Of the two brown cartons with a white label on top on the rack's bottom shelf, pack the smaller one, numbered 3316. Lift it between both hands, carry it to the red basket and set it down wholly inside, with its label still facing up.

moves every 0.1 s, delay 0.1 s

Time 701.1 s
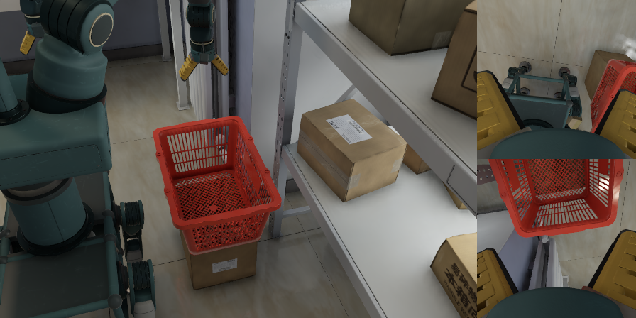C541 R473670545500600500404500473087e465539524 L351658562500600500596500527087e336540517

hold
R500503500 L500503500
R500510500e500510500 L500510500e500510500
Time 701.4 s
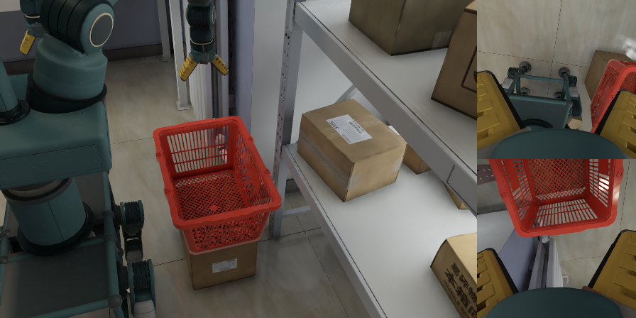C541 R473670545500600500404500473087e465540524 L352659562500600500596500527087e336540517

R500517500e500517499 L500518500e500518499
R500520500e500520499 L500520500e500521499
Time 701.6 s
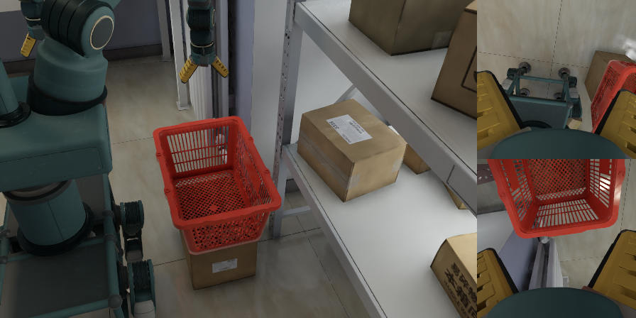C541 R473674545500600500404500473087e465544524 L351663562500600500596500527087e336544517

R500517500e500518499 L500517500e499518499
R500511500e500511499 L500511500e499511499
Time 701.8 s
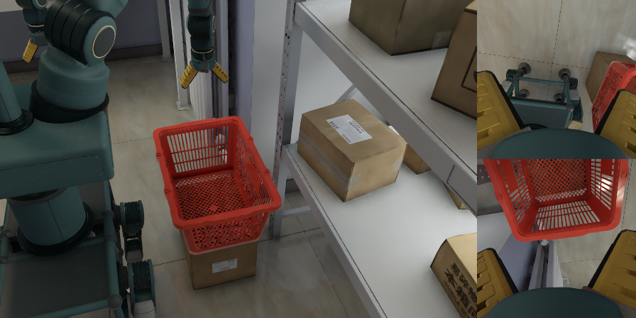C541 R473678545500600500404500473087e465548524 L352667562500600500596500527087e336549517

hold
hold
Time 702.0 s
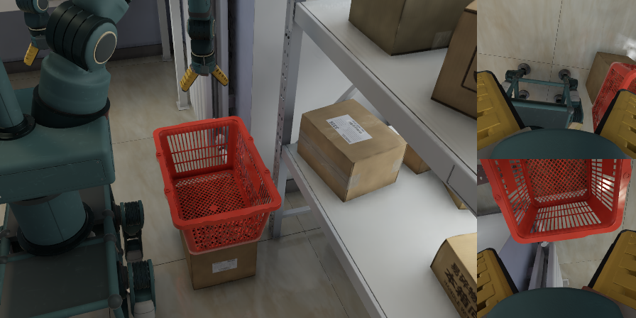C541 R473679545500600500404500473087e465549524 L351668562500600500596500527087e336550516

hold
hold
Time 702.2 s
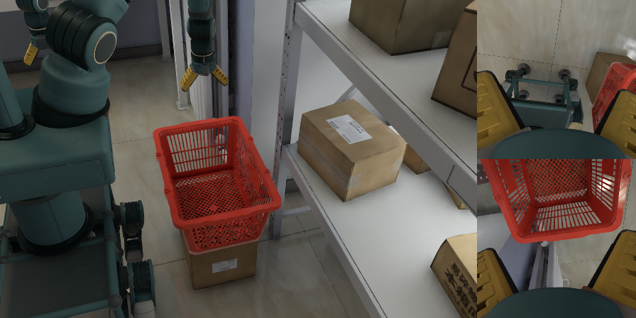C541 R473679545500600500404500473087e465549524 L352668562500600500596500527087e336549516

hold
R519499487497492495500 L518504492504508498500
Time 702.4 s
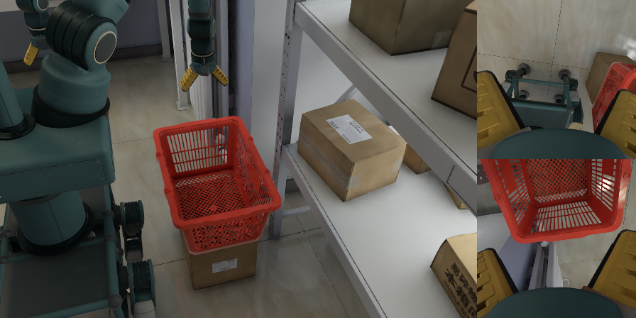C541 R473679545500600500404500473087e465549524 L351668562500600500596500527087e336550517

R538499474495483490500 L537507484507517495500
R546499469494480489500 L546508480509520494500
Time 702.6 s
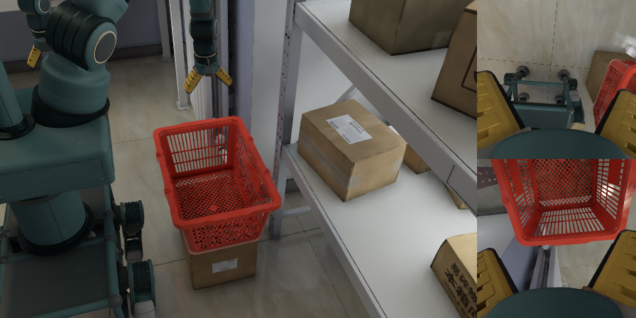C541 R481679540507600497408506461087e464548524 L359669559504600505599495515087e339549516

R545498469494480489500 L544508481509519494500
R546498469494480488500 L544509481508520494500
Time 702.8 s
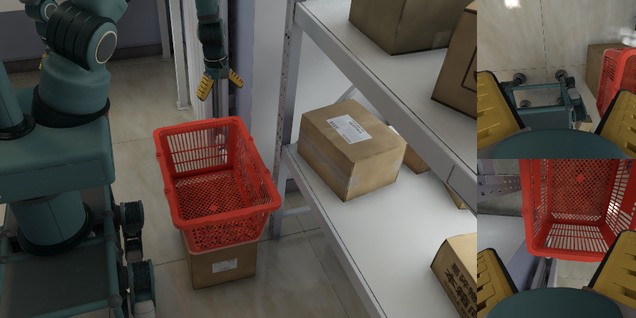C541 R490678533516599494415511448087e463549525 L369671555509599511600490500087e344548515

R546499469494480487500 L544509481508520494500
R546498470494480488500 L544508482509520494500
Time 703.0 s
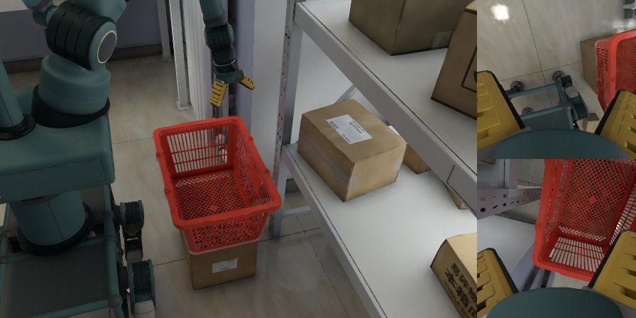C541 R500678526526596493425515435087e460552530 L378673550516598515598487484087e348549514

R546498472494481488500 L544508482509519494500
R546498474494481488500 L543508481509519494500
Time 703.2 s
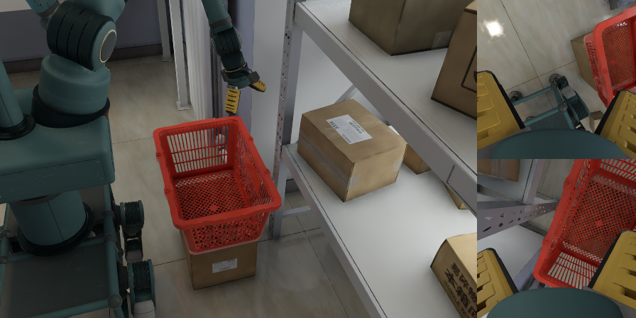C541 R510678519535594493437518425087e457557535 L388675546523596519594484469087e355550513

R547497477494480488500 L543509481508520494500
R548497480494481488500 L542508482508519494500
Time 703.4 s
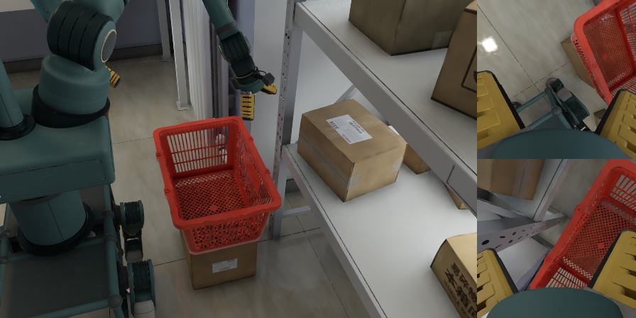C541 R520677514543590495450519415087e454566541 L398677542530593521587482454087e361552512

R550498480494481488500 L544508481509519494500
R550498484495482489500 L543509482509519494500
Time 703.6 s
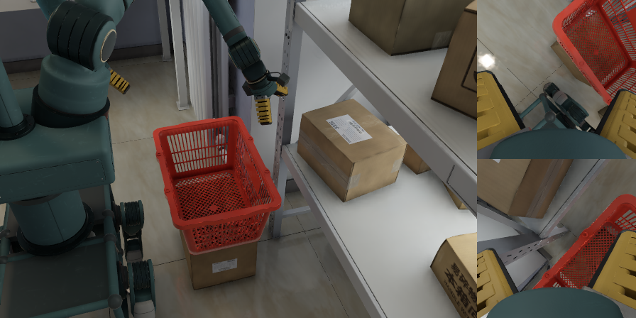C541 R531677509551586497465518408087e455577544 L407679538537590522578482440087e368554510

R551498486495482489500 L543509482508520494500
R552498489495482489500 L544508481508520494500
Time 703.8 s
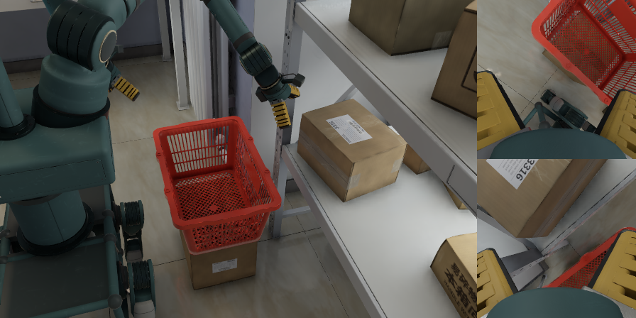C541 R542676506558582501479517404087e458586545 L417681534544587521567483428087e374557509

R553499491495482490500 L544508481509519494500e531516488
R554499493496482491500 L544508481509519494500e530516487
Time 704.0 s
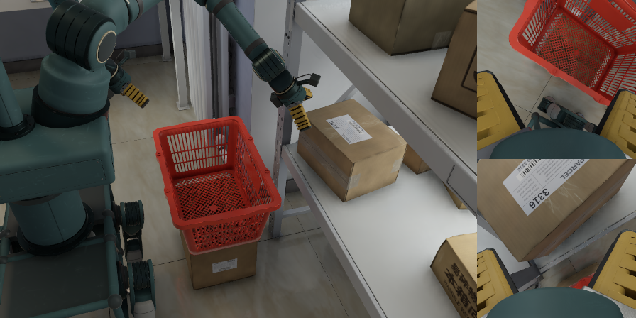C541 R553676504563578506493514401087e464594543 L426682529551584520555485418087e381561506

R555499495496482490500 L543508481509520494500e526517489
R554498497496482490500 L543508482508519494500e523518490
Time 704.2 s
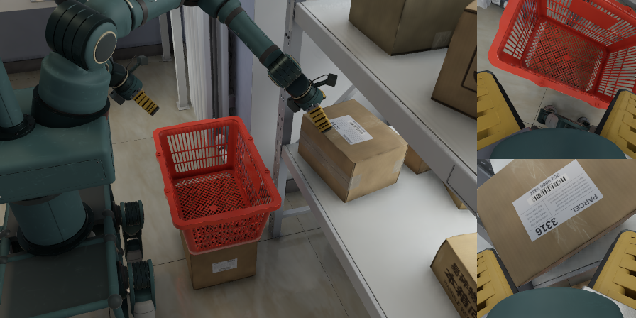C541 R565675503567573513507511401087e470602539 L436684525558580517542489410087e387564504

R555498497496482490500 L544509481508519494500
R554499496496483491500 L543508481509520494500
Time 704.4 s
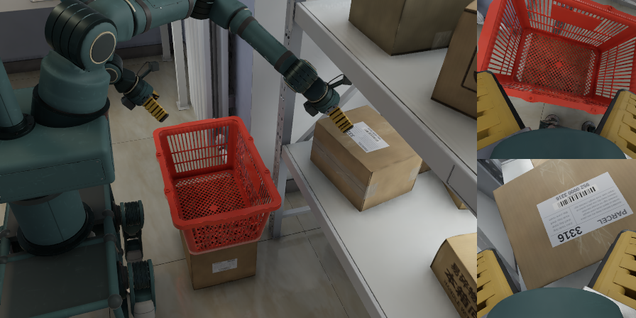C541 R577675502569569519521506402087e477608533 L446686521563576513528493404087e391569501

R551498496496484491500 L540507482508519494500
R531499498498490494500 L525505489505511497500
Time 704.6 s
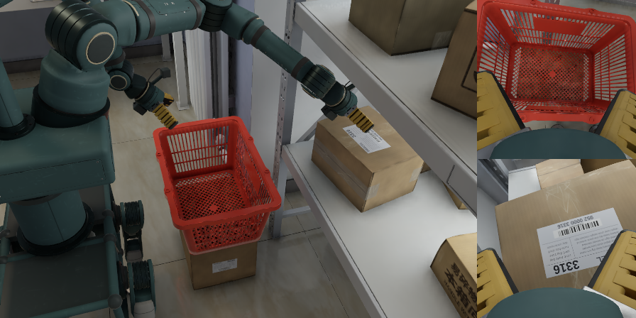C541 R588675501571566525533501406087e484613525 L454688517568573508513498401087e395573500

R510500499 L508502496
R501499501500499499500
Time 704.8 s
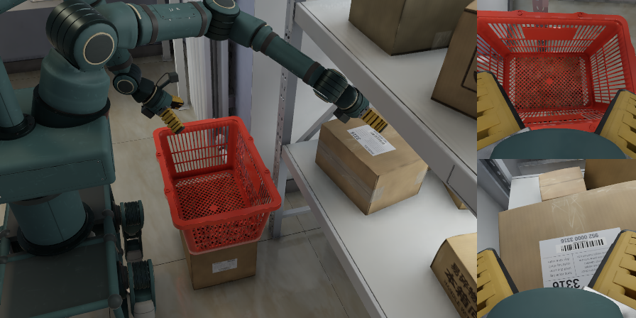C541 R591675501571565527536500407087e485614523 L457688516569572507510500401087e396574499

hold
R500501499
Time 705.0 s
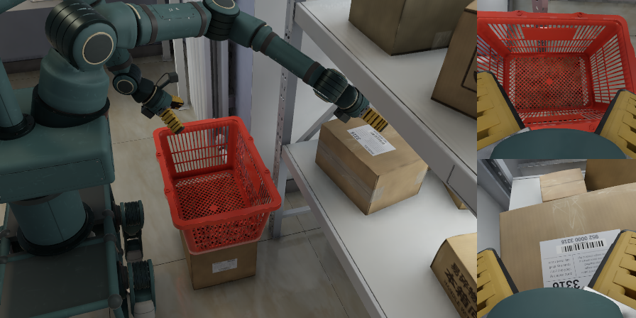C541 R591674501571565528537500407087e485614523 L457688516569572507510500401087e396574499

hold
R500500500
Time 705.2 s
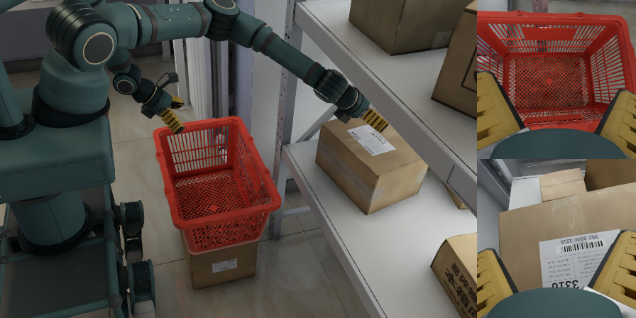C541 R591674501571564528536500407087e485614523 L456688516569572507510500401087e396574499

hold
R508505495
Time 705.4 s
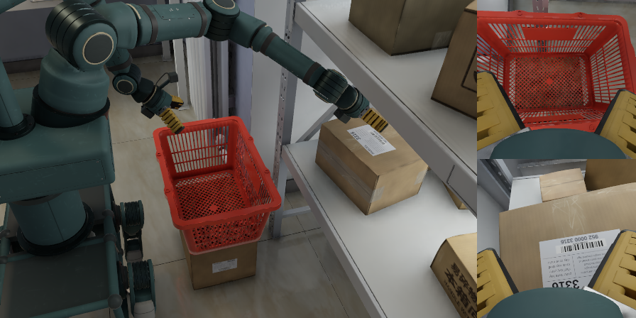C541 R591675501571564528536500407087e485614523 L457688516569572507510500401087e396574499

R521513487
R530519480
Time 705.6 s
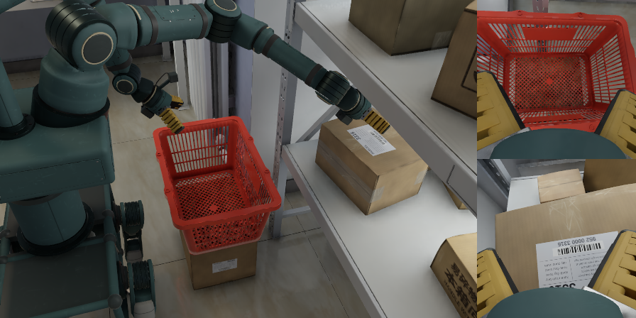C541 R595677499571564528536500407087e489617518 L456688516569572507510500401087e396574499

R531521478501501500500
R524518483
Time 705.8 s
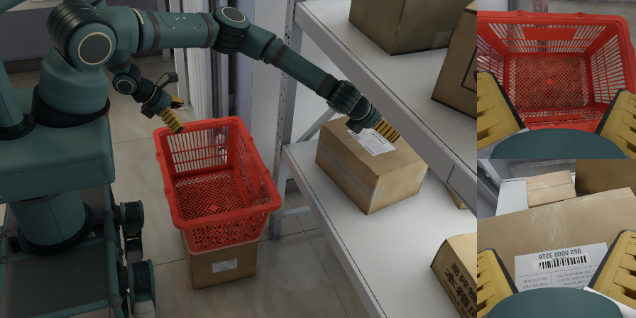C541 R602682494571564527536500407087e494620509 L456688516569572507510500401087e396574499

R516516489
R508514495
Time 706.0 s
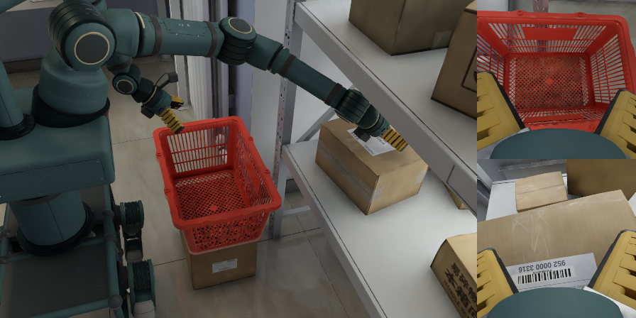C541 R606685491571564527536500407087e496623503 L456688516569572507510500401087e396574499

R502511499
R500508500
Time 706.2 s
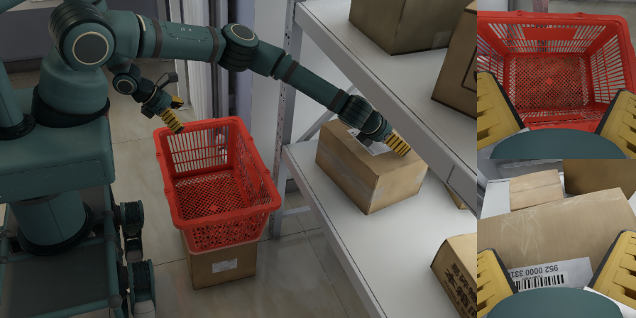C541 R607687491572564527536500407087e497625501 L456688516569572507510500401087e396574499

hold
R500505499
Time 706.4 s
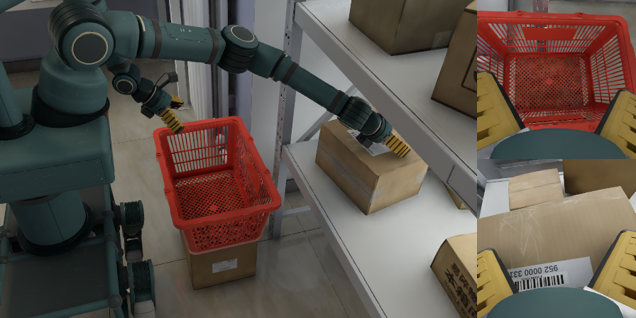C541 R607688491572564527536500407087e497625501 L456688516569572507510500401087e396574499

hold
hold
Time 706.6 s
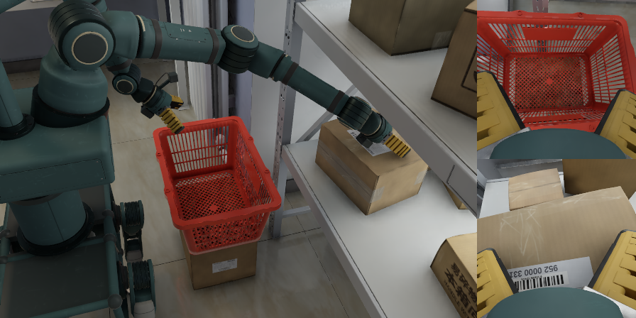C541 R607688491572564527536500407087e497625501 L456688516569572507510500401087e396574499

R495505499
R489505499500502500500
R482505500500503500500
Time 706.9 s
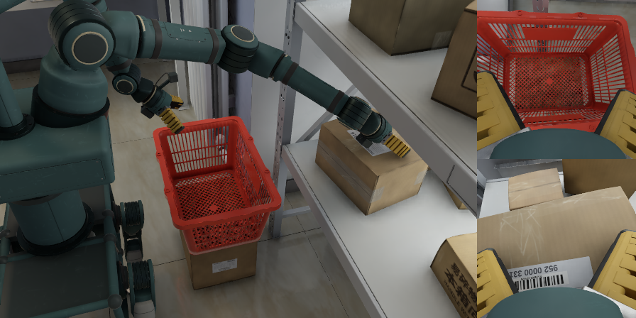C541 R606688490572564527535500406087e496625503 L456688516569572507510500401087e396574499

R476505500500504501500
R473505500499504501500e483500528
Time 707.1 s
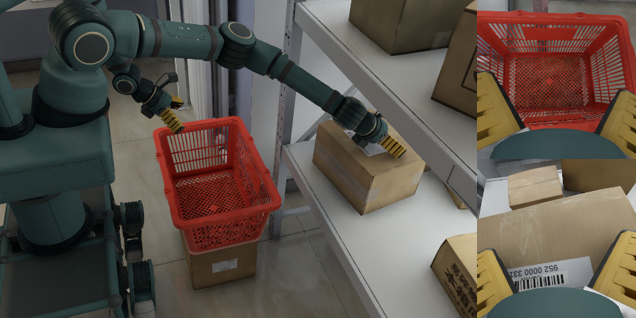C541 R601688490573564525532500405087e493624509 L456688516569572507510500401087e396574499

R473505501499504500500e483502526
R474505502500504500500e482501524
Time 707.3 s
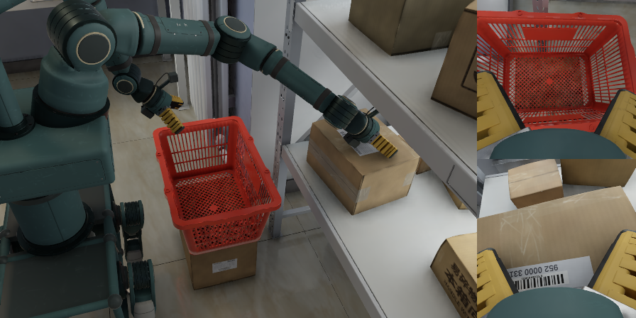C541 R596688490573564523530500404087e489623515 L456688516569572507510500401087e396574499

R473505503500504501500
R473505503499504501500
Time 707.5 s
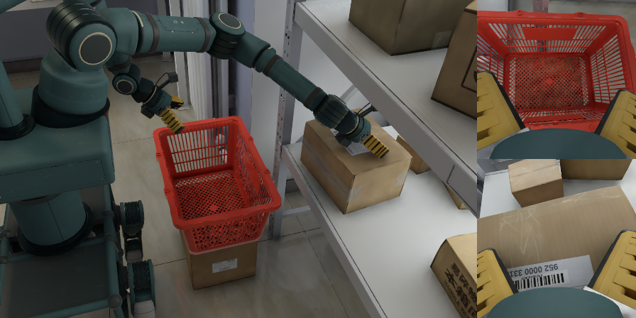C541 R590688490574564521526500404087e486623520 L456688516569572507510500401087e396574499

R474505503499504501500
R474505504500504501500
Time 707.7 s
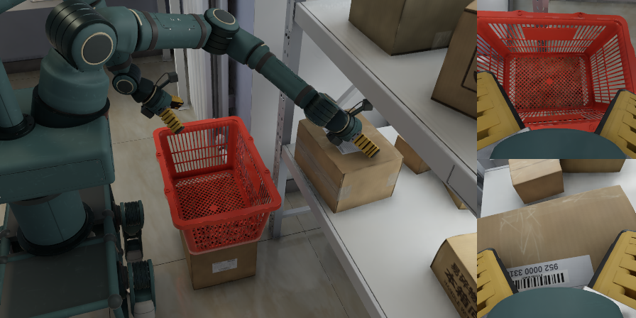C541 R585688491575564518523500403087e482622524 L456688516569572507510500401087e396574499

R473505505500504500500
R473505505499504500500
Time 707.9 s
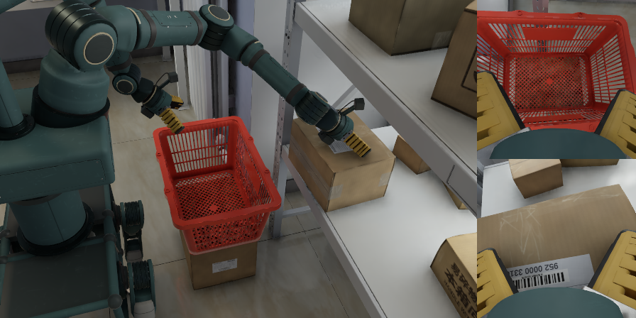C541 R580688492575564516521500402087e478622528 L456688516569572507510500401087e396574499

R473505505499504501500
R474505505500503501500
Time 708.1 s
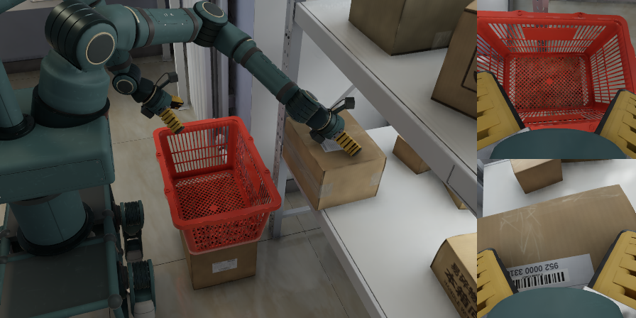C541 R574688493576564514517500402087e474621532 L456688516569572507510500401087e396574499

R476505506500503501500
R485505504
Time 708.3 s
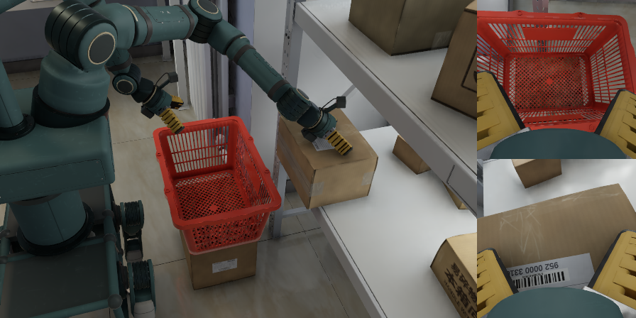C541 R569688494576564512515500401087e471620535 L456688516569572507510500401087e396574499

hold
hold
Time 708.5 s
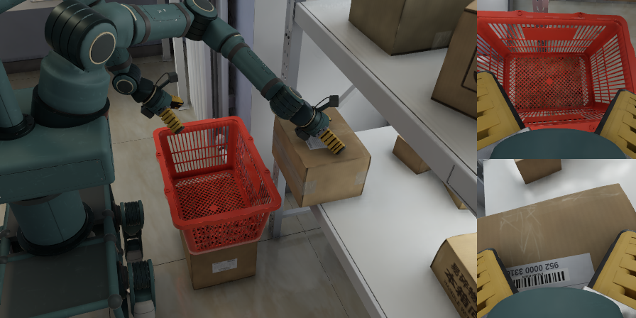C541 R567688494576564511514500401087e470620536 L456688516569572507510500401087e396574499

R498505501
R498503501499500500490 L502501500500500499460
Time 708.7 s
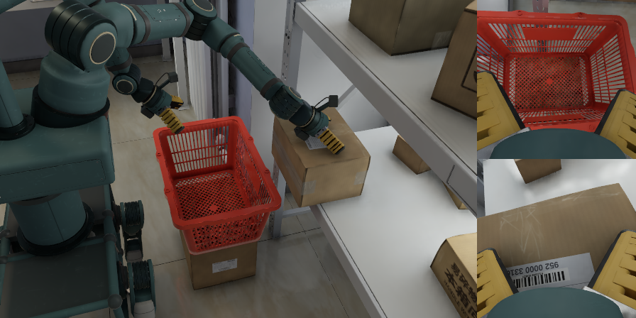C541 R566688494576564511514500401087e470620536 L456688516569572507510500401087e396574499

R500496503499500501500 L511504497499500498460
R505490505500499502490 L520508493497500497460
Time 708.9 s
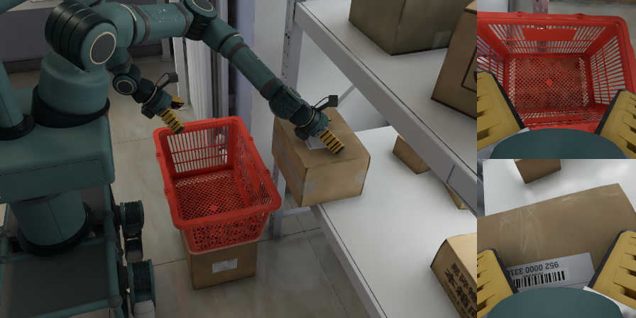C541 R566687495576565510514500401087e470619536 L458689515570571507510499401087e396575499

R518489512500497503500 L524510491497500496500
R529492518499495505500 L524510492498500495500
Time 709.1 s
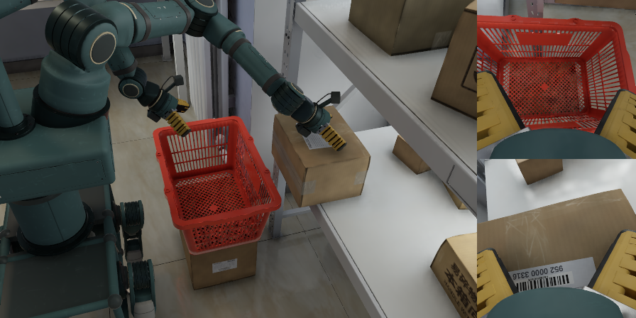C541 R570685497574566512516500401079e472616535 L464691513572569505510496401079e398580499

R535495521498495506476 L525509491498500495460
R533496521499495506500 L522509492497499496474
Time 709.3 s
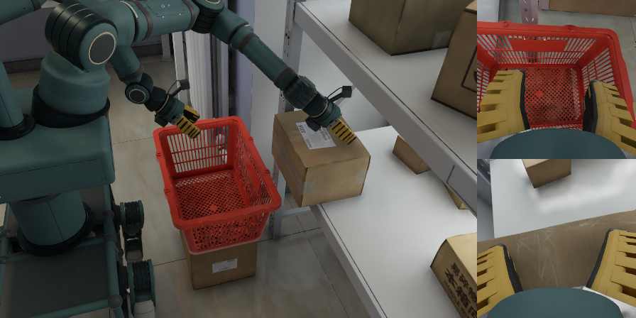C541 R578684501570570514520500402065e477612532 L469693511574567504510494401049e399584499

R520497513499497504500 L513505495e496514508
R506498504 L504502499500500499500e482509520
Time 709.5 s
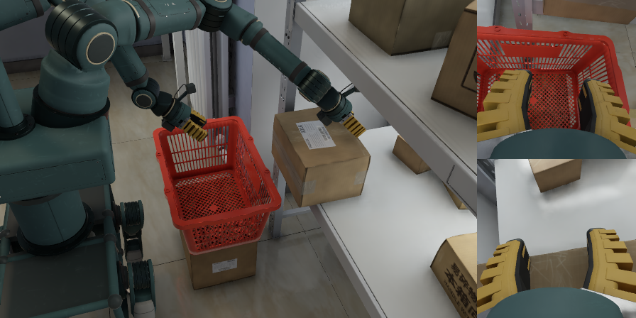C541 R583683505568572515522500403056e481610529 L473695510575566503511492401047e399587500

R500499501 Le477512525
Le477513523
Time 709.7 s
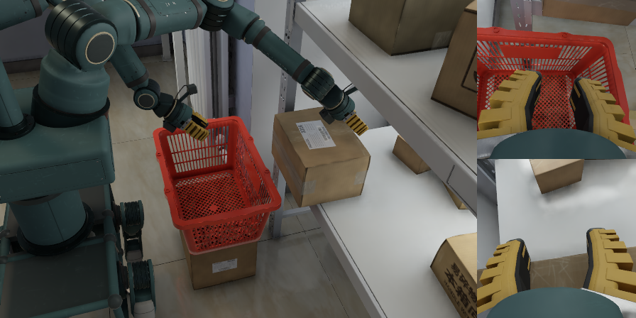C541 R583683505567572515522499403056e481610528 L473695510576565503511493401032e394590505

L500499500e480512519
Le480512517
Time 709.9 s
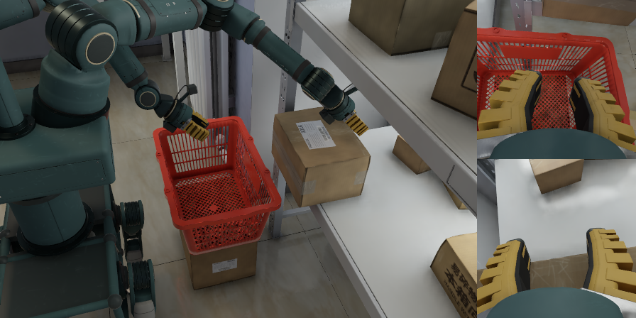C541 R583683505567572515522499403056e481610529 L473695510576565503511493401032e389592510

Le481512515
Le484515513
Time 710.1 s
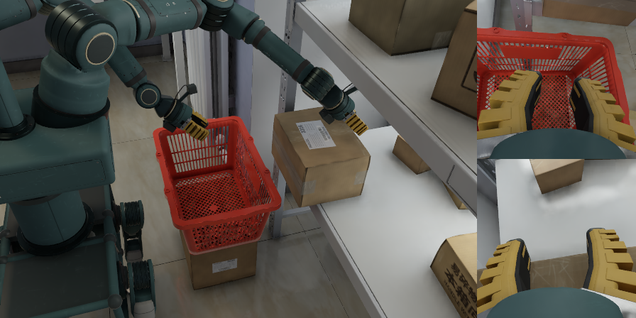C541 R583683505567572515522499403056e481610529 L473695510576565503511493401032e386595513

Le484515512
Le485514510
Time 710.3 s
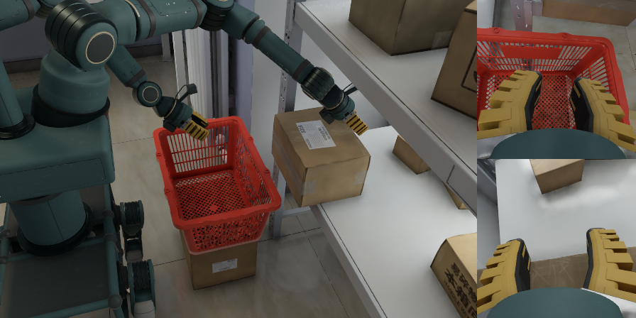C541 R583683505568572515522500403056e481610529 L473695510576565503511493401032e382598515

Le487512508
Le486514508
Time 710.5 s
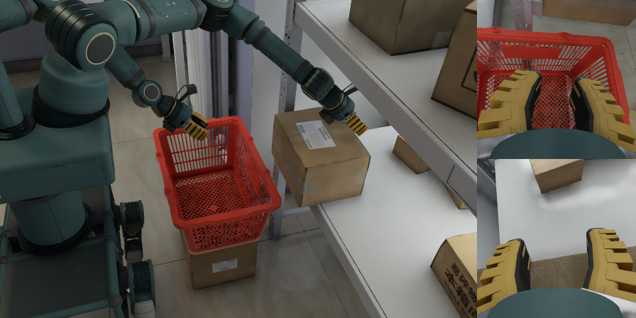C541 R583683505567572515522499403056e481610529 L473695510576565503511493401032e379601517

Le487514507
R500500500500500500491 Le487512506
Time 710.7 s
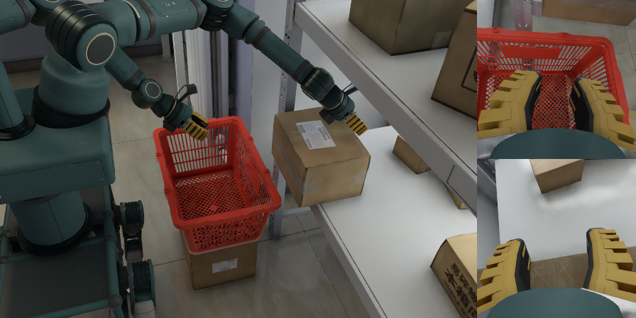C541 R583683505568572515522500403056e481610529 L473695510576565503511493401032e376604519

R507502503500499501500 L506503497500500499500
R516504509500497503500 L516506493499499498500
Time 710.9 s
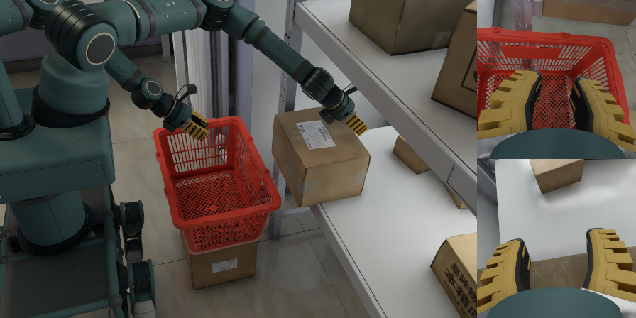C541 R584683505567573515523500403056e482610528 L474695510576565503511492401032e375606519

R516510509 L522508489499498497500
R506515505500499501500 L523507487500498497500
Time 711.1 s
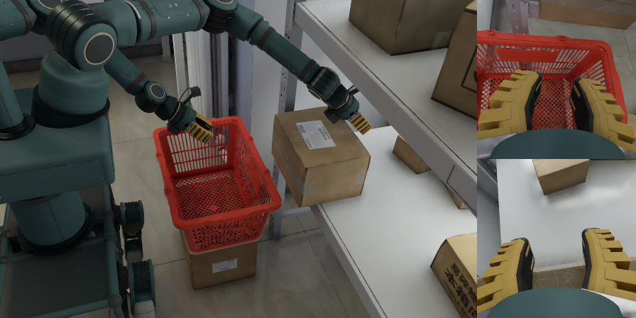C541 R588685508565574517525500403049e485611525 L479697507577563504512491401032e378610517

R493513500500499501500 L522506486501498498500
R483507497 L523505484501497499500
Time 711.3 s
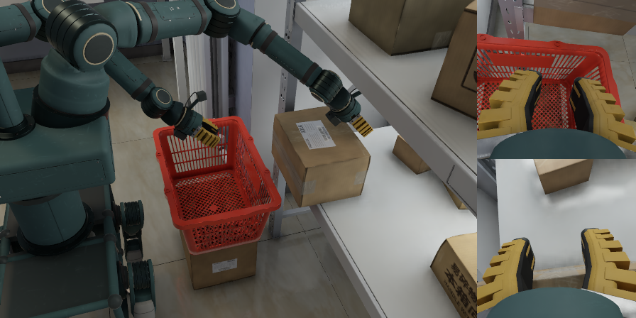C541 R587688508564575517526500403049e485613524 L483698504578562505513491401032e382612514

R478502496499499502500e488500513 L521505484502496500500
R476502496 L520504483503496500500
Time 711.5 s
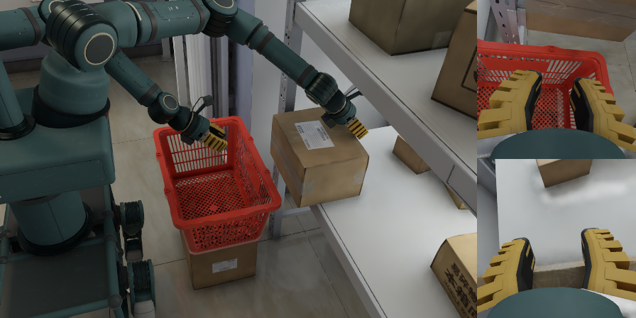C541 R582688507563575517526500403049e482612527 L488699501578562508516493402032e388613510

R476501495499499504500 L521503482503496500500
R477499494498499508500 L520503482503496500500
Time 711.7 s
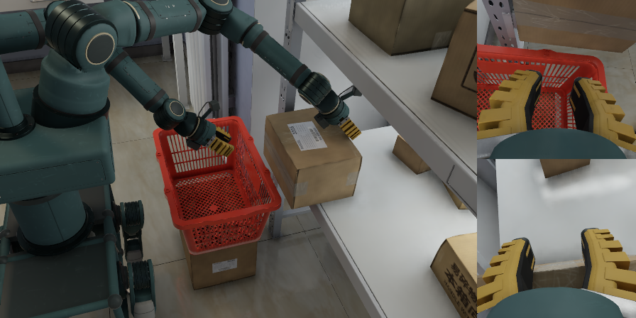C541 R577688506561577517527500404049e480611530 L493700497578561512519495402032e393613505

R478496494497500511500 L520503481503495501500e521505477
R480495494496500513500 L520503482504495501500e518507477
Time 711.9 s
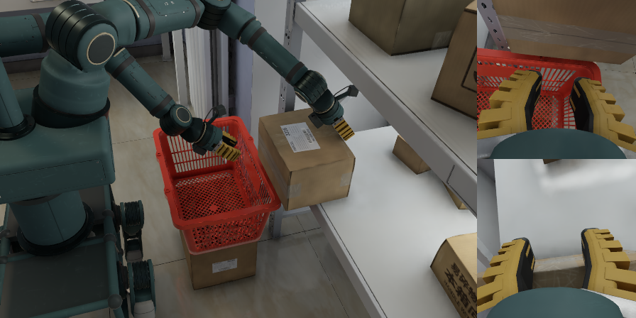C541 R572687504555582516527500404049e479607531 L497701492577562516523497403032e398614500

R480497494496500513500 L514502487503497501500e514507483
R479500494496500513500 L506501494
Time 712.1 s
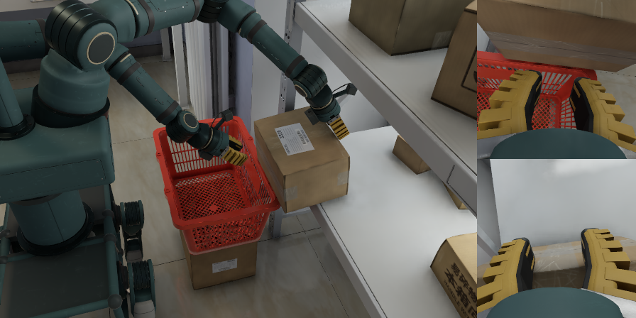C541 R568686503547587513527500404049e479604531 L501701489576562520525500403032e401616495

R478503494496500512500
R479504494497500510500
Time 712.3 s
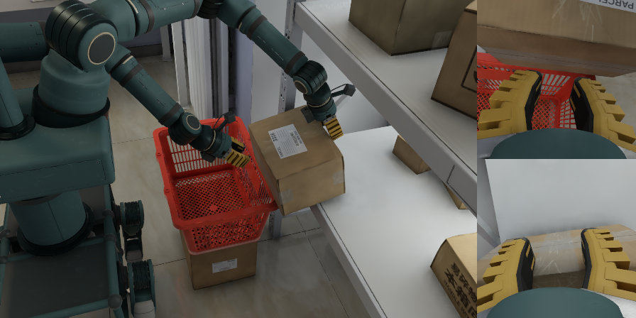C541 R563687502538592511527500404049e479602532 L501701489576562520525500403032e402616495

R481504494498500509500
R485504495498500507500
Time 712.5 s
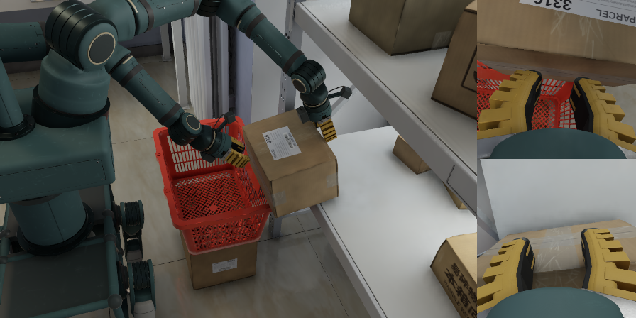C541 R559687501532594509527500404049e478601532 L501701489576562520525500403032e401616495

R487504496498500506500
R488503497498500505500
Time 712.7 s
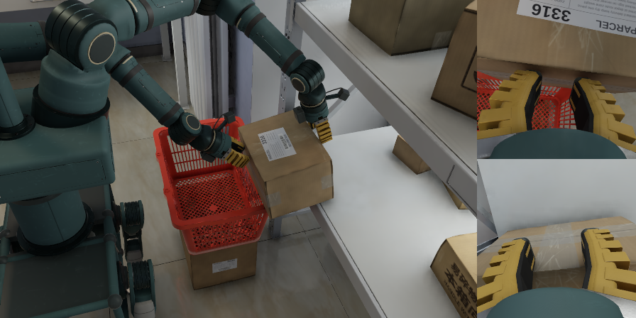C541 R556688500528596508527500404049e478600532 L500701489576562520525500403032e401616495

R491503498
R494503498500499502500
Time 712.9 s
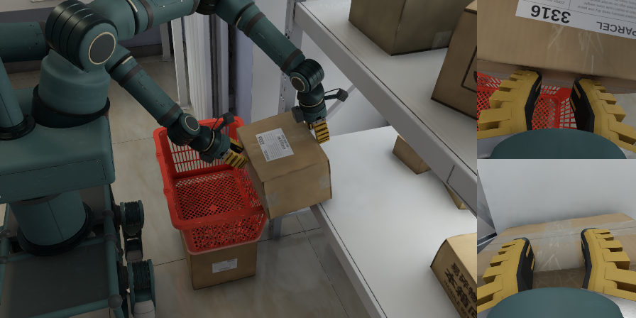C541 R555688500526596507527500404049e478600533 L500702488576562520526500403032e401616496

R496503499
hold
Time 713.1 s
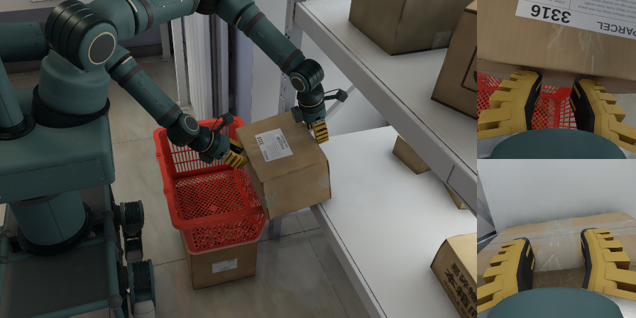C541 R555688500525596507527500404049e478600532 L500702488576562520526500403032e401616496

hold
R492501499e494502505 L501495501500500500500
R486498497 L494492499e502485502
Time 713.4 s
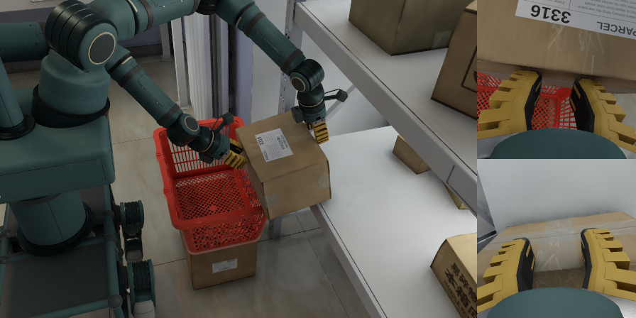C541 R555688500525596507527500404049e477600533 L499702488576562520526500403032e401616496

R480496496500500501500 L489489498500500501500e502478503
R479494496499500502500 L488487498500499502500
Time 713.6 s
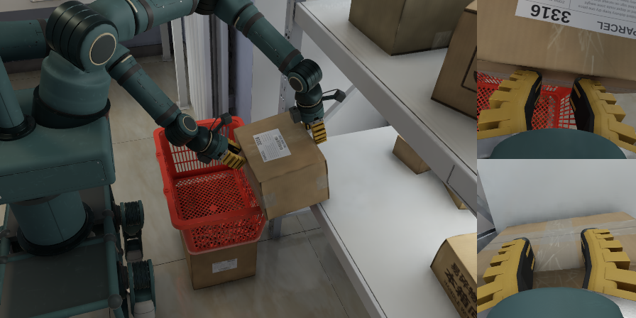C541 R552687499525596507527500404049e476599535 L496701487575563520526500404032e401611497

R476497496499500504500 L485488498499499503500
R473499496498500506500 L481485498499500505500
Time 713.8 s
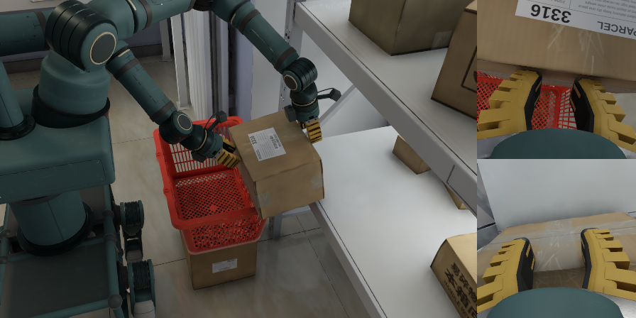C541 R548686498524597507528500404049e474597536 L492699486573565520527500404032e400607499

R468501497498500508500 L476485499499500506500
R465503500498501509500 L472487503498500507500
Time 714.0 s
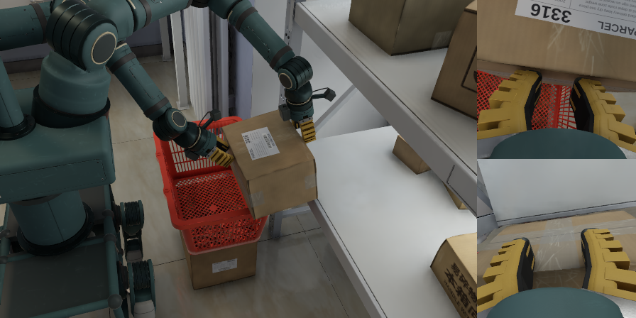C541 R542686498519598505528500404049e472596537 L487696485570569520528500404032e399600501

R461505506497501508500e481497513 L469489509498500507500e487475513
R459505511498500506500e475497516 L468491513498500506500
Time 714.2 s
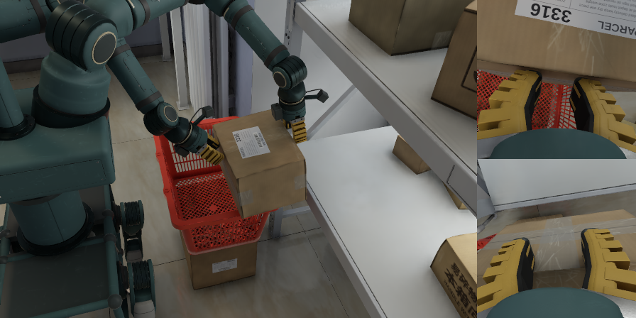C541 R535687498513599504527500404049e469595540 L479694486565573519528500404032e396594504

R459505514498500505500 L468494517498501506500
R462506518499501505500 L471495521499501506500
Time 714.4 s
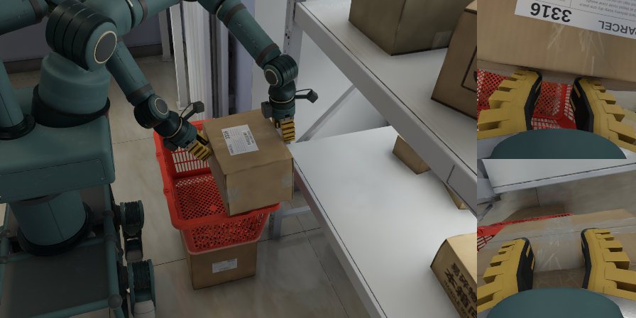C541 R527688501509600502528500404049e463594543 L471693489561577517528499404032e392590507

R467505523499500505500 L476496526500500504500
R470506527499500504500 L479497530500500503500
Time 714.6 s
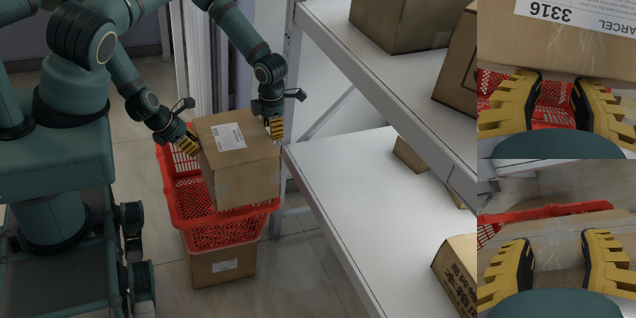C541 R520689506506600502527500404049e458592545 L464693493558580516527500404032e388587510

R473506530499500503500e473498512 L482498533499500502500
R475505532e472499511 L484498534500500501500
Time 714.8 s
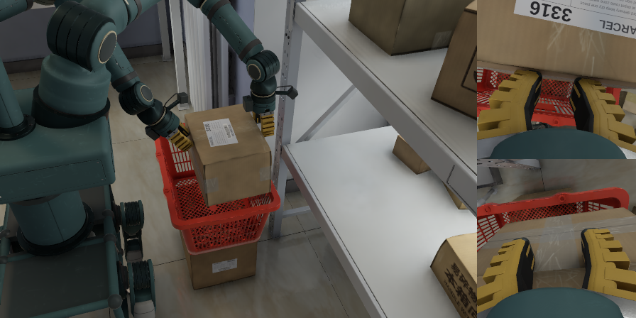C541 R515690512504600501527500404049e453592548 L458693500556582516527500404032e384585513

R476505533500500502500e475497509 L485498535500500501500
R476506533499500503500e476497508 L485499535500500501500
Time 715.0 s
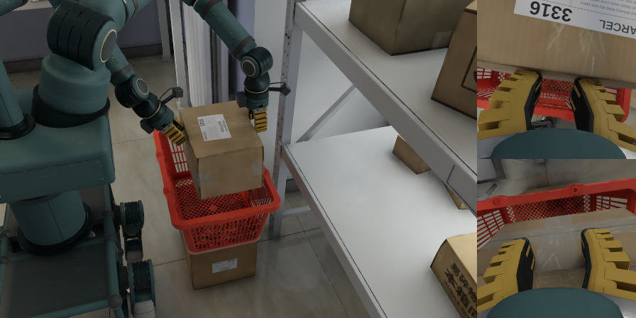C541 R510691519503600501527500404049e448592550 L454693507555582515527500404032e380584515

R481504525e480497506 L491497527
R488502512e489500503 L498498514
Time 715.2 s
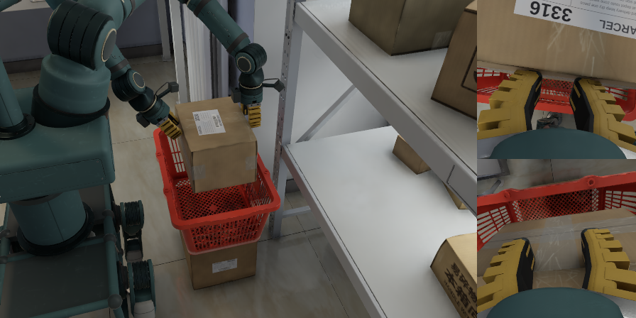C541 R506692526501600500527499404049e444591551 L450693513553583515527500404032e376583518

L504497504
R497500500
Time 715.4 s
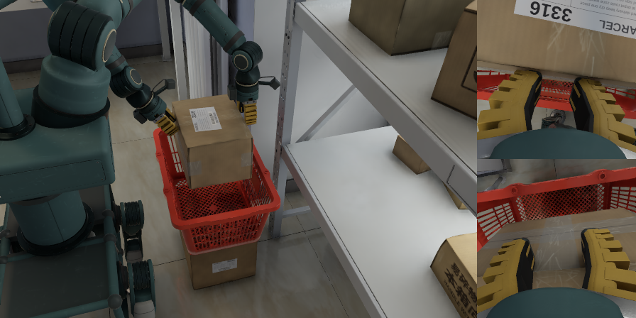C541 R505692527501600499527499404049e443591551 L449694515553583515527499404032e376583518

hold
Le498504502
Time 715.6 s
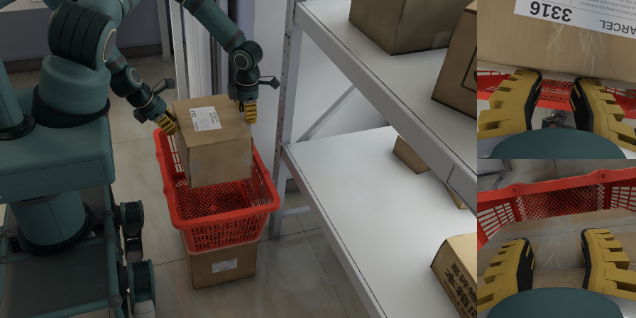C541 R505692527501600500527499404049e443591551 L449693515553583515527500404032e376583518

Le492509506
R496500500 Le487513509
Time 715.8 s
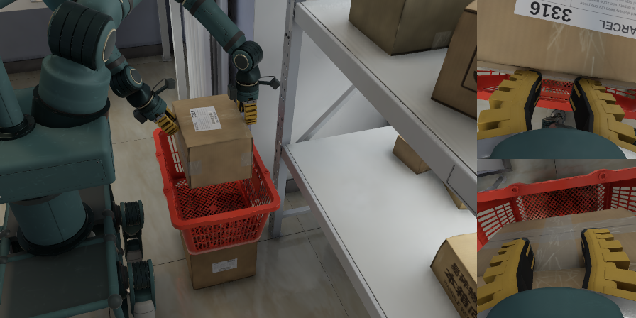C541 R505692527500600500527500404049e443591551 L449693515553583515527500404032e374585519

Le484515510
Le481519511
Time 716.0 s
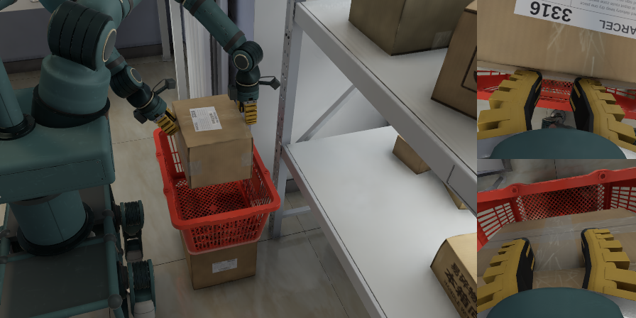C541 R505692527500600500527500404049e443591551 L449693515553583515528500404032e370588521

Le479521511
R496501500 L505499502e482525509
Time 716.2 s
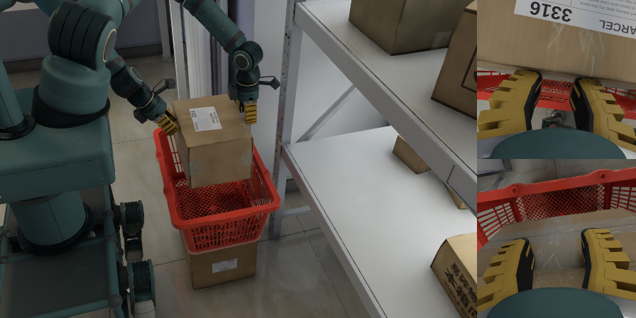C541 R505692527500600500527499404049e443591551 L449693515553583515528500404032e366593524

R496514499e499499501 L505512502500501500500e490528505
R496531499e505523500 L504527502500501501500e500532500
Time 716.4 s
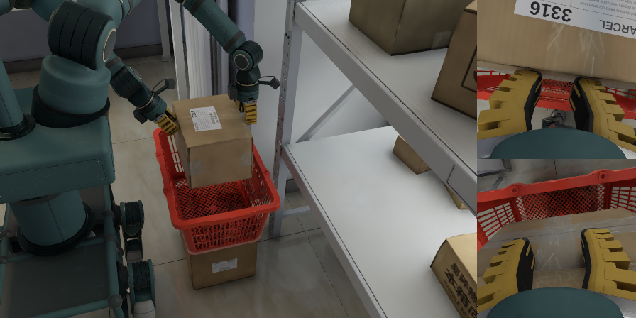C541 R505693527501600500527499404049e444592551 L449694515553583515527500404032e363598525

R496541499500501501500e503534500 L505536502499501502500e503518497
R495543499e504534498 L504539502499501504500e522520490
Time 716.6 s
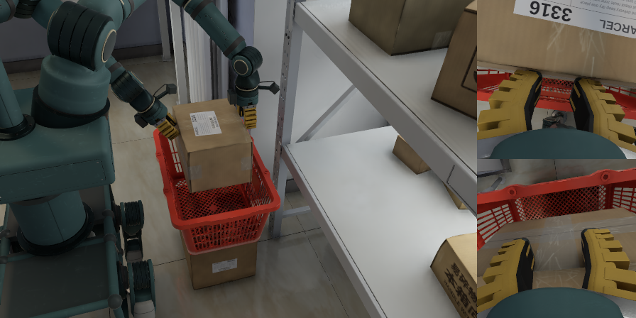C541 R505701527500600500527499404049e446600551 L449702515552585514527500404032e365604524

R495544499501500500500e505533497 L505540501498500508500e532515484
R496545499501500499500e505533495 L505539501497500510500
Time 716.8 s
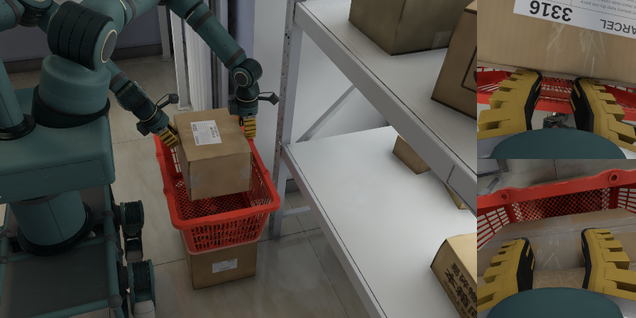C541 R505710527500600500526500404049e447607550 L449711515547587513526500404032e371608521

R496545499e503534494 L505538501497500510500
R496541500500500498500e500531494 L506533502498500509500
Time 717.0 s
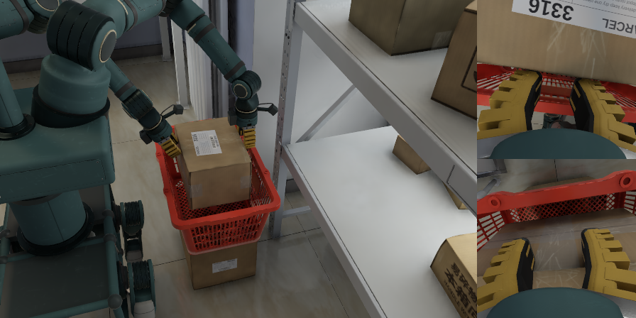C541 R505720527501600500526500403049e449614549 L449720515539591510526499404032e380609516

R496538500501500497500e501530493 L506530502499500506500
R496535500501500497500e499527493 L507527502500500504500
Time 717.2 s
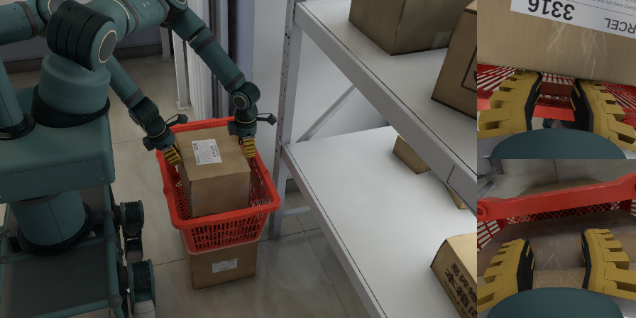C541 R505729527503600501526500404049e449621547 L449728515533594509527500404032e388612510

R495532500500500497500e498526493 L506525502500500503500
R496531500501500497500e497525493 L506524502
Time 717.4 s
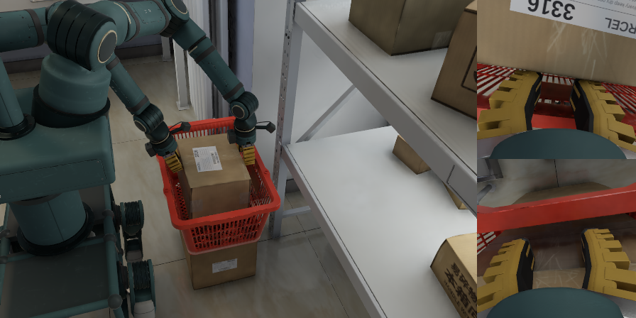C541 R505736527505600501527500404049e449626545 L449734515529595508527500404032e389618508

R496526499 L506519502500501500500
R495520499500501498500 L505514501499501501500e506515489
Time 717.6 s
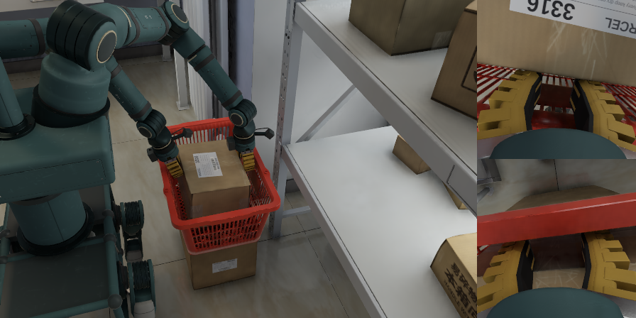C541 R505743527507600502527500404049e449631543 L449740515528596508526500404032e388624507

R496515500500500497500 L505509501e520503481
R497511501501500498500 L505505501500500500500e523497479
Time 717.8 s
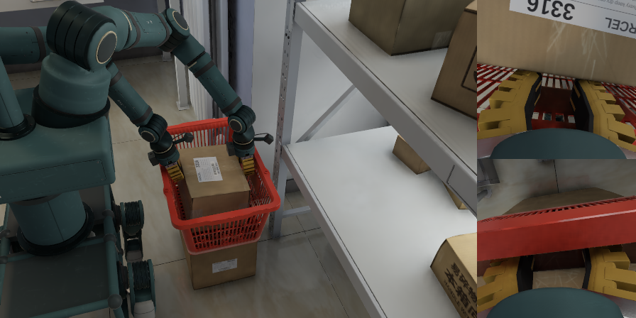C541 R505746527509600502527500404049e449634542 L448743515526596506526499404032e391625503

R498507501 L505501503501500499500e519496483
R499503501 Le510497491
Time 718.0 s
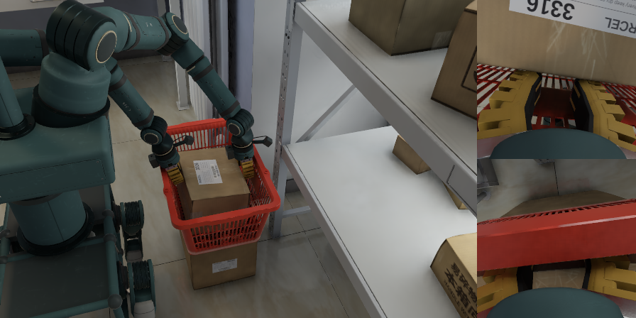C541 R505749527510599503527500404049e449635542 L448745515525597506527499404032e395624499

R499501500500501500503 L504498502501500499504
L503498502501500500500
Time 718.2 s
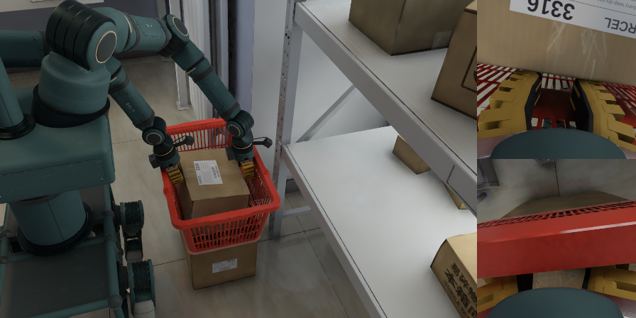C541 R506749527510599503527500404049e449636541 L449745515526596506527499404032e396624499

R499500501500501500504 L502498501501500500508e499500502
L502497501500500500500
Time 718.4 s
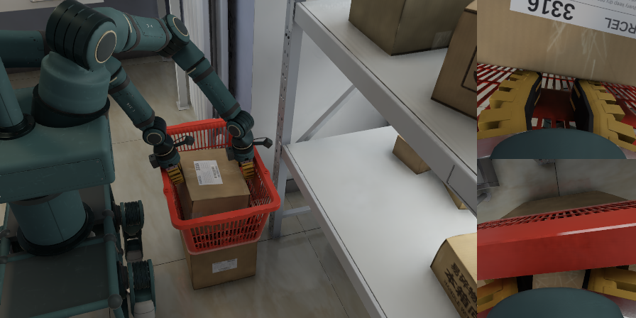C541 R506749527510599503527500404051e449636541 L449745515525597507526500404036e396624499

L501498501500500501503
R500499501 L501498501
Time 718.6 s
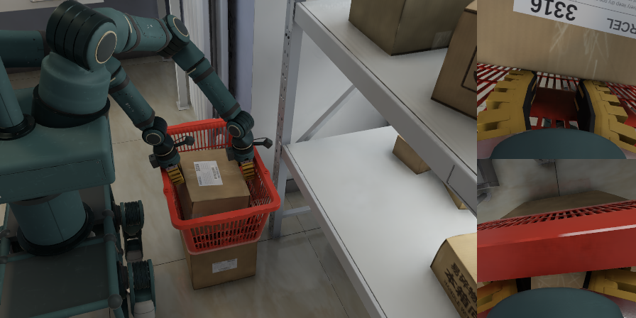C541 R505750527510599503527500404054e449636541 L448744515524597506526500404045e395624499

L500498500500500501500
R502500501 L499499501e495501505
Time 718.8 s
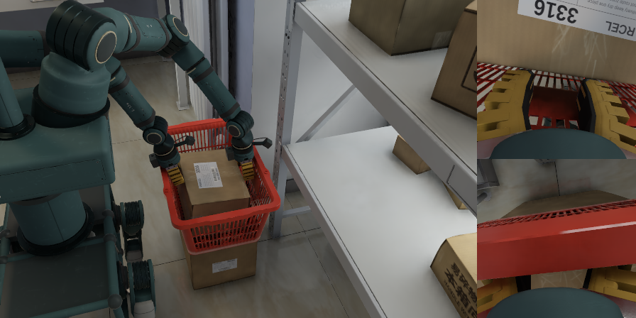C541 R505749527510599503526500403054e449636541 L449744515523597507526500404046e395624499

R502500501500500500503 L498500500
R501500500
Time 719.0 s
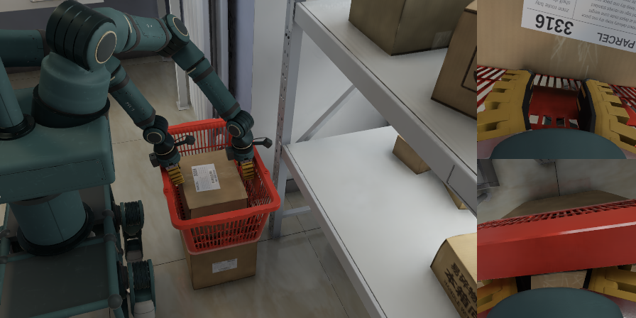C541 R506749527510599503526500403054e450636541 L448744515523597506526500404046e394624500

L500500500500500501503
L500500500
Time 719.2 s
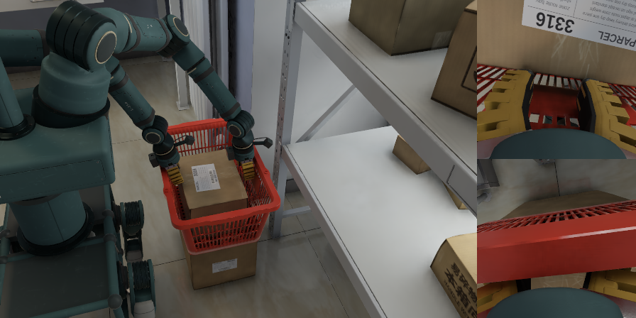C541 R506749527510599503526500403058e450636541 L448744515523597506526500404046e394625500

hold
hold
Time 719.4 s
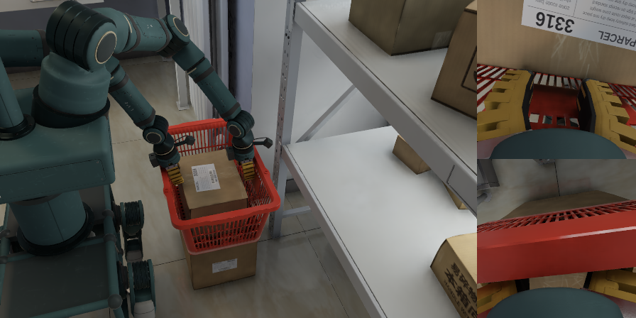C541 R506749527510599503526500403059e450636541 L448744515522597506526500404050e394625500

hold
hold
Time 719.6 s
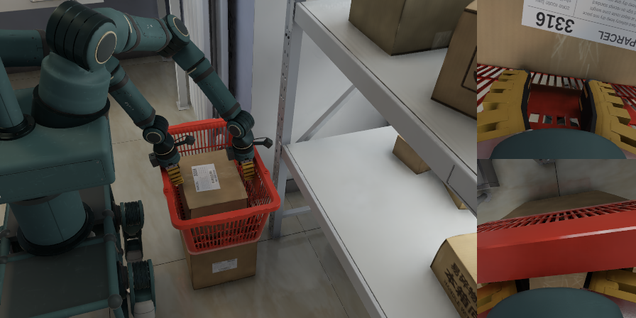C541 R506749527510599503526500403059e450636541 L448744515522597506526500404050e394625500

R500482500500500500507 L499486501500500500512
R499464500500500500516 L498471501500500499523
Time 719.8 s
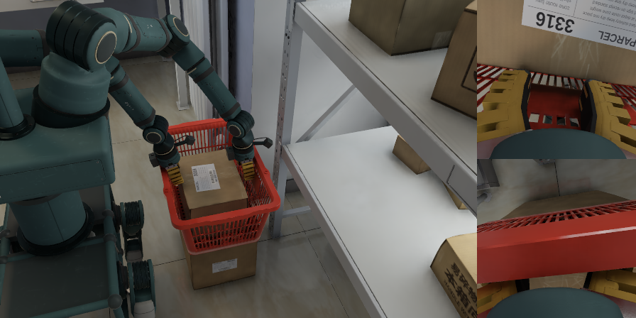C541 R506749527510599503526500403059e449634543 L448744515522597506526500404057e395622501

R499455500 L498463503e501460510
R500455498500500500522 L497464504500500498507e498462510
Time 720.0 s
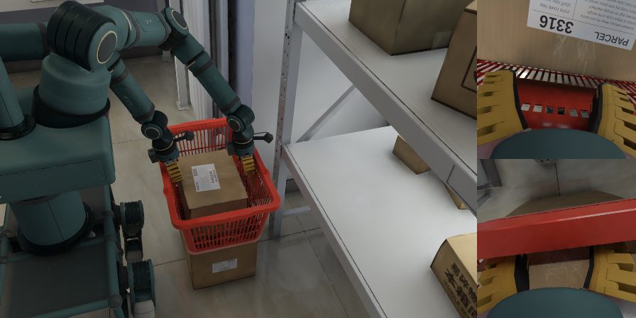C541 R505739527510599503526500403066e448626546 L448736515523597506526500404074e395613503

R501454497 L498461509501500495500e501458505
R501455496e497479507 L498461510502500494500e503457500
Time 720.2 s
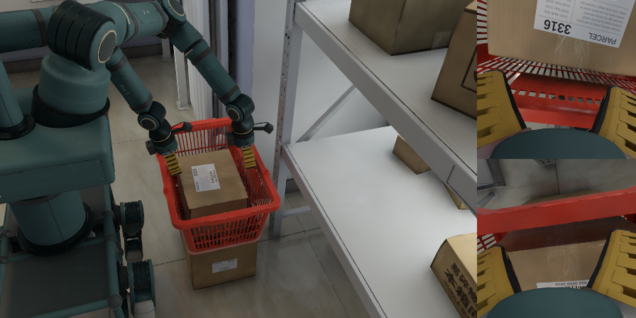C541 R506729527510599503526500403082e446618549 L447728517525596507526500404081e396603504

R500473497e496481505 L499476506e499475500
R499492499499500500500 L499493502e496494504
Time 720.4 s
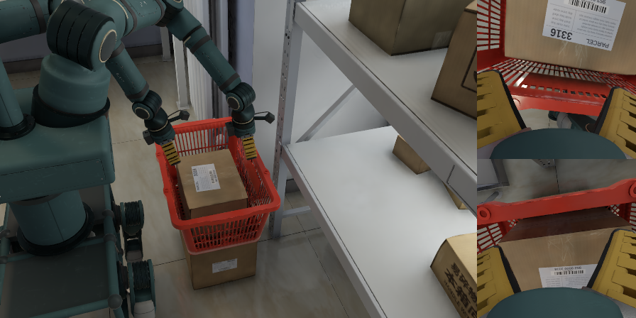C541 R506720526510599504526501404082e445613550 L447719519530595509526500404082e396597504

Le492502508
Le489506511
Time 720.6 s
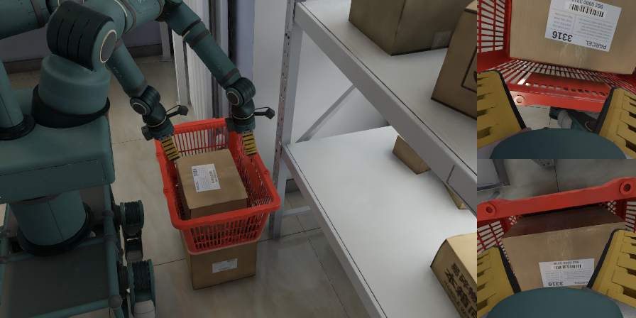C541 R506719526510599503526500404082e445613550 L447719519529595508526500404082e394597505

Le486506513
Le481508515
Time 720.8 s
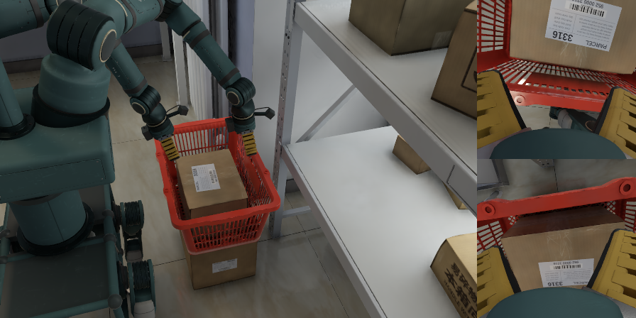C541 R506719526510599503526500404082e445613550 L447719519529595508526500404082e391599508

L500500500e478511517
R501488499500500500505 L499490503500500497506e479500516
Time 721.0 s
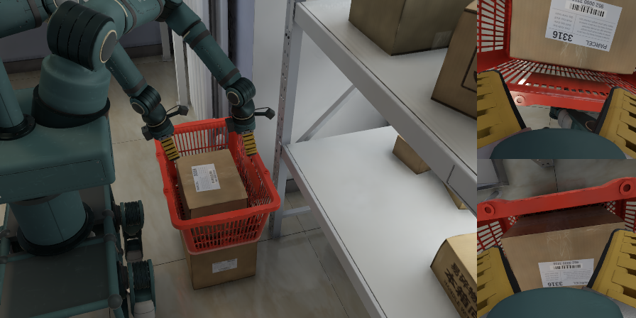C541 R506720526510599503526500404082e445613550 L447719519529595508526500404082e387601512

R502467498e499491501 L499471510501499494500e481479513
R501465497e496472504 L498468510502499494500
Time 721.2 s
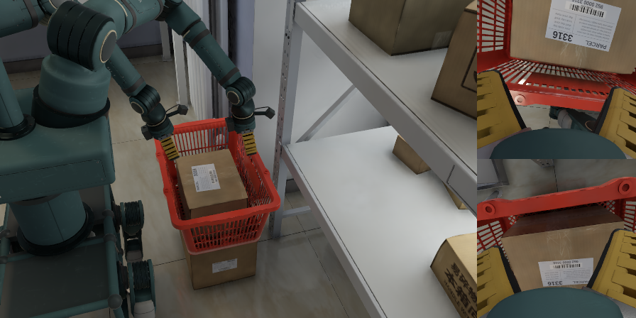C541 R506716525510599503526500403082e444609551 L446716520532594509527500404082e383597515

R499481498 L499482505
hold
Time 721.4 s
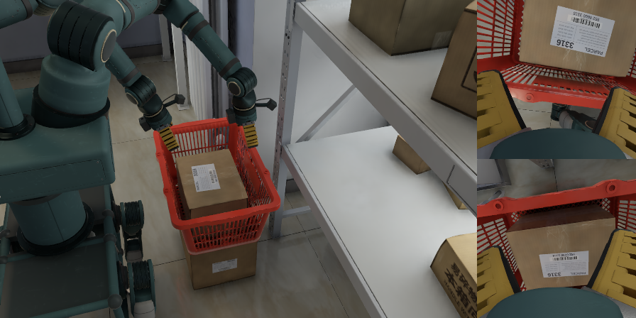C541 R506708525510599503526500403086e444604551 L446709522536593510527500404082e380594516

hold
hold
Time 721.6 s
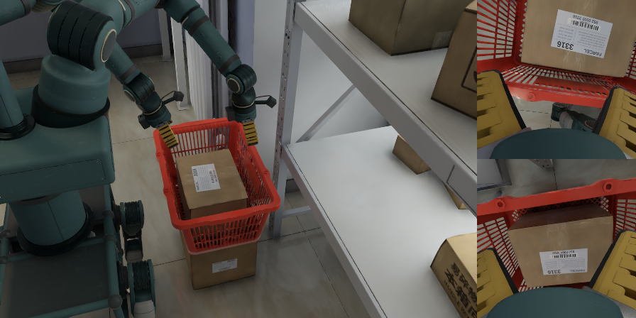C541 R506708525510599503526500404087e444604551 L446709522536593510527500404082e381594516

hold
hold
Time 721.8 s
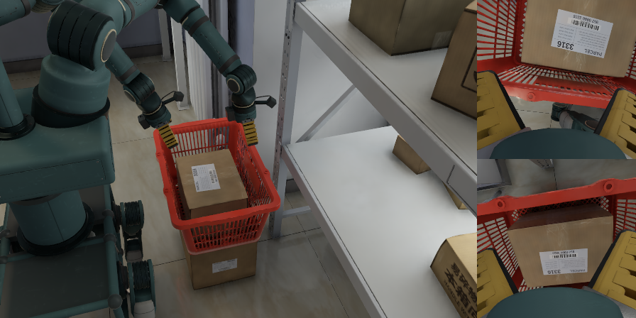C541 R506708525510599503526500404087e444604551 L446709522536593510527500404087e381594516

hold
hold
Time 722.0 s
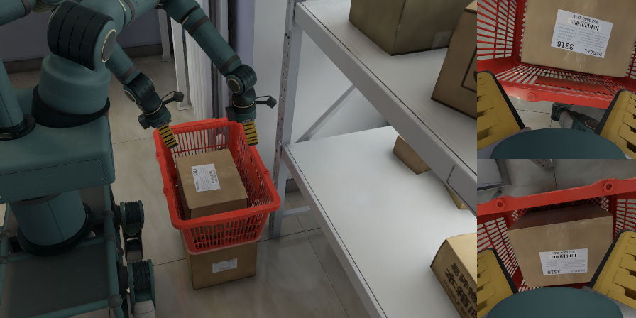C541 R506708525510599503526500403087e444604551 L446709522536593510527500404087e381594516

hold
hold
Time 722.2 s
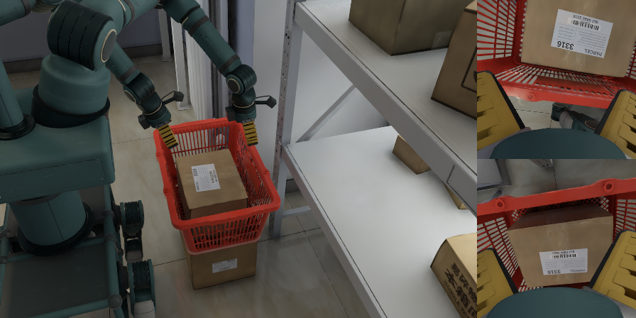C541 R506708525510599503526500404087e444604551 L446709522536593510527500404087e381594516

hold
hold
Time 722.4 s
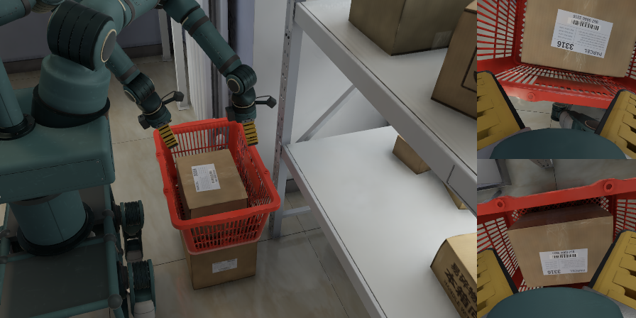C541 R506708525510599503526500404087e444604551 L446709522536593510527500404087e381594516

hold
hold
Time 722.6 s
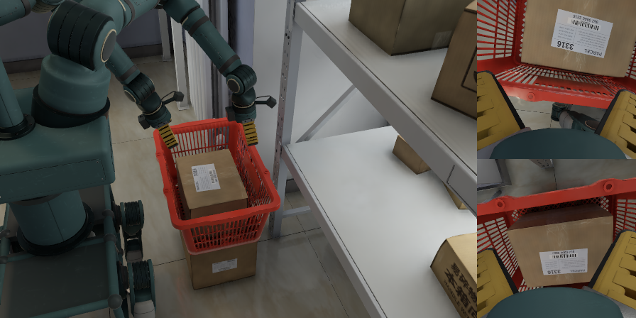C541 R506708525510599503526500404087e444604551 L446709522536593510527500404087e381594516

done
